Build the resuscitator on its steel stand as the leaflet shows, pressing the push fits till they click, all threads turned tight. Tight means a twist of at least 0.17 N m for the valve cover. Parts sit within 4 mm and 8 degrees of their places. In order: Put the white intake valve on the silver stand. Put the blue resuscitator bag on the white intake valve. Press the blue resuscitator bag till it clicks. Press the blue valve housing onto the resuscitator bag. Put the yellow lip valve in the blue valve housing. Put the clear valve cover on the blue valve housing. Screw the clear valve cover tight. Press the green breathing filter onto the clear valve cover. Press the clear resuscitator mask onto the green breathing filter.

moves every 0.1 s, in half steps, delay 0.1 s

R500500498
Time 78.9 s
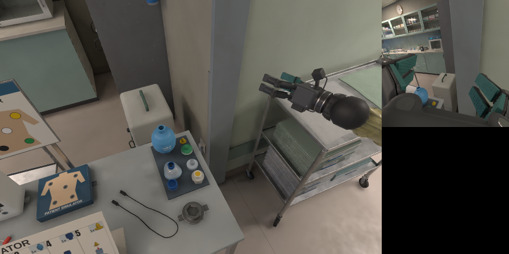C548 R559609399433506574569540560112e700668346

B496500502
B485500509
B470500517
B458499524
R501494494 B449499530
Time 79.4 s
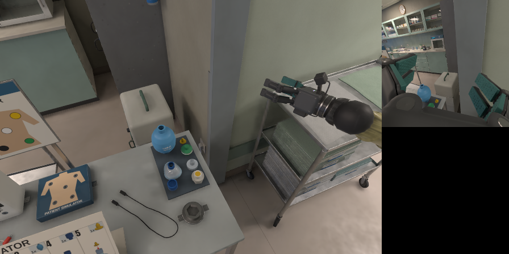C548 R559609393430506571567540562112e702668344

R496498499 B444498532
B443498532
B447499528
B456499523
B468499518
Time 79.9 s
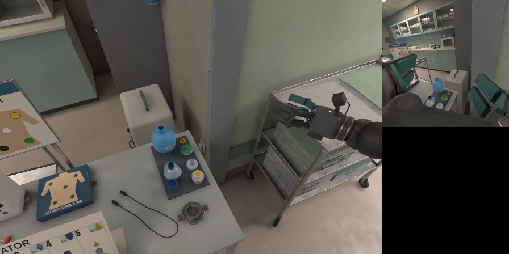C548 R559609369423506563560540569112e706667338

R496502503 B483500509
hold
hold
hold
hold
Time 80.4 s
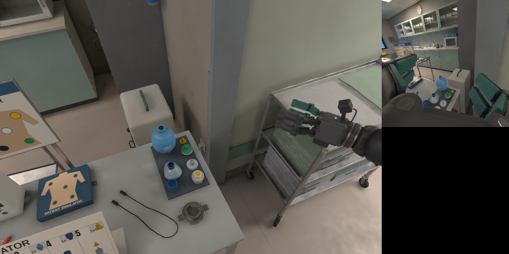C548 R560609364421506561558540571112e708668336

hold
hold
R489516498500500498500e504490499
R477536496499500494500e504478501
R456564493500498486500e497468509
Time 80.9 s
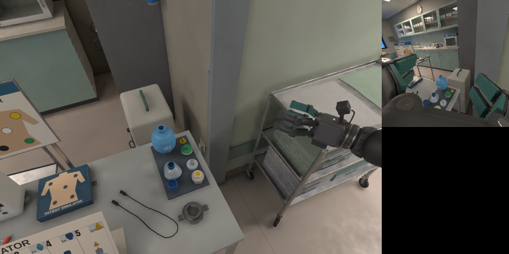C548 R558612364421507561558540571112e708667336

R442584492499496480460e484452515
R435600491496496474460
R433608489497496470460
R431610490496496466466
R432608492495494462500
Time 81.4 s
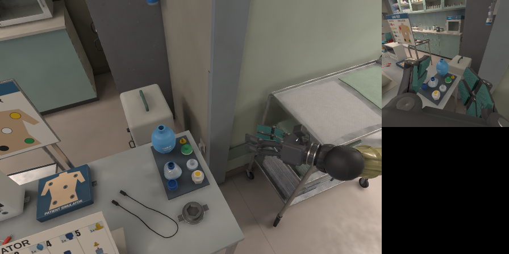C548 R542637362423526558564528572065e704653341

R431608490495494462500
R433608489493494463500e411404536
R431608490494496465500e394406535
R432606492496496466500e388414532
R435600491497496470500
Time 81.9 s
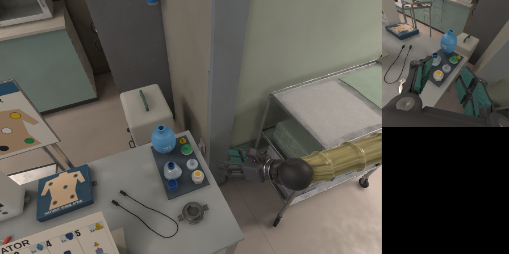C548 R522667361434553553566509574060e682627351

R444592492496496476500
R456570493497498484500
R471544495499498492500
R487520496
hold
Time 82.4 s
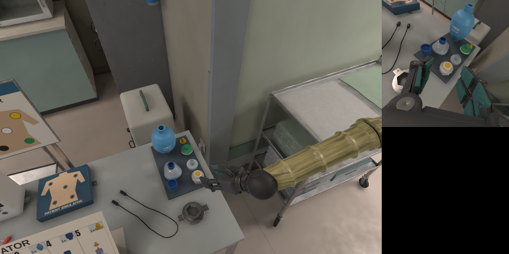C548 R510687359442564550565500576060e656614356

hold
hold
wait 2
R502498498
hold
hold
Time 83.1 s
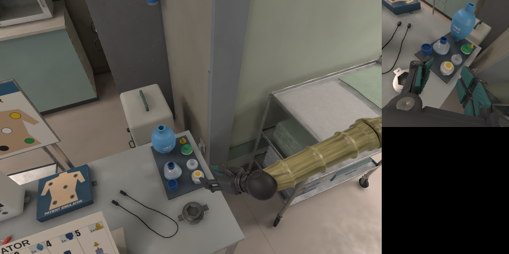C548 R510687359442564550565500576060e656614356

hold
R490506510500500500492
R480514524
R468526540
R460534550
R457540554
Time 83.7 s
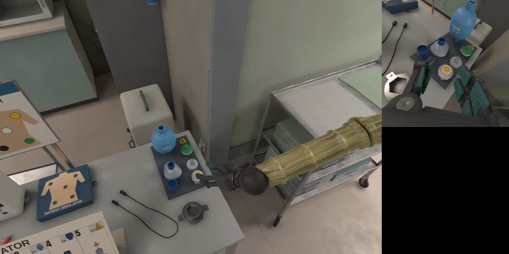C548 R505691365442564550565500576052e652614357

R460542550
R470542538
R480542524
R492536512
R498528502500502500500
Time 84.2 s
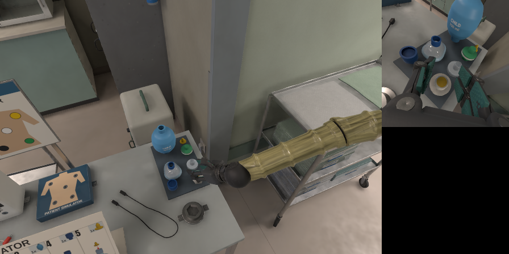C548 R497703376442564550565500576052e640616359

R502516498
R500504498
hold
R500498498500500500460
R500498498500500500460
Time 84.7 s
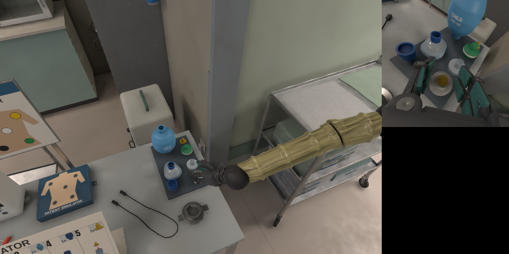C548 R497706376442564550566500575052e639618360

R500498498500500500460
R500500500500500500490
R500500500502500500490
R500500498502500500490
hold
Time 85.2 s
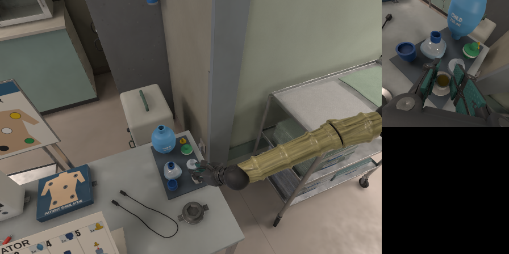C548 R497706376442564551566500575030e639618360

hold
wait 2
R500480498
R499460494498502500500
R495444472500508500500
R490442445502514498500
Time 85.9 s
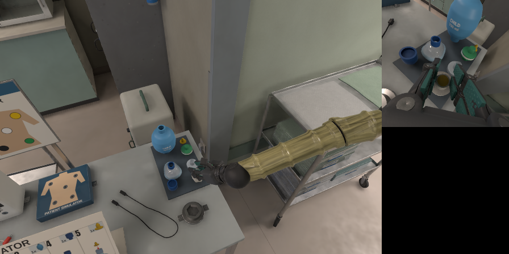C548 R497700375443564551567500575030e639616359

R485458413502522498500
R483480389500526498500
R482498385500526500500
R484508395502522500500
R488510421502516498500
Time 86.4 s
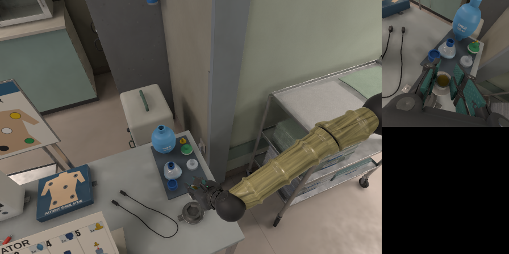C548 R493693350454564561580500560030e623607356

R493508446500510498500
R497506472
hold
hold
hold
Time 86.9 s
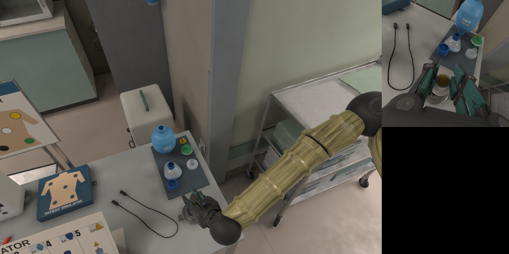C548 R491695340459565564584499555030e611605354

R497516496
R495532495500498502500
R496536499
R500530500
R502516498
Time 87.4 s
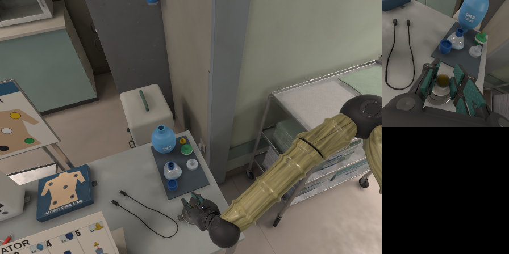C548 R491701340458564564583500556030e608608355

hold
hold
hold
R500504498
R500512500
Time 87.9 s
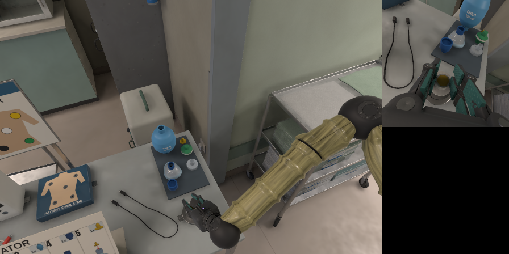C548 R491703340457564564583500556030e608609355

R500516500
R500514498498500500522
R500508498
hold
hold
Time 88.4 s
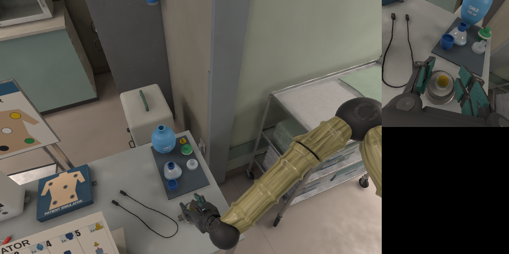C548 R491706340457565563583500555053e607611356

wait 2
R498480500
R497462505
R490450526502498500500
R479448554502496500508
R468444585502492502500
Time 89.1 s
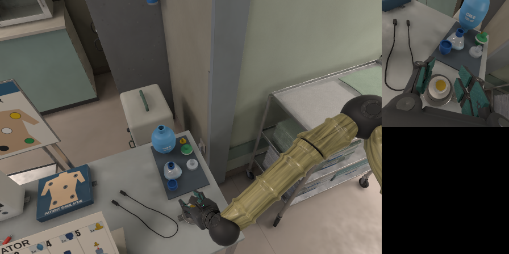C548 R490699342457564563583500556052e610607355

R463444602502490502500
R460444608503488504500
R458446611503486504500
R458450611503486504500
R459450613503486504500
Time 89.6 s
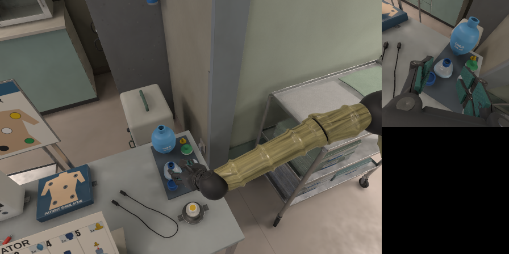C548 R480684369450563560577500564060e619605355

R457452613503486504500
R459452613505488503500
R460456606505490503500
R462460598503492504500e478506500
R473470576503494504500
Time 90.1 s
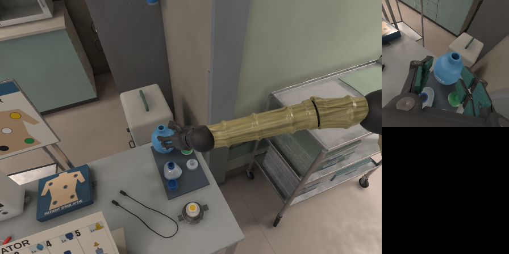C548 R469671400443560556569500572060e617603355

R482480550502496502500
R492488522
R497494505
hold
hold
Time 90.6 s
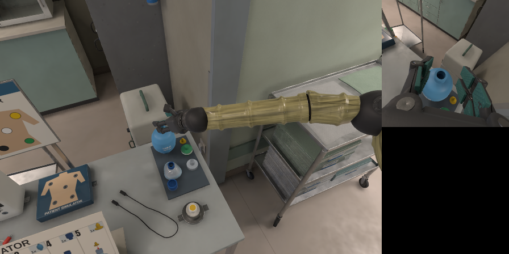C548 R464667412440559554567500574060e613604354

hold
hold
R487510506500500500496
R474522515
R471532517
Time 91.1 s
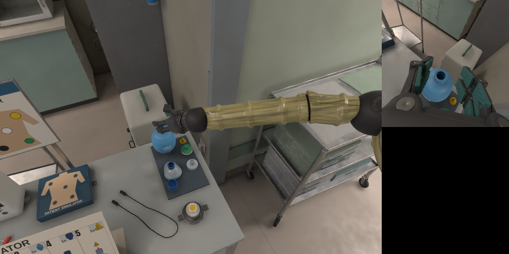C548 R463667413440559554567500574060e612605354

R476534514
R487534506
R496530501
R500518498
hold
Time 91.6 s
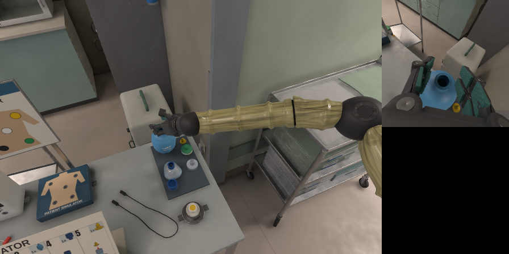C548 R458677416440559554567500574056e605609355

hold
R500498498500500500471
hold
hold
hold
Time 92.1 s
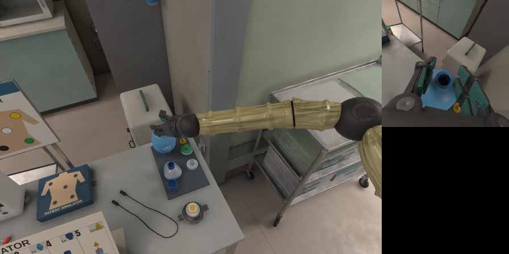C548 R458677416440559554567500574038e605610355

R500498500
R500490500
R500480498
R500468498500500500493
R499464496
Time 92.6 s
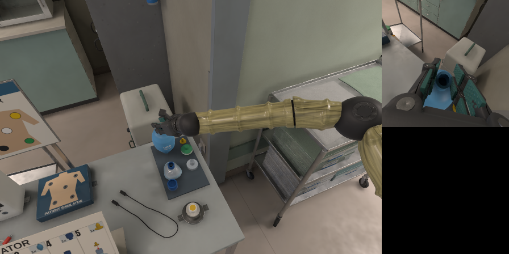C548 R458676416440559554567500574031e605609355

R500470498
R500478498500500500490
R500486500500500502490
R500492498500500502490
R502496498500500500490
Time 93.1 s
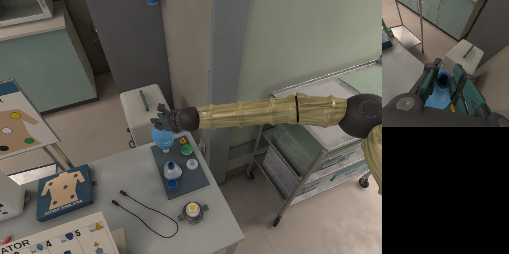C548 R458669416440559554567500574027e606606354

R500496498500500500490
R500498498500500500490
R500498498500500500490
R500496498500500500490
R501480496500500500490
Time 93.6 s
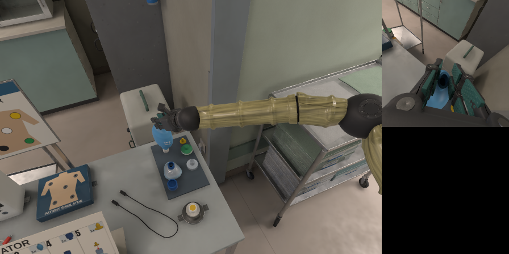C548 R458669416440559554567500574023e606606354

R506462487500500500490
R515448461
R527444434
R536454415
R538470406
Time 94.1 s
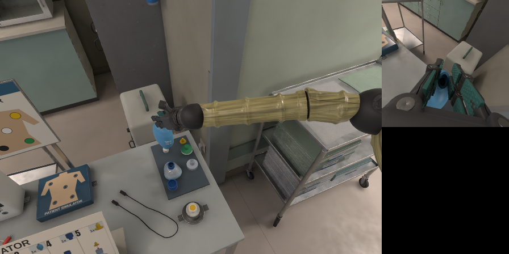C548 R462659408440559554567500574021e612600353

R539484400
R541492397
R543496397500500498500
R543500397
R543502397
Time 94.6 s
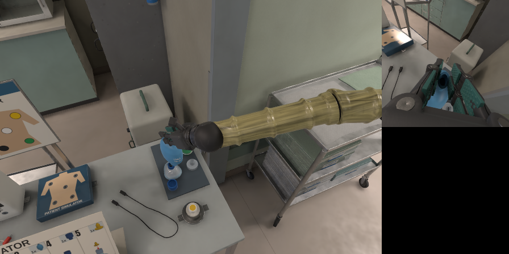C548 R473655382440558554567500574021e625595352

R541504399e528498499
R541508399
R541510399
R539514400
R537518410
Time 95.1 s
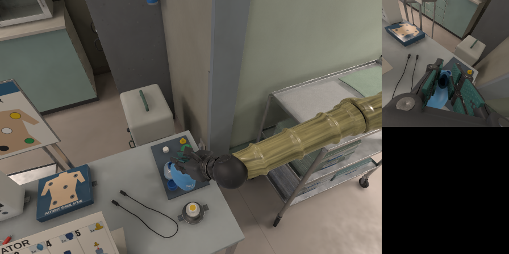C548 R485656354440558554567500574021e633593351

R527524434
R515524461
R505516483
R501506494
hold
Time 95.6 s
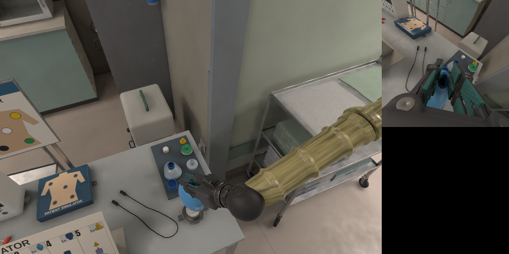C548 R491661339440559554567500574021e632593351

hold
R500508500
R500516502
R500520502
R500516500
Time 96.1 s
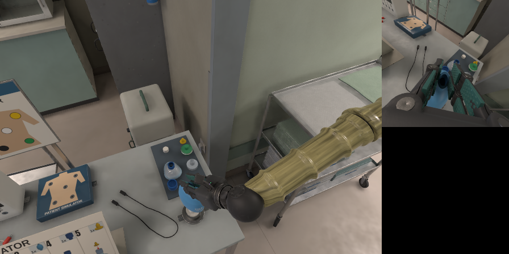C548 R491663339440559554567500574021e632593351

R500508498
hold
hold
hold
hold
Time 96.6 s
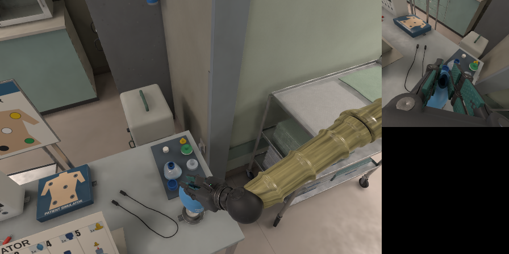C548 R491665339440558554567500574021e631594351

R500506500498500500516
R500510500
R500510500
R500506498
R500506498
R500508500
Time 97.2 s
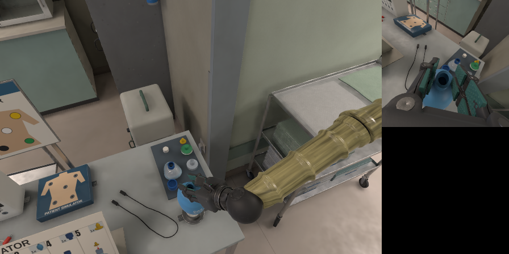C548 R491666339439558554567501574038e631595352

hold
R500508500500500498497
R500508500500500498508
hold
hold
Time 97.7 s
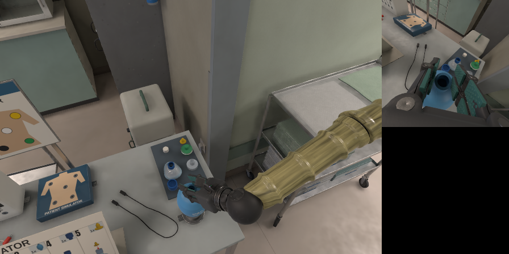C548 R491667339440559554567500574036e631595352

hold
hold
hold
R500508500
R500516500
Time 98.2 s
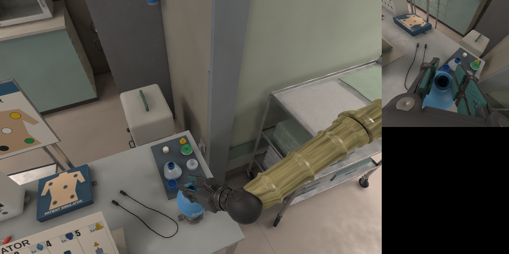C548 R491668339440559554567500574036e631595352

R498520500
R496518501
R498524500
R496530503
hold
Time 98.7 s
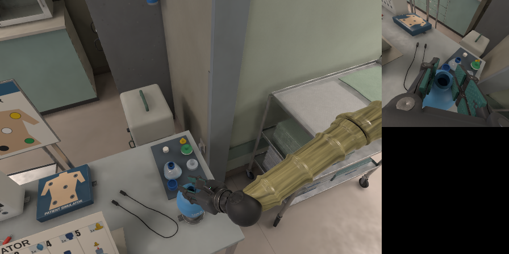C548 R491670339439558555567500574037e630596353

hold
hold
R498520502
R500510502
R500502500
R500494500498500498519
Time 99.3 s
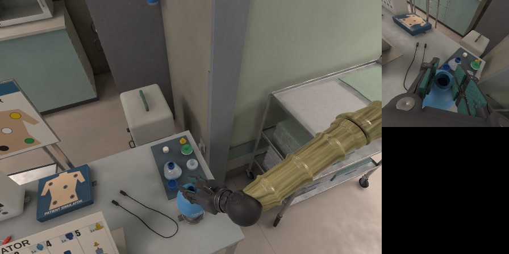C548 R491670339440558554567500574036e630596352

R500492498
R500494498
hold
hold
hold
R500484500
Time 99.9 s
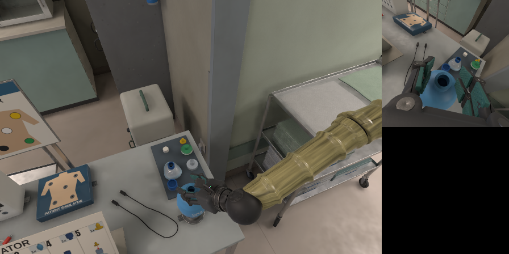C548 R491669339440559554567500574056e631596352

R498466500502500500500
R493454509509500503500
R484450525517498505505
R469460556528490511500
R455474581535480516500
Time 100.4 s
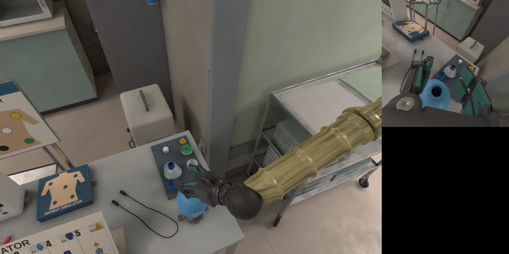C548 R488658344437552558566495575061e632592351

R450502588525464514500
R454524583511450506500e551566526
R470538558497446494500e545542514
R483546533489448486500e517486493
R488544514487456484500e483432473
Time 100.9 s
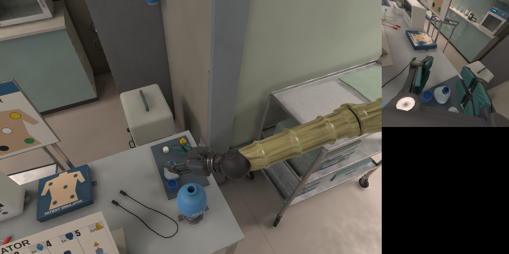C548 R477663364417544535533488594061e639603355

R493530505488468488500e459408461
R496524503490476490500
R501522506494482489500
R499520506494484489500
R496518503494482489500e400408426
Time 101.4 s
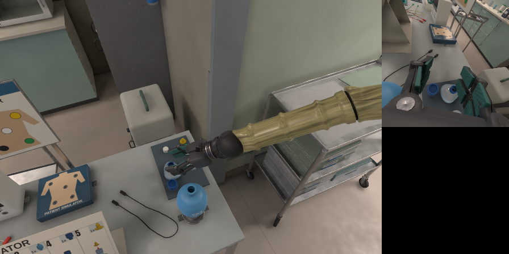C548 R476672366417555508506495600061e628580344

R498522500494482489500e404438440
R502534500494482487500e410462451
R500530500496486489500e434482469
Re469494487
R500500500
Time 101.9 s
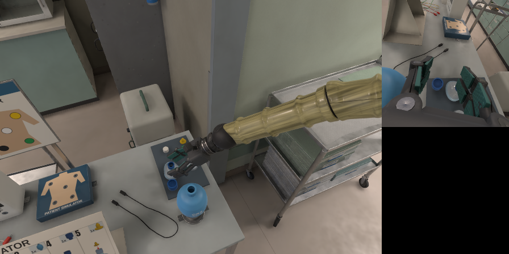C548 R476678366423563493491500600061e605566330

hold
hold
hold
hold
R499500496
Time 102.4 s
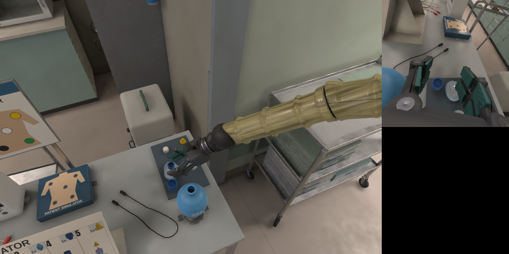C548 R476678366423563493491500600061e604565330

hold
hold
hold
R494514499
R487532498
R481556497
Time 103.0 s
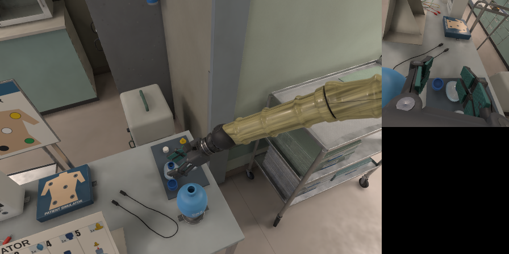C548 R475679366423563493491500600061e604566330

R479572498
R481580495
R485580496
R491572497
R496560499
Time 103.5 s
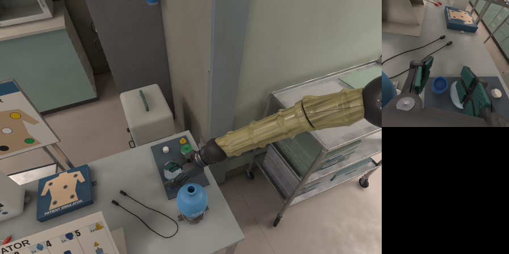C548 R470699365423563493491500600061e600582341

R500544498
R500532500
R500516500
hold
hold
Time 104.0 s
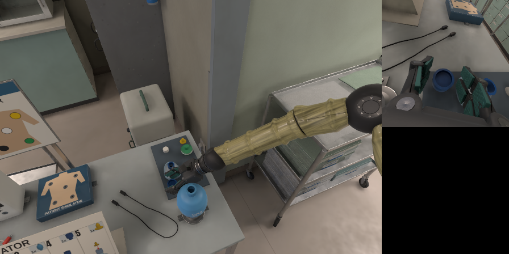C548 R470710365423563493491500600061e601593347

R502498498500498500460
R500500498500498500460
R500500498500500500460
R500500500500502500460
hold
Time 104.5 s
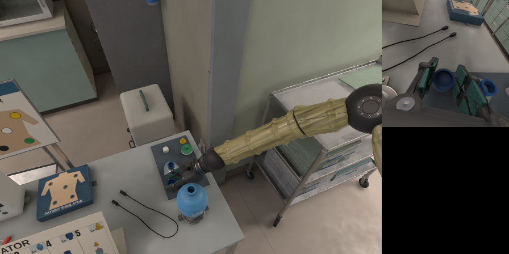C548 R470710365423563492490500600040e601593347

hold
R500482498
R500460498
R502428498
R501404494
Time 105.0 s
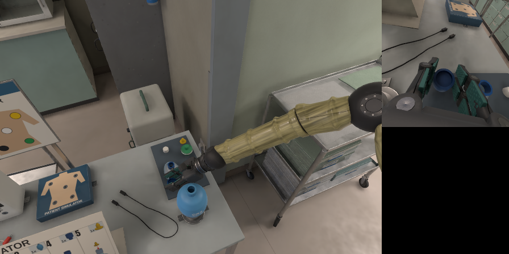C548 R470706365422563493491500600040e602590346

R506388489500502498500
R509380482
R516380473500502500500
R524386463500504500500
R536398449
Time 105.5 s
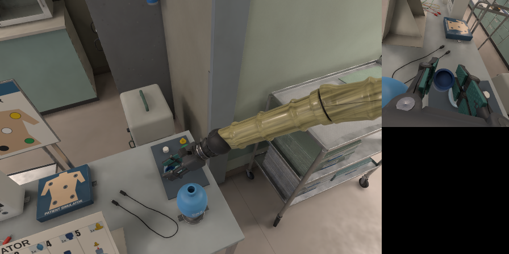C548 R472677361422563494492500600040e603564329

R544410436500502500500
R550434424500502500500
R552458424
R542480438
R527494459498500498500
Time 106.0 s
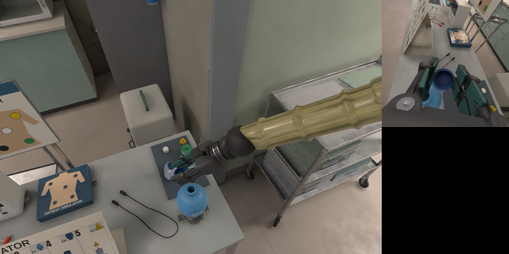C548 R484656344422562497495499600040e619547313

R512500478
hold
hold
hold
hold
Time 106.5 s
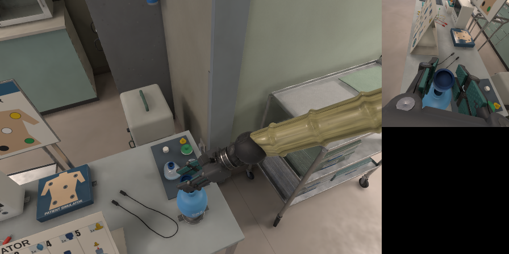C548 R488655338422563496495500600040e623545311

R512510500
R522522500
R516528501
R506530501
R500518498
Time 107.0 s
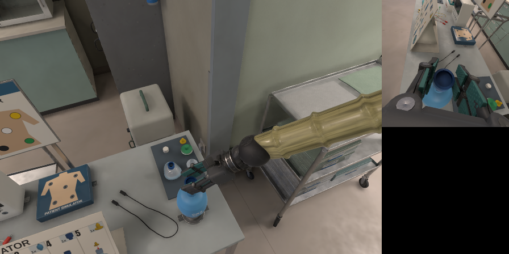C548 R491660339422563496495500600040e627548316

hold
R500498498
hold
hold
hold
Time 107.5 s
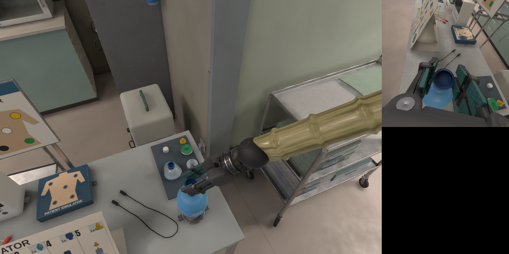C548 R491661339422563496495500600040e628550318

R502506500
R500516500
R498520500
R498518502
R498522500
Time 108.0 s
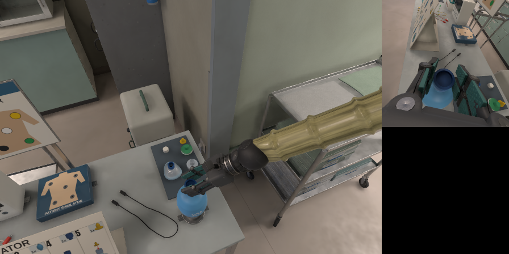C548 R491663339422562496495500600040e628553321

R496528503
hold
hold
R496516501
R498506500
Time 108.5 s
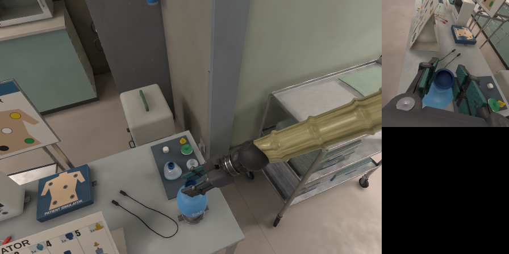C548 R491663339421562496495500600040e630555323

R500496498
R502486498
hold
R502490498
hold
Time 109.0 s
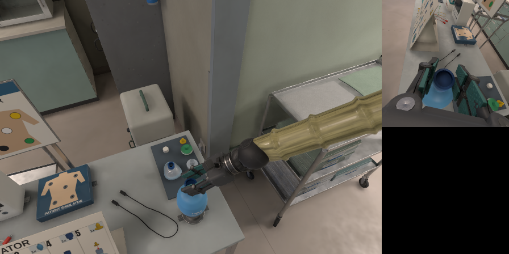C548 R491662339422562496495500600040e628552320

hold
hold
R500506498
R500512498500500498520
R500510498
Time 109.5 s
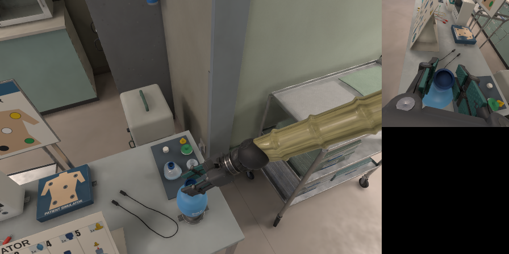C548 R491662339422563496495500600040e629552320

hold
hold
hold
hold
hold
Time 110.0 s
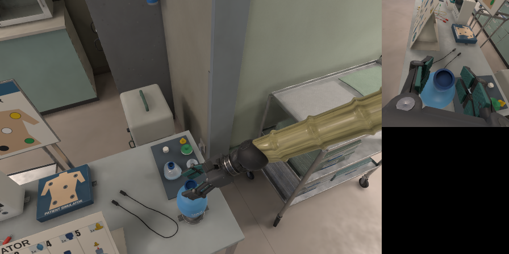C548 R491663339422563496495500600060e628552320

hold
R500482500
R500464502
R499448504
R498444514
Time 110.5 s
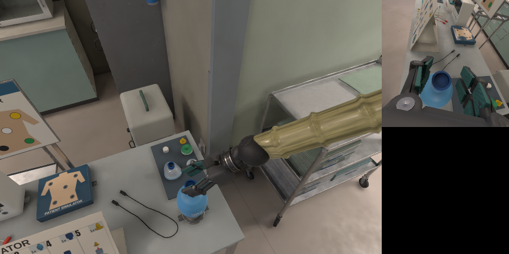C548 R491658339422563496495500600060e627548316

R496458547500500502500
R494480580
R494508603
R491526611
R491538609500500502500
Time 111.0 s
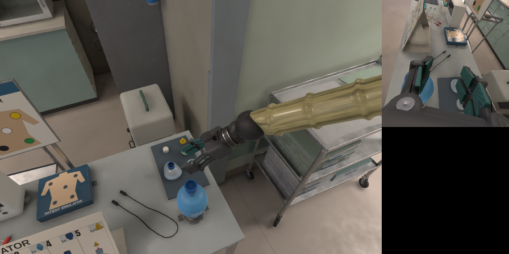C548 R490652358422562496495501600060e620544310

R493544611
R495548611501502504500
R492550607
R492552605
R492554605502500502500
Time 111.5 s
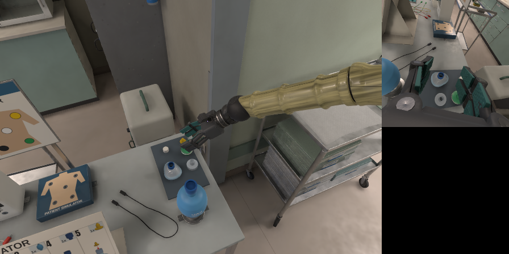C548 R488665388421561495495501600060e611559326

R494556603
R494558603501502504500
R493562601e464586549
R494568594e461590545
R494572582502502502500e467592542
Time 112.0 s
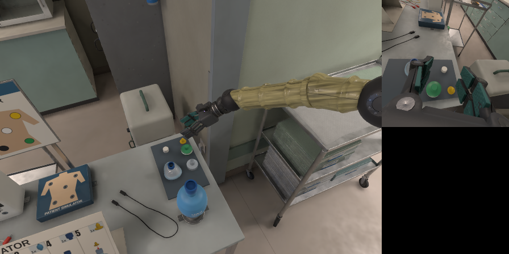C548 R486681416420560495495501600060e600581340

R496572568503502504500e474588537
R497560543e484566527
R497542519
R498518502
R500502498
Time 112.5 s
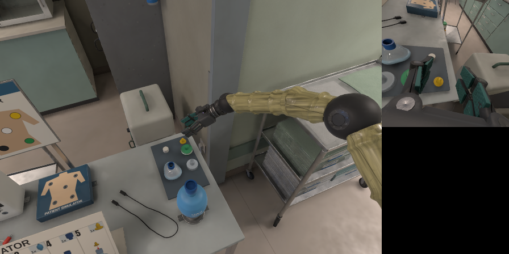C548 R485697429419559496495500600060e593600348

hold
hold
R487492496500500500469
R475490494
R470512493
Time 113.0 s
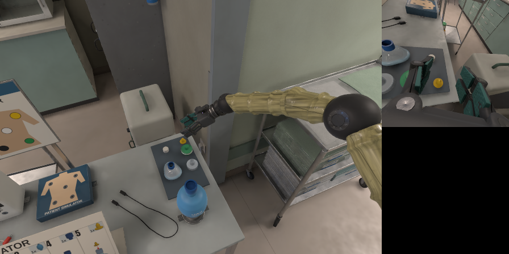C548 R484696429419559496495500600056e592601348

R475540494
R485558496
R494562499
R500550498
R500534498
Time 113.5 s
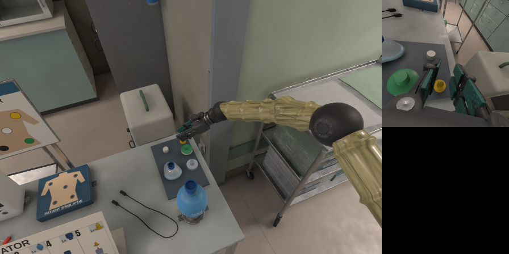C548 R479709428419559496495500600029e588609350

R500516498
hold
hold
R500498498500500500471
hold
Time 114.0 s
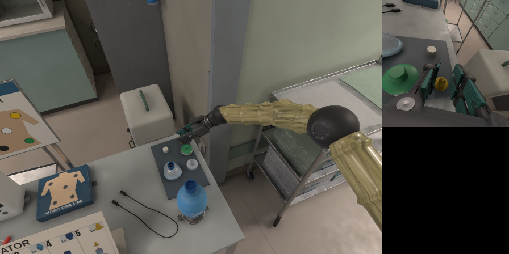C548 R479712428419559496495500600029e587612351

hold
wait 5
R502498498
hold
hold
hold
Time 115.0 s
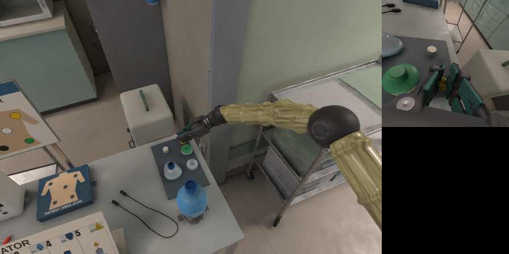C548 R479712428419559496495500600014e587612351

R500480498
R501458494
R502430477
R502414455
R504408432
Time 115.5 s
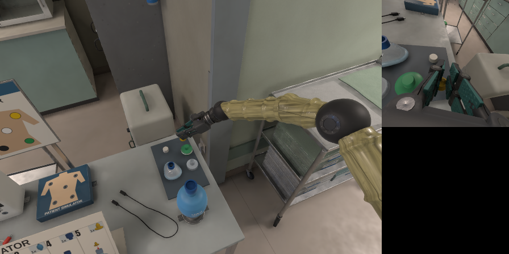C548 R480702425419558496496500600014e590605349

R506412416
R506418406
R507424399
R506430395e534412451
R506434395
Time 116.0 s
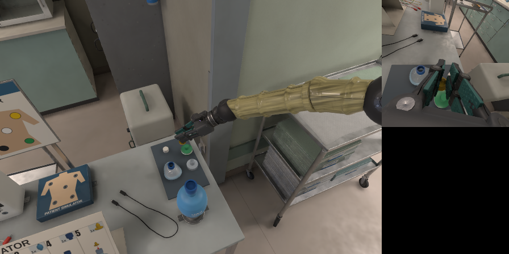C548 R481679401419558497496500600014e602579339

R506436393
R507438391
R507440389
R507440389
R507442389
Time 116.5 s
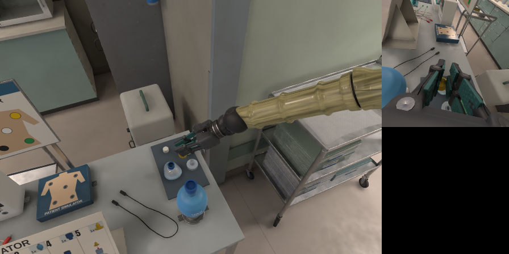C548 R484663372419559497496499600014e613559326

R507444389
R505452391
R505462402
R506480428
R504496453
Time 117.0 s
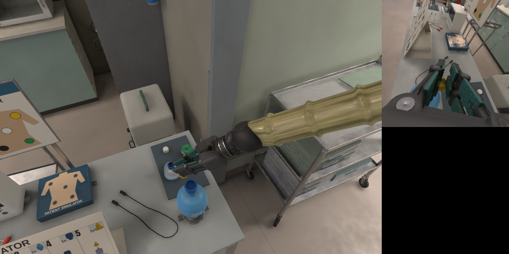C548 R486650344419559497496499600014e623547314

R500504478
hold
hold
hold
R509502494500500488500e460464446
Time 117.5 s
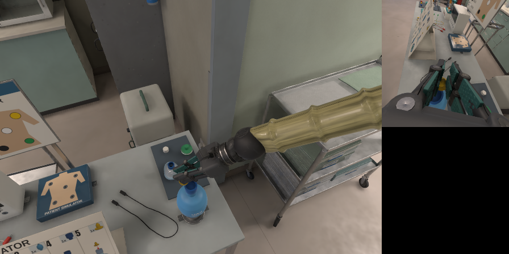C548 R486650340419559496495500600014e626546313

R519506491500500478500e428438401
R516510487500500478500e432452410
R512516490501500484500e447474442
R511520502500500490500e469490475
R505518505e493504507
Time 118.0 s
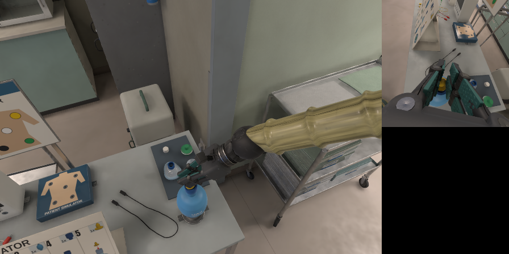C548 R490653338429570496495501600014e613537297

R502512500499500508500e537524548
R504506497499500518500e580546588
R508506501499500520500
R509508503497500519500
R504506499498500513500
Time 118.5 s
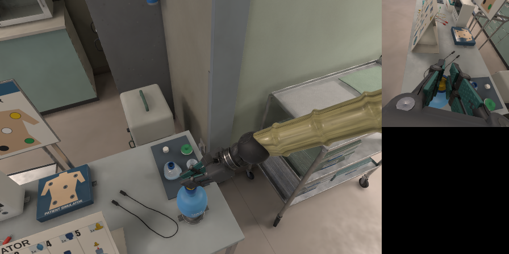C548 R491656339422562496495501600014e625545311

R501502496
hold
hold
hold
R500502500500500500515
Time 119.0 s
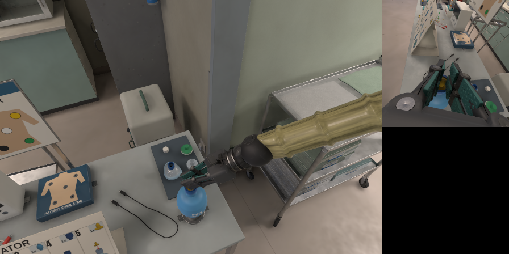C548 R491656338419559495495501600014e633552320

hold
hold
hold
hold
hold
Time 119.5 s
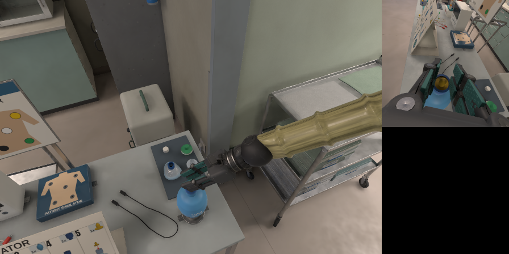C548 R491657339419559495495501600029e633552321

R500480500
R500460502
R498450513
R497454529
R497486563
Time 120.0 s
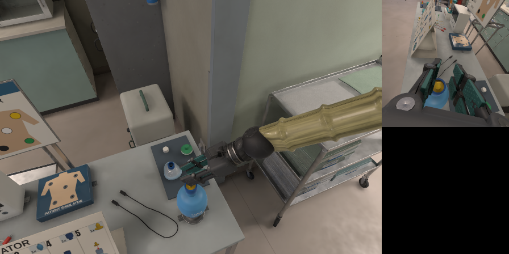C548 R491648341419559495495501600029e631546313

R497522588500500500531
R496548596502498500500
R497556590508494501500
R498548567527476503500
R499540551545456504500
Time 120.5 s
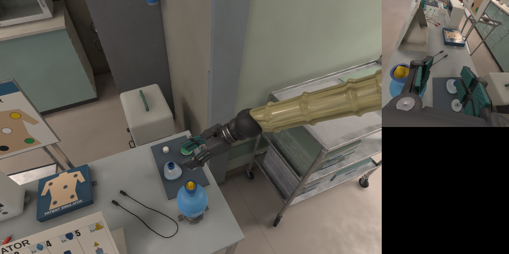C548 R490656363420559494490496599060e624551319

R500538547559442502500
R497538543567432502500
R496538537569428502500
R500536535567428500500
R502536532567426499500
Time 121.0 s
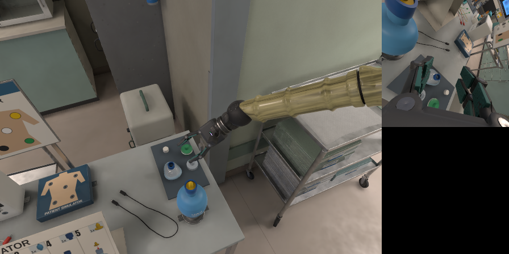C548 R490667375426565483440446558060e622565333

R499536531564424497500
R499536529562422493500
R501536526559422492500
R500538524557420490500
R500540524555418488500
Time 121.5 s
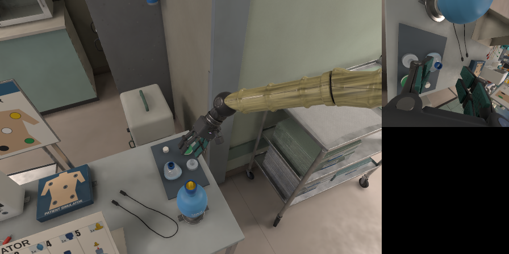C548 R490677384445580477426441467060e612574338

R500542524552416485500
R502544522550414481500
R501548520545416478500
R501552518540416475500
R500554514534424474500
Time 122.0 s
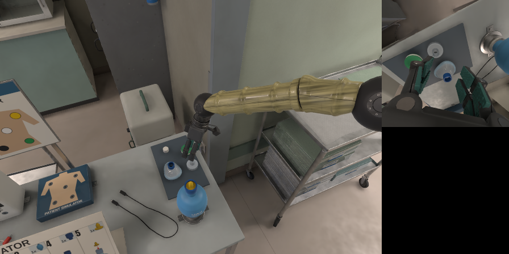C548 R491690391477596486477481405060e595580338

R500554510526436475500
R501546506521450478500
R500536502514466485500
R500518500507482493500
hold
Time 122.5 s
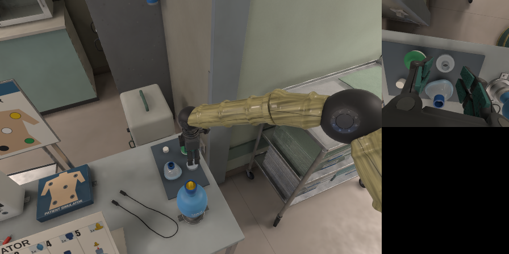C548 R491703393499600499524499403060e579586335

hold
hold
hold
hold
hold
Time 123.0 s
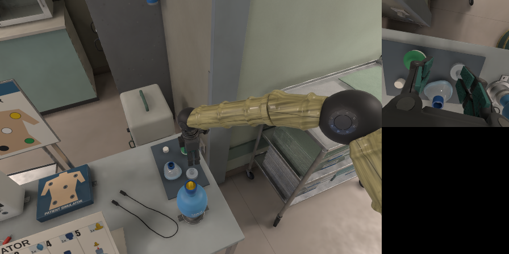C548 R491703393500600500524500403060e578586335

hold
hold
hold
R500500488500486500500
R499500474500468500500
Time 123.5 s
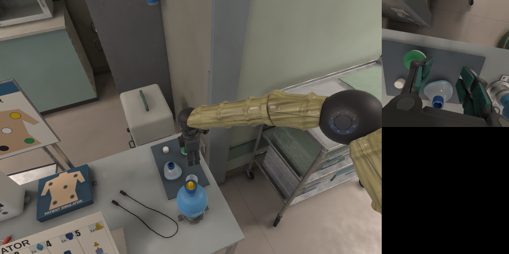C548 R491703393500600500525500403060e578586335

R500498464502444500500
R501498457500422500500
R500498455500408500500e536504520
R499500458500404500500e539510524
R499500458498406500500e532512521
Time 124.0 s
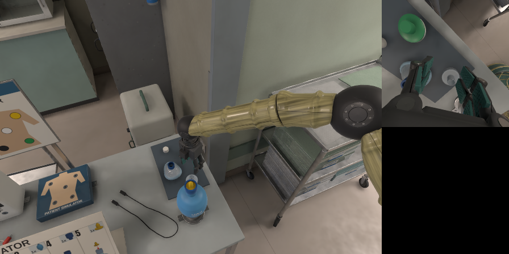C548 R491703383500600501580500440060e585585337

R501500457498414500500e527508516
R499498462500436500500e520504511
R499498472500458500500
R499500484498480500500
R499500494
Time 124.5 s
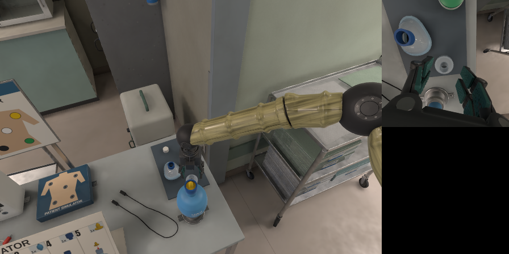C548 R491703373500600501600500497060e591587341

R500498498500500500500
hold
R500502498500500500482
R498514498
R498526498
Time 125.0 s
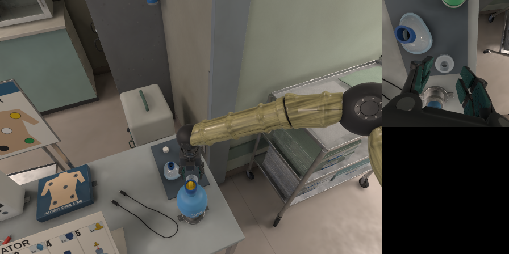C548 R491703373500600500600500498055e591587341

R498534498
R498536498
R500534498
R500526500
R500514500
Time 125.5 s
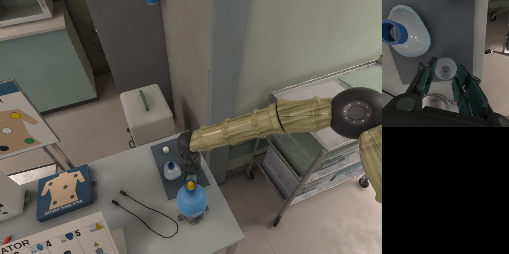C548 R490712373500600500600500498042e588591342

R500504498
hold
R500498498500500500460
R500498500500500500460
R500500500500500500460
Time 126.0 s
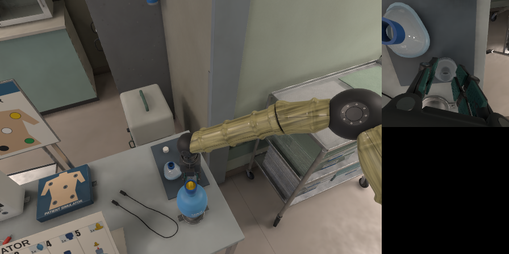C548 R490714373500600500600500498032e588592342

hold
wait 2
R500482498500498500500
R500460498500494500500
R500428498500482500500
R499404496500470500500
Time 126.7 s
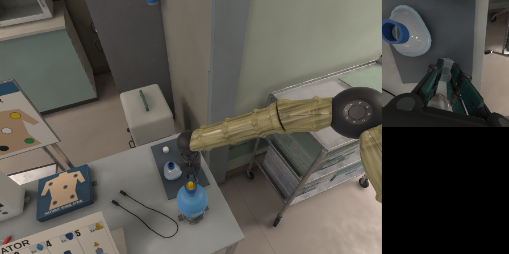C548 R490710373500600500600500500018e589590342

R501386492500456500500e542468497
R500382488500444500500e546472498
R501380484500436500500
R502382477500432498500
R502384467498430498500
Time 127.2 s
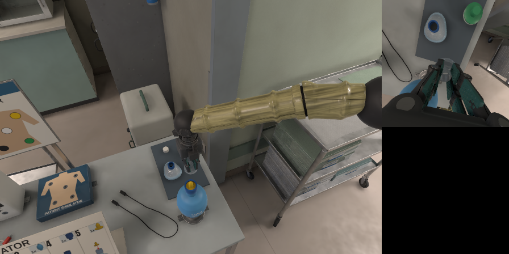C548 R491680370499600501590501544018e600581340

R503388457498430498500
R508398440498434500500e535476492
R509412421500438500500e533478490
R511440409500446500500
R510470405498458498500
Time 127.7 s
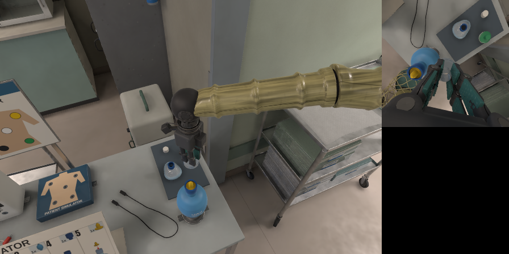C548 R492651356499600501546500589018e610574337

R509492423498472498500
R507502448498484498500
R503504473498492500500
hold
hold
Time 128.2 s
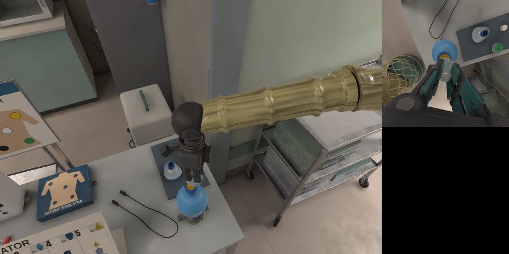C548 R495647339500600500523500597018e614570336

hold
hold
hold
R498500498
hold
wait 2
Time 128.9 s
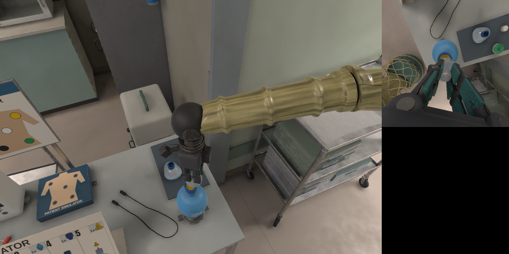C548 R494648339499600500523500597018e613571336

R486508498498500490500
R473518497497500480500
R473528497496500478500
R486530498497500482500
R498522500
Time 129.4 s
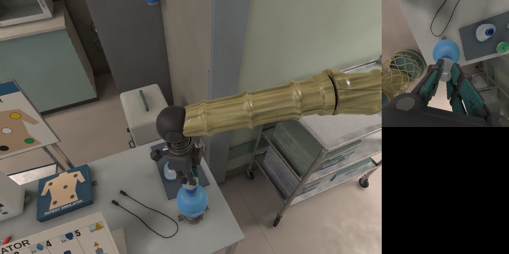C548 R490651339511599497523500597018e602571334

R500514500
R504508497
R508504497500500502500
R508502499502500512500
R508504499503500520500
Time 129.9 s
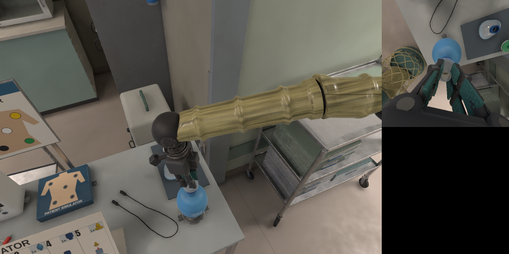C548 R490655339514599497523500597018e600573334

R506506497503500520500
R502510498502500514500
R500508498
R500502498500500502500
hold
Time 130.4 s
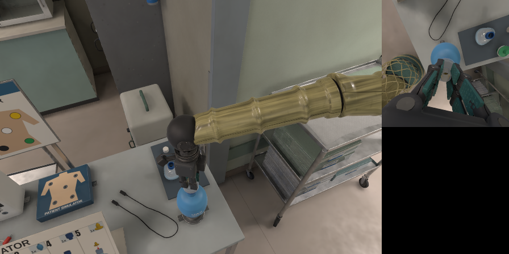C548 R491657339501600500523500597018e608573336

hold
R500502500500546500500e499488492
R500504500500594500500
R500504498502610500500
R500502498502610500500
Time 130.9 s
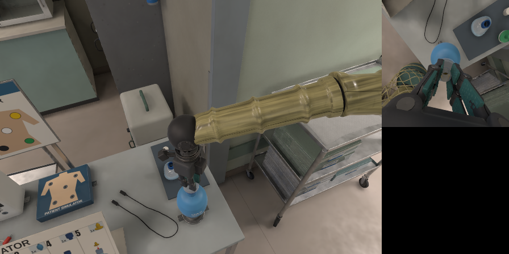C548 R492657339500600500555500584018e608569334

R500502500502612500500e485458458
R500502500500612500500
R500502500502610500500
R500502500502610498500
R500502500502608498500
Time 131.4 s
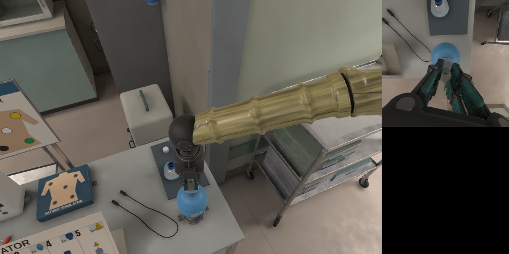C548 R492657339499600499600501494018e603557322

R500502500502610498500
R500502500502610498500
R500502498500610498500
R500502498500610498500
R500500500500610498500e451474429
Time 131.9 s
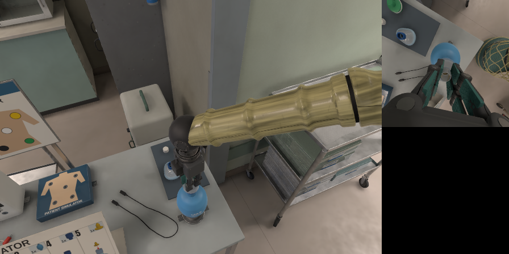C548 R491658339499600500545500411018e594546304

R500500500500612498500
R500500498500610498500
R500500498500610498500
R500500498500608498500
R500500500498608498500
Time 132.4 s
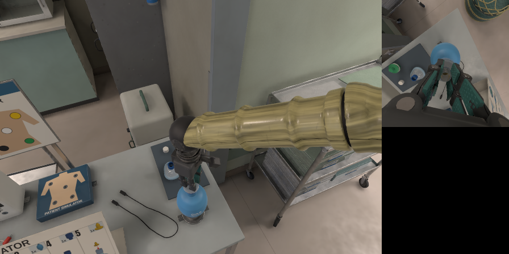C548 R492658339499600500445500417018e580540283

R500500500498610498500
R500498498500610498500
R500498498500610498500
R500498498500610498500
R500498500498602498500
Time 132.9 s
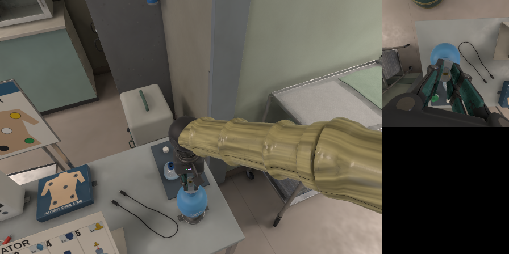C548 R492658339500600500400500505018e563541262

R500498498498562498500
R500498498500522500500
hold
hold
hold
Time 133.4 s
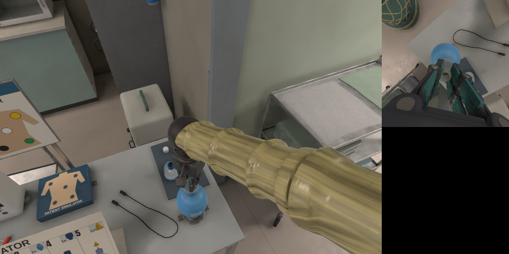C548 R492658339500600500415500552018e555544254

R500496500500500500518
R500494500500492500500
R500496498500454500500
R502500498498412500500
R502502502498394500500
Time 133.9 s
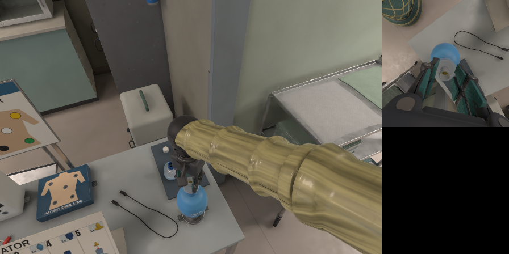C548 R491657338500600501408500539036e558543256

R500500502500390500500
R500498498500390500500
R500498498500390500500
R500500500498390500500
R500502500498390500500
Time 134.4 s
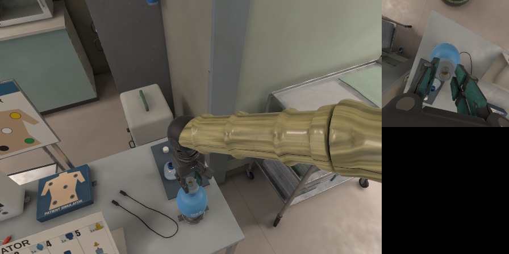C548 R491657339501600500420501441036e574539275

R500502500498392502500
R500500498500392502500
R502500498500390500500
R500500498500390500500
R500500500498390500500e549536583
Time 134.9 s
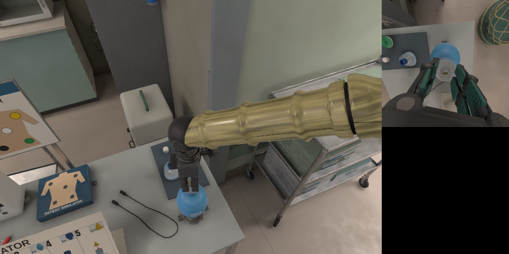C548 R492658339500600500511500401036e588543296

R502502500498390500500
R500502500498390500500
R500500498500390500500
R500500498500390500500
R500500498498390502500
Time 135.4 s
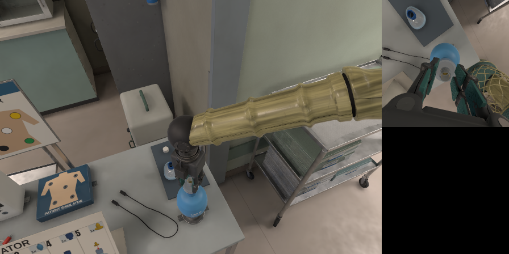C548 R491658339500600500592500460036e600553316

R500502500498390500500
R500500500498398500500
R498500498498438500500
R500500498500478500464
hold
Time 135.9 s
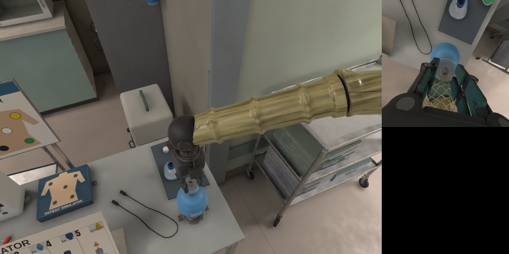C548 R491658339500600500589500546036e606564329

hold
hold
R500500500500508500500
R500500498500548500500e493486485
R500502498500590500500
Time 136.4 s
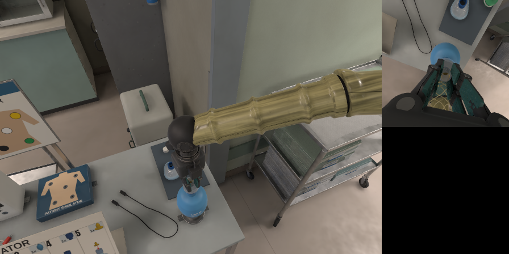C548 R492658339500600500589500546018e606563328

R500502498502606500500
R500502498502610500500
R500502500500612498500
R500502500500610498500
R500502500502610498500e465462437
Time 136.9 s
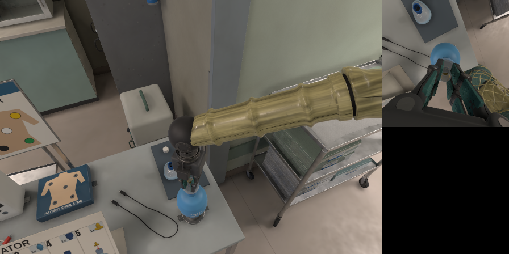C548 R491658339500600500589500455018e600553315

R500500500502610498500
R500500500500610498500
R500500500500610498500
R500500498502610498500
R500500498502610498500
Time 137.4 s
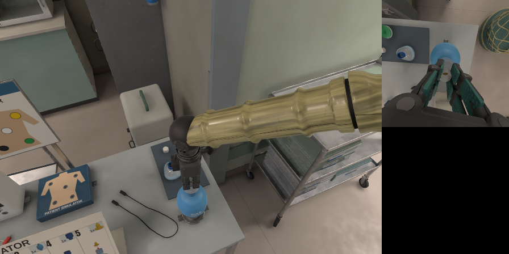C548 R491658339499600500505500400018e589543297

R500500500500610498500
R500500500500610498500
R500498500500610498500
R500498498500608498500
R500498498500610498500
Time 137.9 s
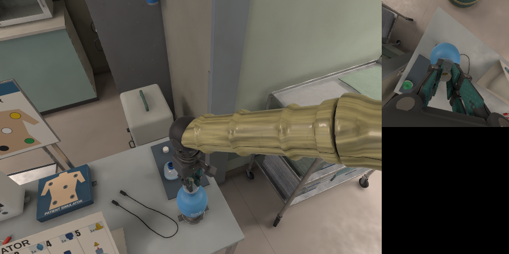C548 R492658339499600500416500446018e574539275

R500498498500610498500
R500498498498610498500
R500498498498602500500
R500498500500564500500
hold
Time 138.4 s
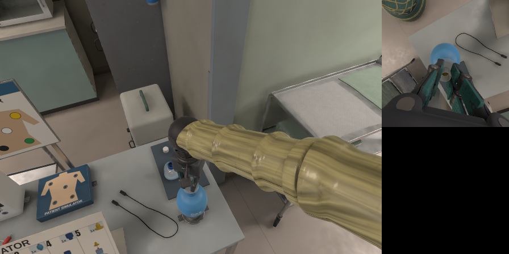C548 R491659339500600500410500544018e557543256

hold
hold
hold
R500498498500500500500
R500496498
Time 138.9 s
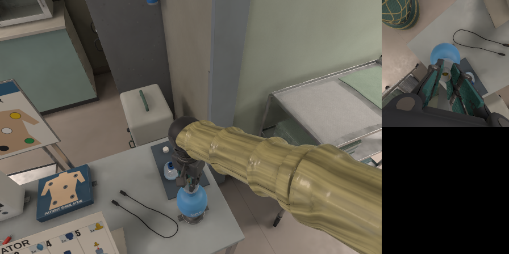C548 R491659339500600500415500552018e556544255

hold
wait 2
R500496498500500500518
R502494500500492500500
R502496500498454500500
R502500500498414500500
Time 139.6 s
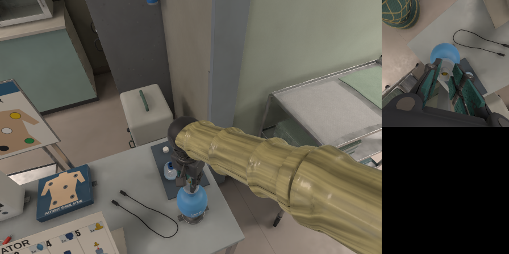C548 R491658339500600501413500550035e556544254

R500502502500396500500
R500500500500392500500
R499498496500392500500
R500500498498390500500
R500502500498392500500
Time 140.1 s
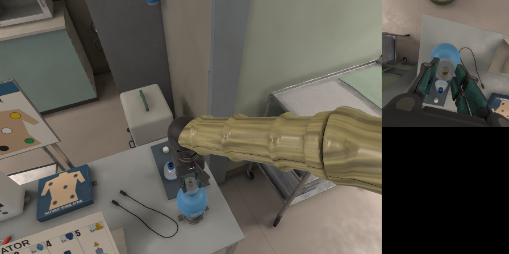C548 R491658338500600500408501460036e571540272

R500502500500392500500
R500500498500392502500
R502498498498392502500
R502500500498392500500
R500502500500392500500
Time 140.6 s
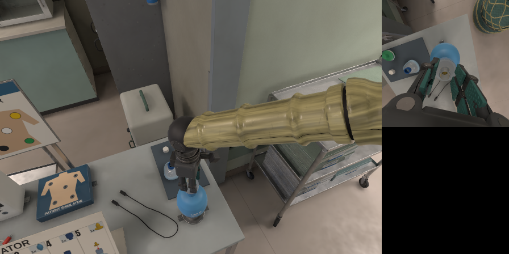C548 R492658338500600500488500401036e586542292

R498500498500392500500
R500500498498392500500
R500500500498392500500e542542576
R500502500498392500500
R500502500500392500500
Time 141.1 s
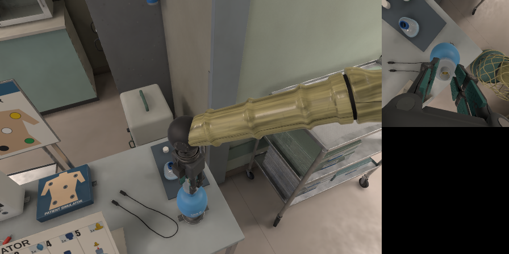C548 R491658339500600500579500439036e598551312

R500500498500392502500
R500500498498392502500
R500500500498398500500
R500502500500438500500
R500500498500480500464
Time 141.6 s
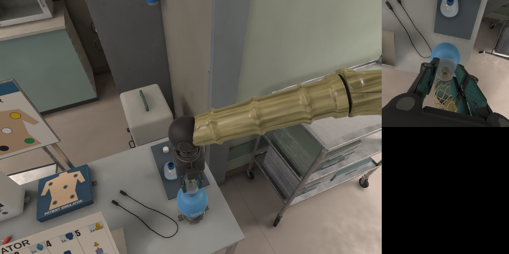C548 R492658339500600500594500535036e605562327

hold
hold
hold
R500500500500508500500
R500502498500546500500e493486485
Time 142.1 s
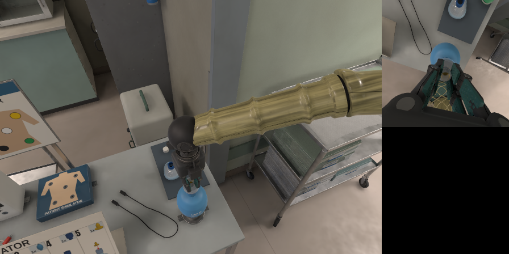C548 R492658339500600500590500543018e606563328

R500502498500586500500
R500504498502606500500
R500504498502610498500
R500502500500610498500
R500502500500610500500e469462440
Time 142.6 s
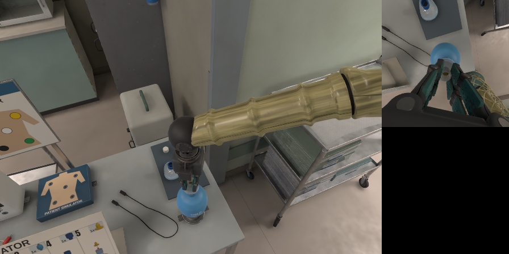C548 R491658338500600500595500470018e601555318

R500502500502608498500
R500502500500608498500
R500502500500608498500
R502502500502610498500
R500502498502610498500
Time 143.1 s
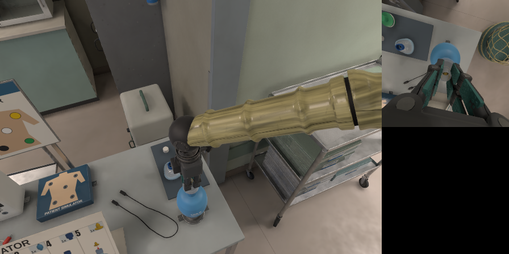C548 R491658339499600500523500403018e591545301

R500500498500608498500
R500500500500608498500
R500500500500608498500
R500500498500608498500
R500500498500608498500e443502431
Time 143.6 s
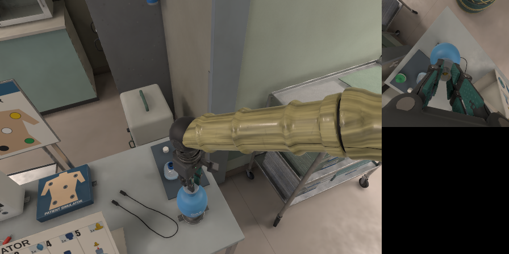C548 R492659339499600500428500431018e577540279

R500500498500608498500
R500500500498608498500
R500500500498610498500
R500500500500608500500
R500498498502568500500
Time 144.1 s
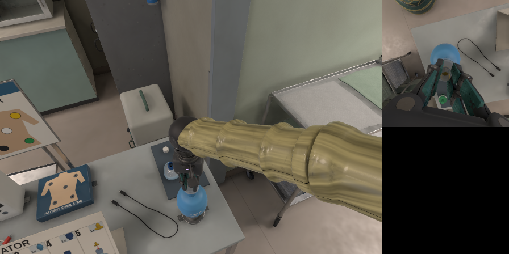C548 R492659339500600499403500524019e562542261

hold
hold
hold
hold
R500498500500504500524
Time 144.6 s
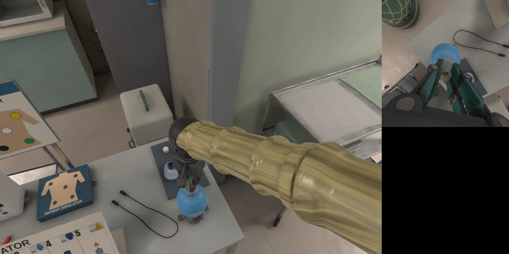C548 R492659339500600500414500551018e557544255

hold
hold
hold
hold
hold
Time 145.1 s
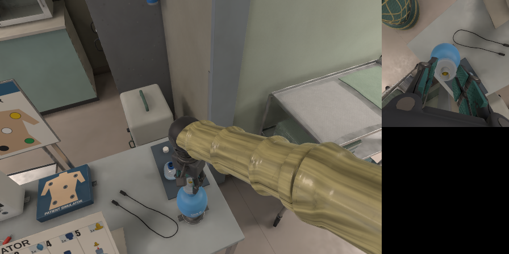C548 R492659339500600500415500552043e557544255

hold
hold
R500502500
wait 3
R500480500
R500460500500500502500
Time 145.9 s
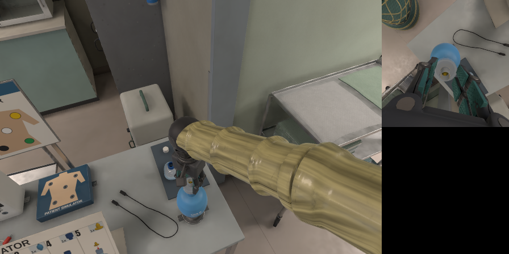C548 R492659339500600500415500552043e557544255

R499438506504510511500
R499428516508522523500
R499444541512532534500
R497474565515540542518
R495508576515544542500
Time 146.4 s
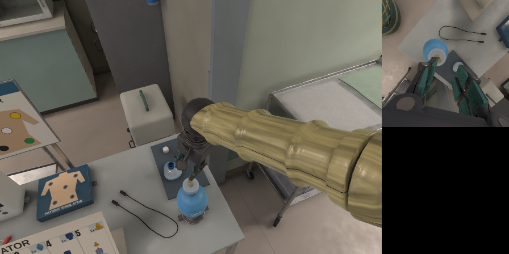C548 R491644345481598509428479566043e565538252

R494528572517546540500
R498536561517546538500
R499536553516544534500
R501540555516546532500
R499546555514550532500
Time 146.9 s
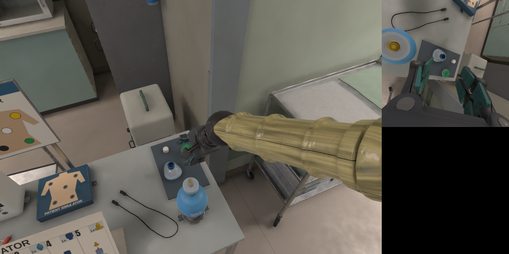C548 R490651363458583536473451583061e570536259

R498552557508556533500
R499562565504562536500
R499574575495568541500
R500588583486572547500e527556656
R501594587479564552500e535570664
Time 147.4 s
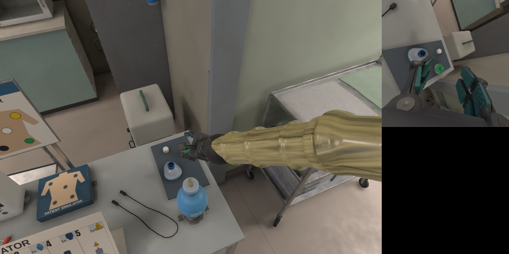C548 R490667381461568561539452578061e571543279

R498596584477552553500e540580660
R498592580478540550500e549590654
R499586573484530545500e555592641
R500566557490520534500e551578609
R498542535496510521500e542558576
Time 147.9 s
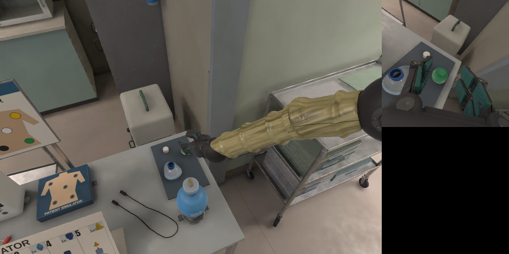C548 R489691403458563565581494558061e580564318

R498520514498504511500
hold
hold
hold
R489508508500498500481
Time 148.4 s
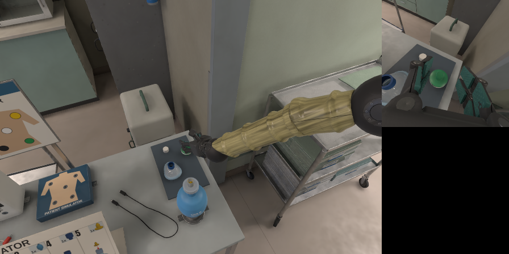C548 R489695406456561566583500556061e586571328

R479518518
R475530521
R481536518502500500500
R490532510
R498528500
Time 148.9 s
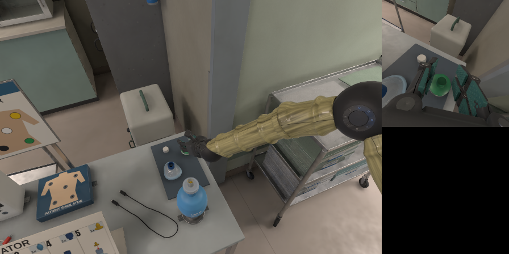C548 R485702411456561566583500556042e581578331

R500516498
hold
hold
R500498498500500500460
R500498500500500500460
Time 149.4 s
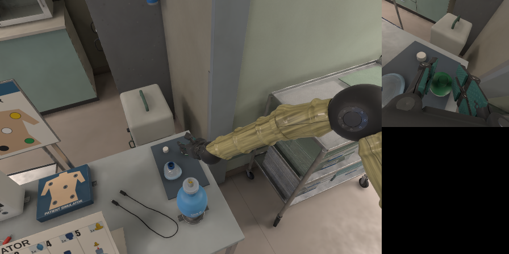C548 R484705411455561566583500556041e581581333

R500498500500500500463
hold
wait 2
R500480498e496484487
R501458494500498500500e500466476
R502428479500496500500
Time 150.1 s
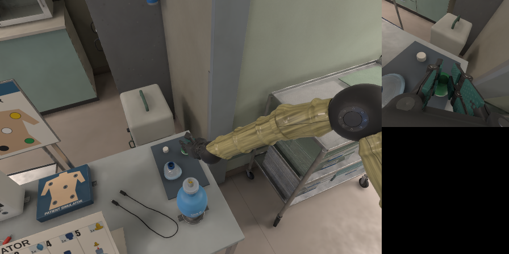C548 R484704411455561566583500556020e581580332

R501408459500492500500
R504400440500490500500
R505402424500486498500
R503406414500484498500e539418434
R505410410498482500500e541424434
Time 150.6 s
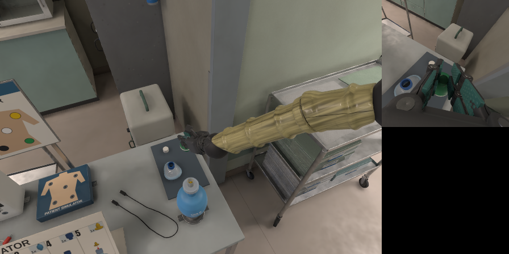C548 R485680399450560562578500563020e589561321

R504416406498482500500e546430435
R505418402500482498500
R505422400500482498500
R505422398498480500500
R505422398498482500500
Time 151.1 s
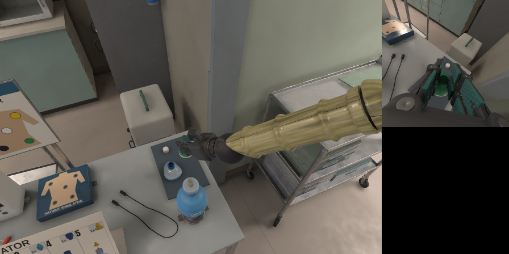C548 R487657373441560553566499575020e602543302

R505426398498484500500
R503432398500486500500
R504442406500488498500
R506466428500492498500
R502490453498494500500
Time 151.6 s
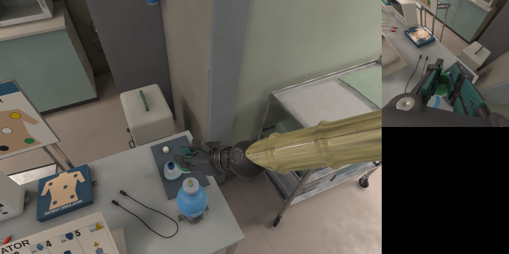C548 R488638346434560544555500583020e612529281

R498502478
hold
hold
hold
hold
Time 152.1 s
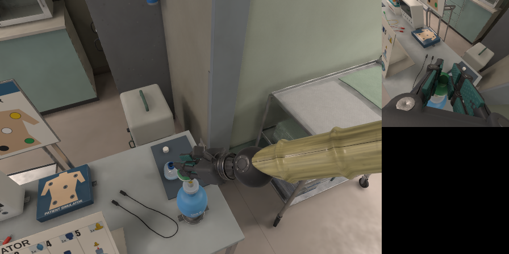C548 R489637340432561542553500585020e615528278

R511508496
R519518493
R515524493e508506523
R504526499e498508523
R498518498e497508517
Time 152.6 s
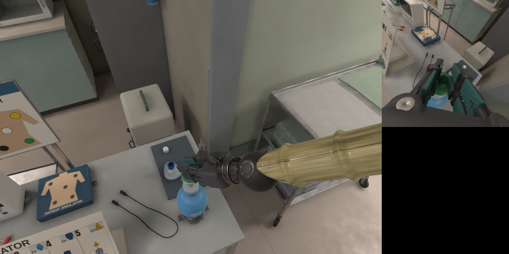C548 R491640339432560542553500585020e617529282

Re499504504
hold
hold
R500510500
R500518500
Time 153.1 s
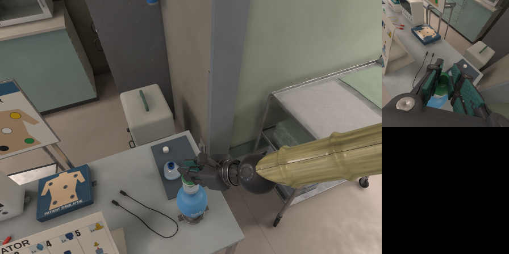C548 R491642339432561542553500585020e617530284

R498520500
R498518502
R496524501
R494530503
R497530505
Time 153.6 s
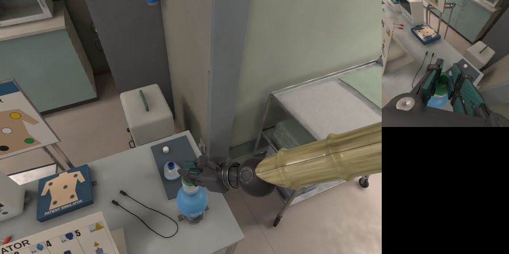C548 R491645339432560542553500585021e617532288

R499528504
R499520504
R498510502
R498498500
R500490500
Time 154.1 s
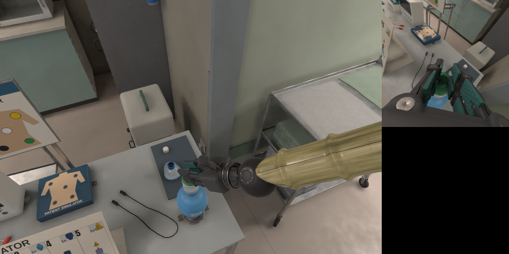C548 R491645339432559542553500585020e618532289

R500488500
R502492498
hold
hold
R500504500
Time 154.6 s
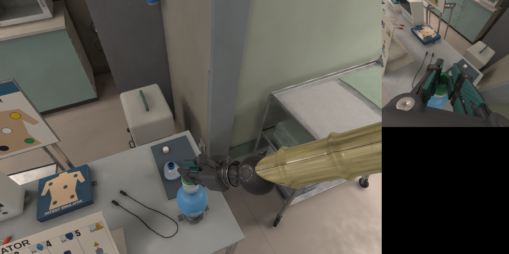C548 R491643339432560542553500585020e617531286

R502510498500500498521
R502510498
hold
hold
hold
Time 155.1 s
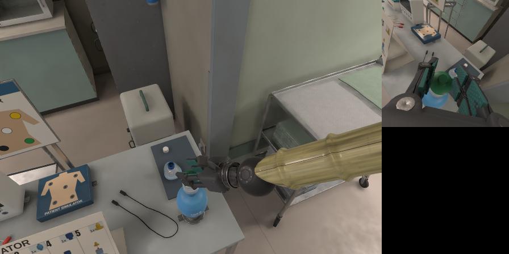C548 R491645339433561542553500585042e617531287

hold
R498480500
R497462505
R491456520495494497500
R482466546493488493500
R468488583488480488500
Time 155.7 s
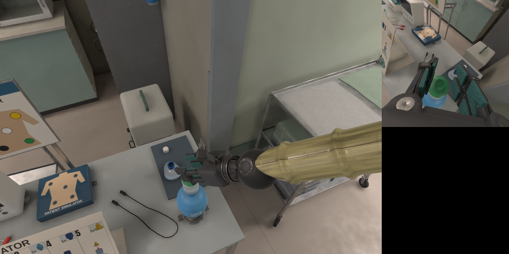C548 R491639341433562540551501586042e616528280

R457510605483472487540
R453524614482464491540e452558610
R457536615481458495540e473582647
R463558604483454505540e485602659
R466578587486454515530e498622663
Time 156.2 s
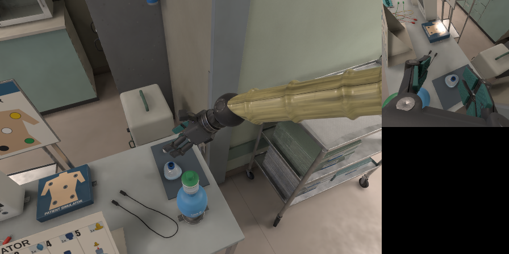C548 R480641367432573510526510596082e602540298

R473594568492456524500e506630653
R481604552498458533500e508636637
R484614537503460538500e520648628
R488618526505466542500e520650612
R495618517507472541500e516644593
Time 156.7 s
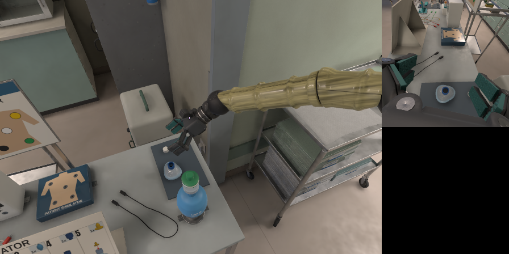C548 R473667385422557475481516597111e601574336

R495614509511478539500e517638576
R498594502509486529500
R500566500505492519500
R500532498
R501512496501500504500
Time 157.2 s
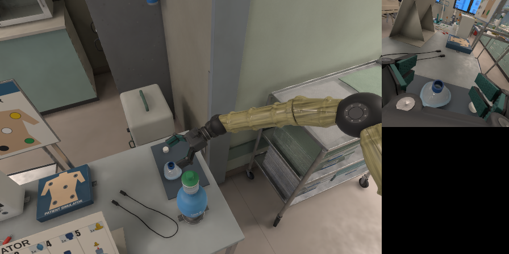C548 R472694388414535463460501592112e603606353

hold
hold
hold
hold
hold
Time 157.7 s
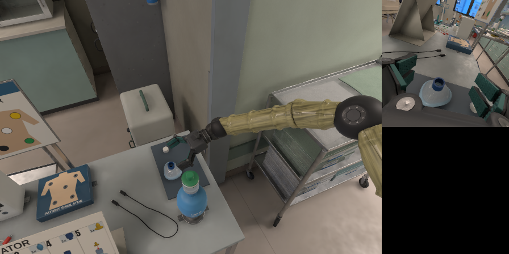C548 R472696388414534463460500592111e604608354

R497498496
hold
hold
hold
R491510495500498500500
R482524491500496500500
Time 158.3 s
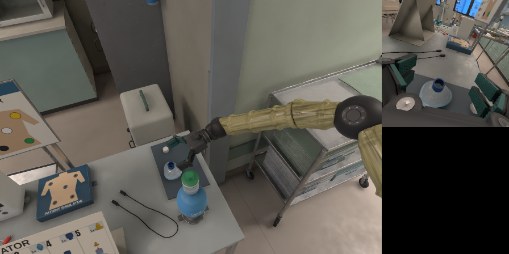C548 R471696388414534462460500592112e604608354

R474540488500494500500
R474546488500494500500
R484544491
R495536495
R502534498
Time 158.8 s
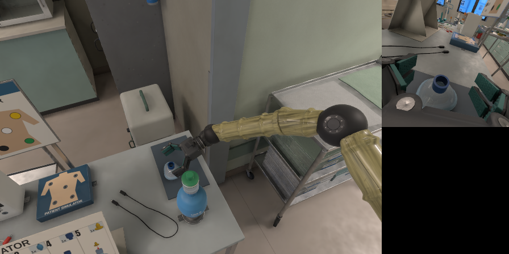C548 R466707385416534459456500590112e596615354

R500534500
R500532500
R500526498
R500514498
R500504498
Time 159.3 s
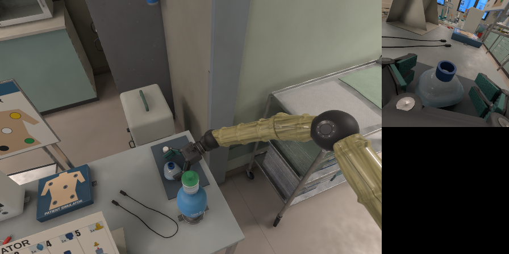C548 R466715385415534459456500590112e594622355

hold
R500498498502500500460
R500498498500500500460
R500498498500500500460
R500500500500500500460
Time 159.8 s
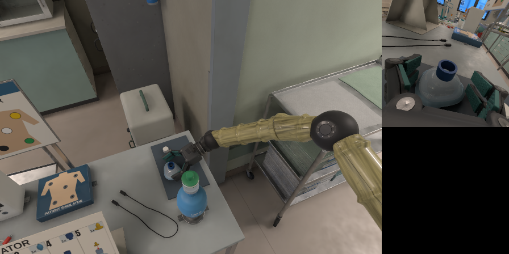C548 R466715385415534459456500590093e594622355

R500500500500500500490
R500500500500500500490
R500500498502500500490
hold
hold
hold
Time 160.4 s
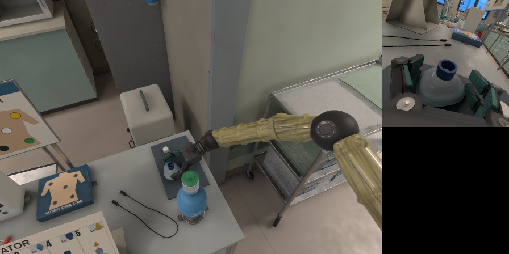C548 R466715385415534459456500590092e594622355

hold
R500482498
R502458498502500498500
R506426487503500493500
R512402474504502489500
R518392462
R521396456504502499500
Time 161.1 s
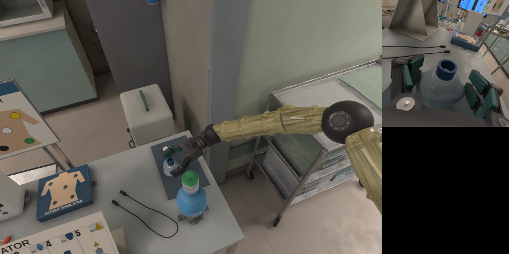C548 R468701383416538461457500591092e598608353

R519416460513496514500
R517434467525488526500
R513448471536482534500
R511454472545482539500
R512454474552482544500
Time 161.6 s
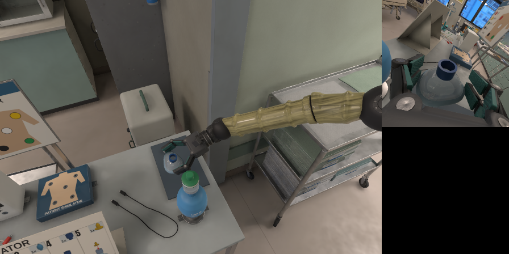C548 R472680373413532462454476585092e616598352

R514456473557482549500
R512458474562484552500
R512460474566488553500
R514456473568492555500
R515456471571494557500
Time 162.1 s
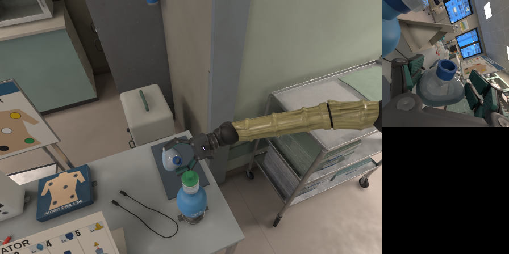C548 R475668366409513462468418548092e635613358

R513458471571498557500
R513458471571502557500e538566508
R514458473570506555500e535560504
R513458471570510553500
R515458469570514551500
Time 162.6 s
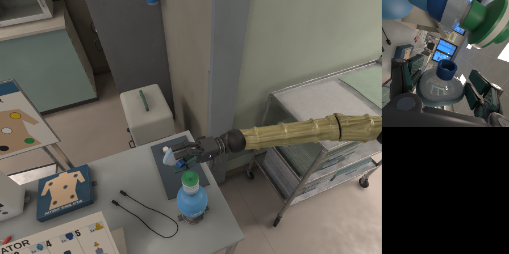C548 R479656358408491463517403482092e648632361

R515456467570516551500
R516454465569520547500
R518452462569522545500
R518452462562522540500
R517454460552520532500
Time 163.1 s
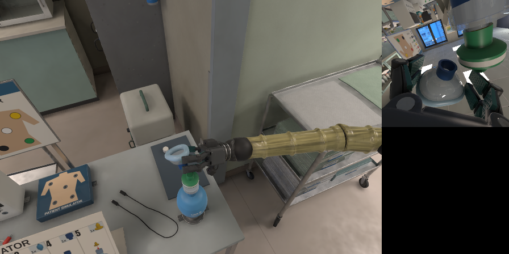C548 R484644349410473466543451424092e655645361

R521458456545518525500
R524464449540514521500
R517488458529512515500
R510512476520508509500
R505518491511504504500
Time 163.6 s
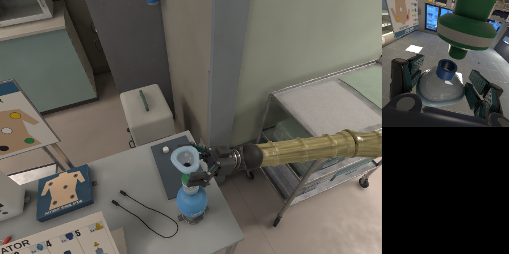C548 R489634338411466468535495407092e661650360

R501508496
hold
hold
R500506500498496500500
R504516501498492502500
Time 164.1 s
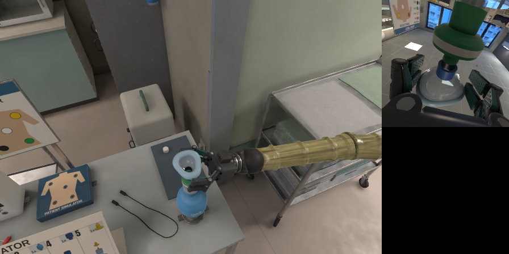C548 R490637337412466468534500406092e661652360

R504520499
R500520498
R498512498
R500504498
hold
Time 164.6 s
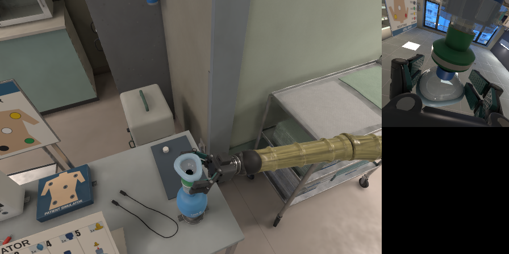C548 R490641337413465465537500407092e661652360

hold
hold
R498506498
R500514498
R500518498
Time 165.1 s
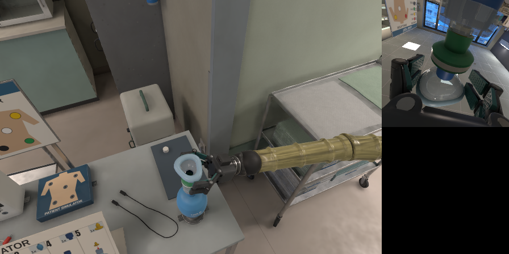C548 R491642337413465465537500407092e661653360

R498518500
R498516498
R498522500
hold
hold
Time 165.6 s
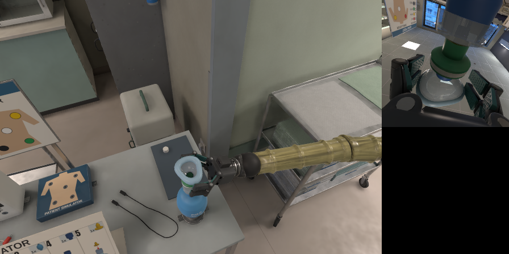C548 R491644337413464465537500407092e660653360

R498512502
R498504502
R500494502
R500486500
R502484498
hold
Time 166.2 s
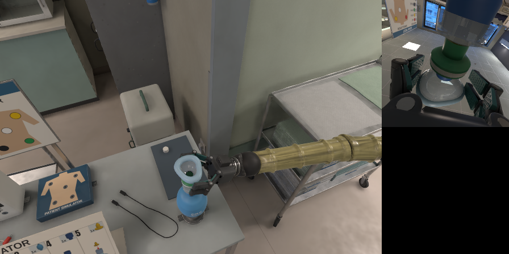C548 R490643337413464466537499407092e661653360

hold
hold
hold
R500506498
R500512498500500500520
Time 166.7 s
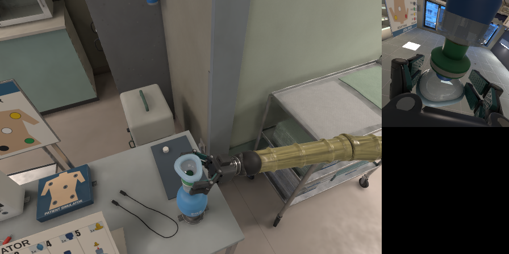C548 R491642337413464466537500407092e661653360

R498510498
hold
R500500498
hold
hold
hold
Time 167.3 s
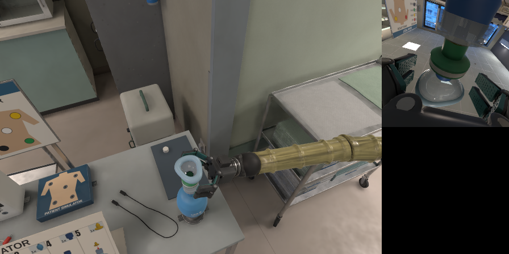C548 R491644337413464466537500407112e661653360

hold
R519500507
R541500515
R565498525
R576498527
R569500524
R550498520
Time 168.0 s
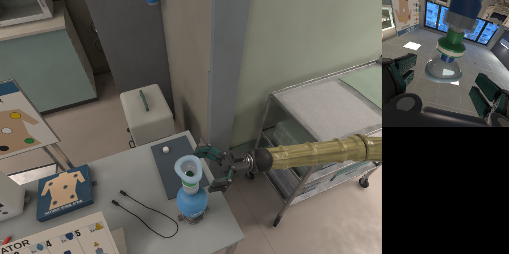C548 R503644342413465466537500407112e673652356

R524500510
R506500501
hold
hold
hold
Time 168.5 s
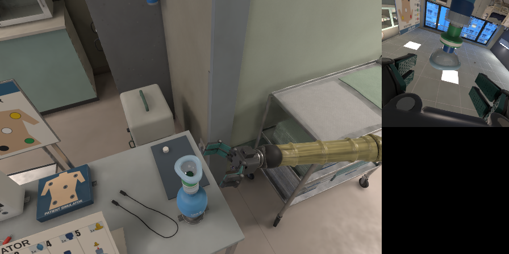C548 R510644345413465466537500407112e680651354

hold
hold
hold
hold
hold
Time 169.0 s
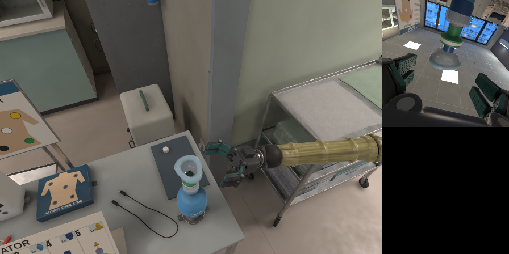C548 R510644345413465466537500407112e680651354

hold
hold
hold
hold
hold
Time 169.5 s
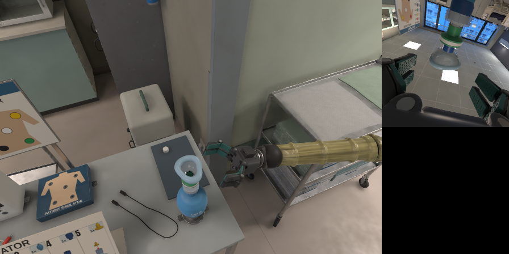C548 R510644345413465466537500407112e680651354

done
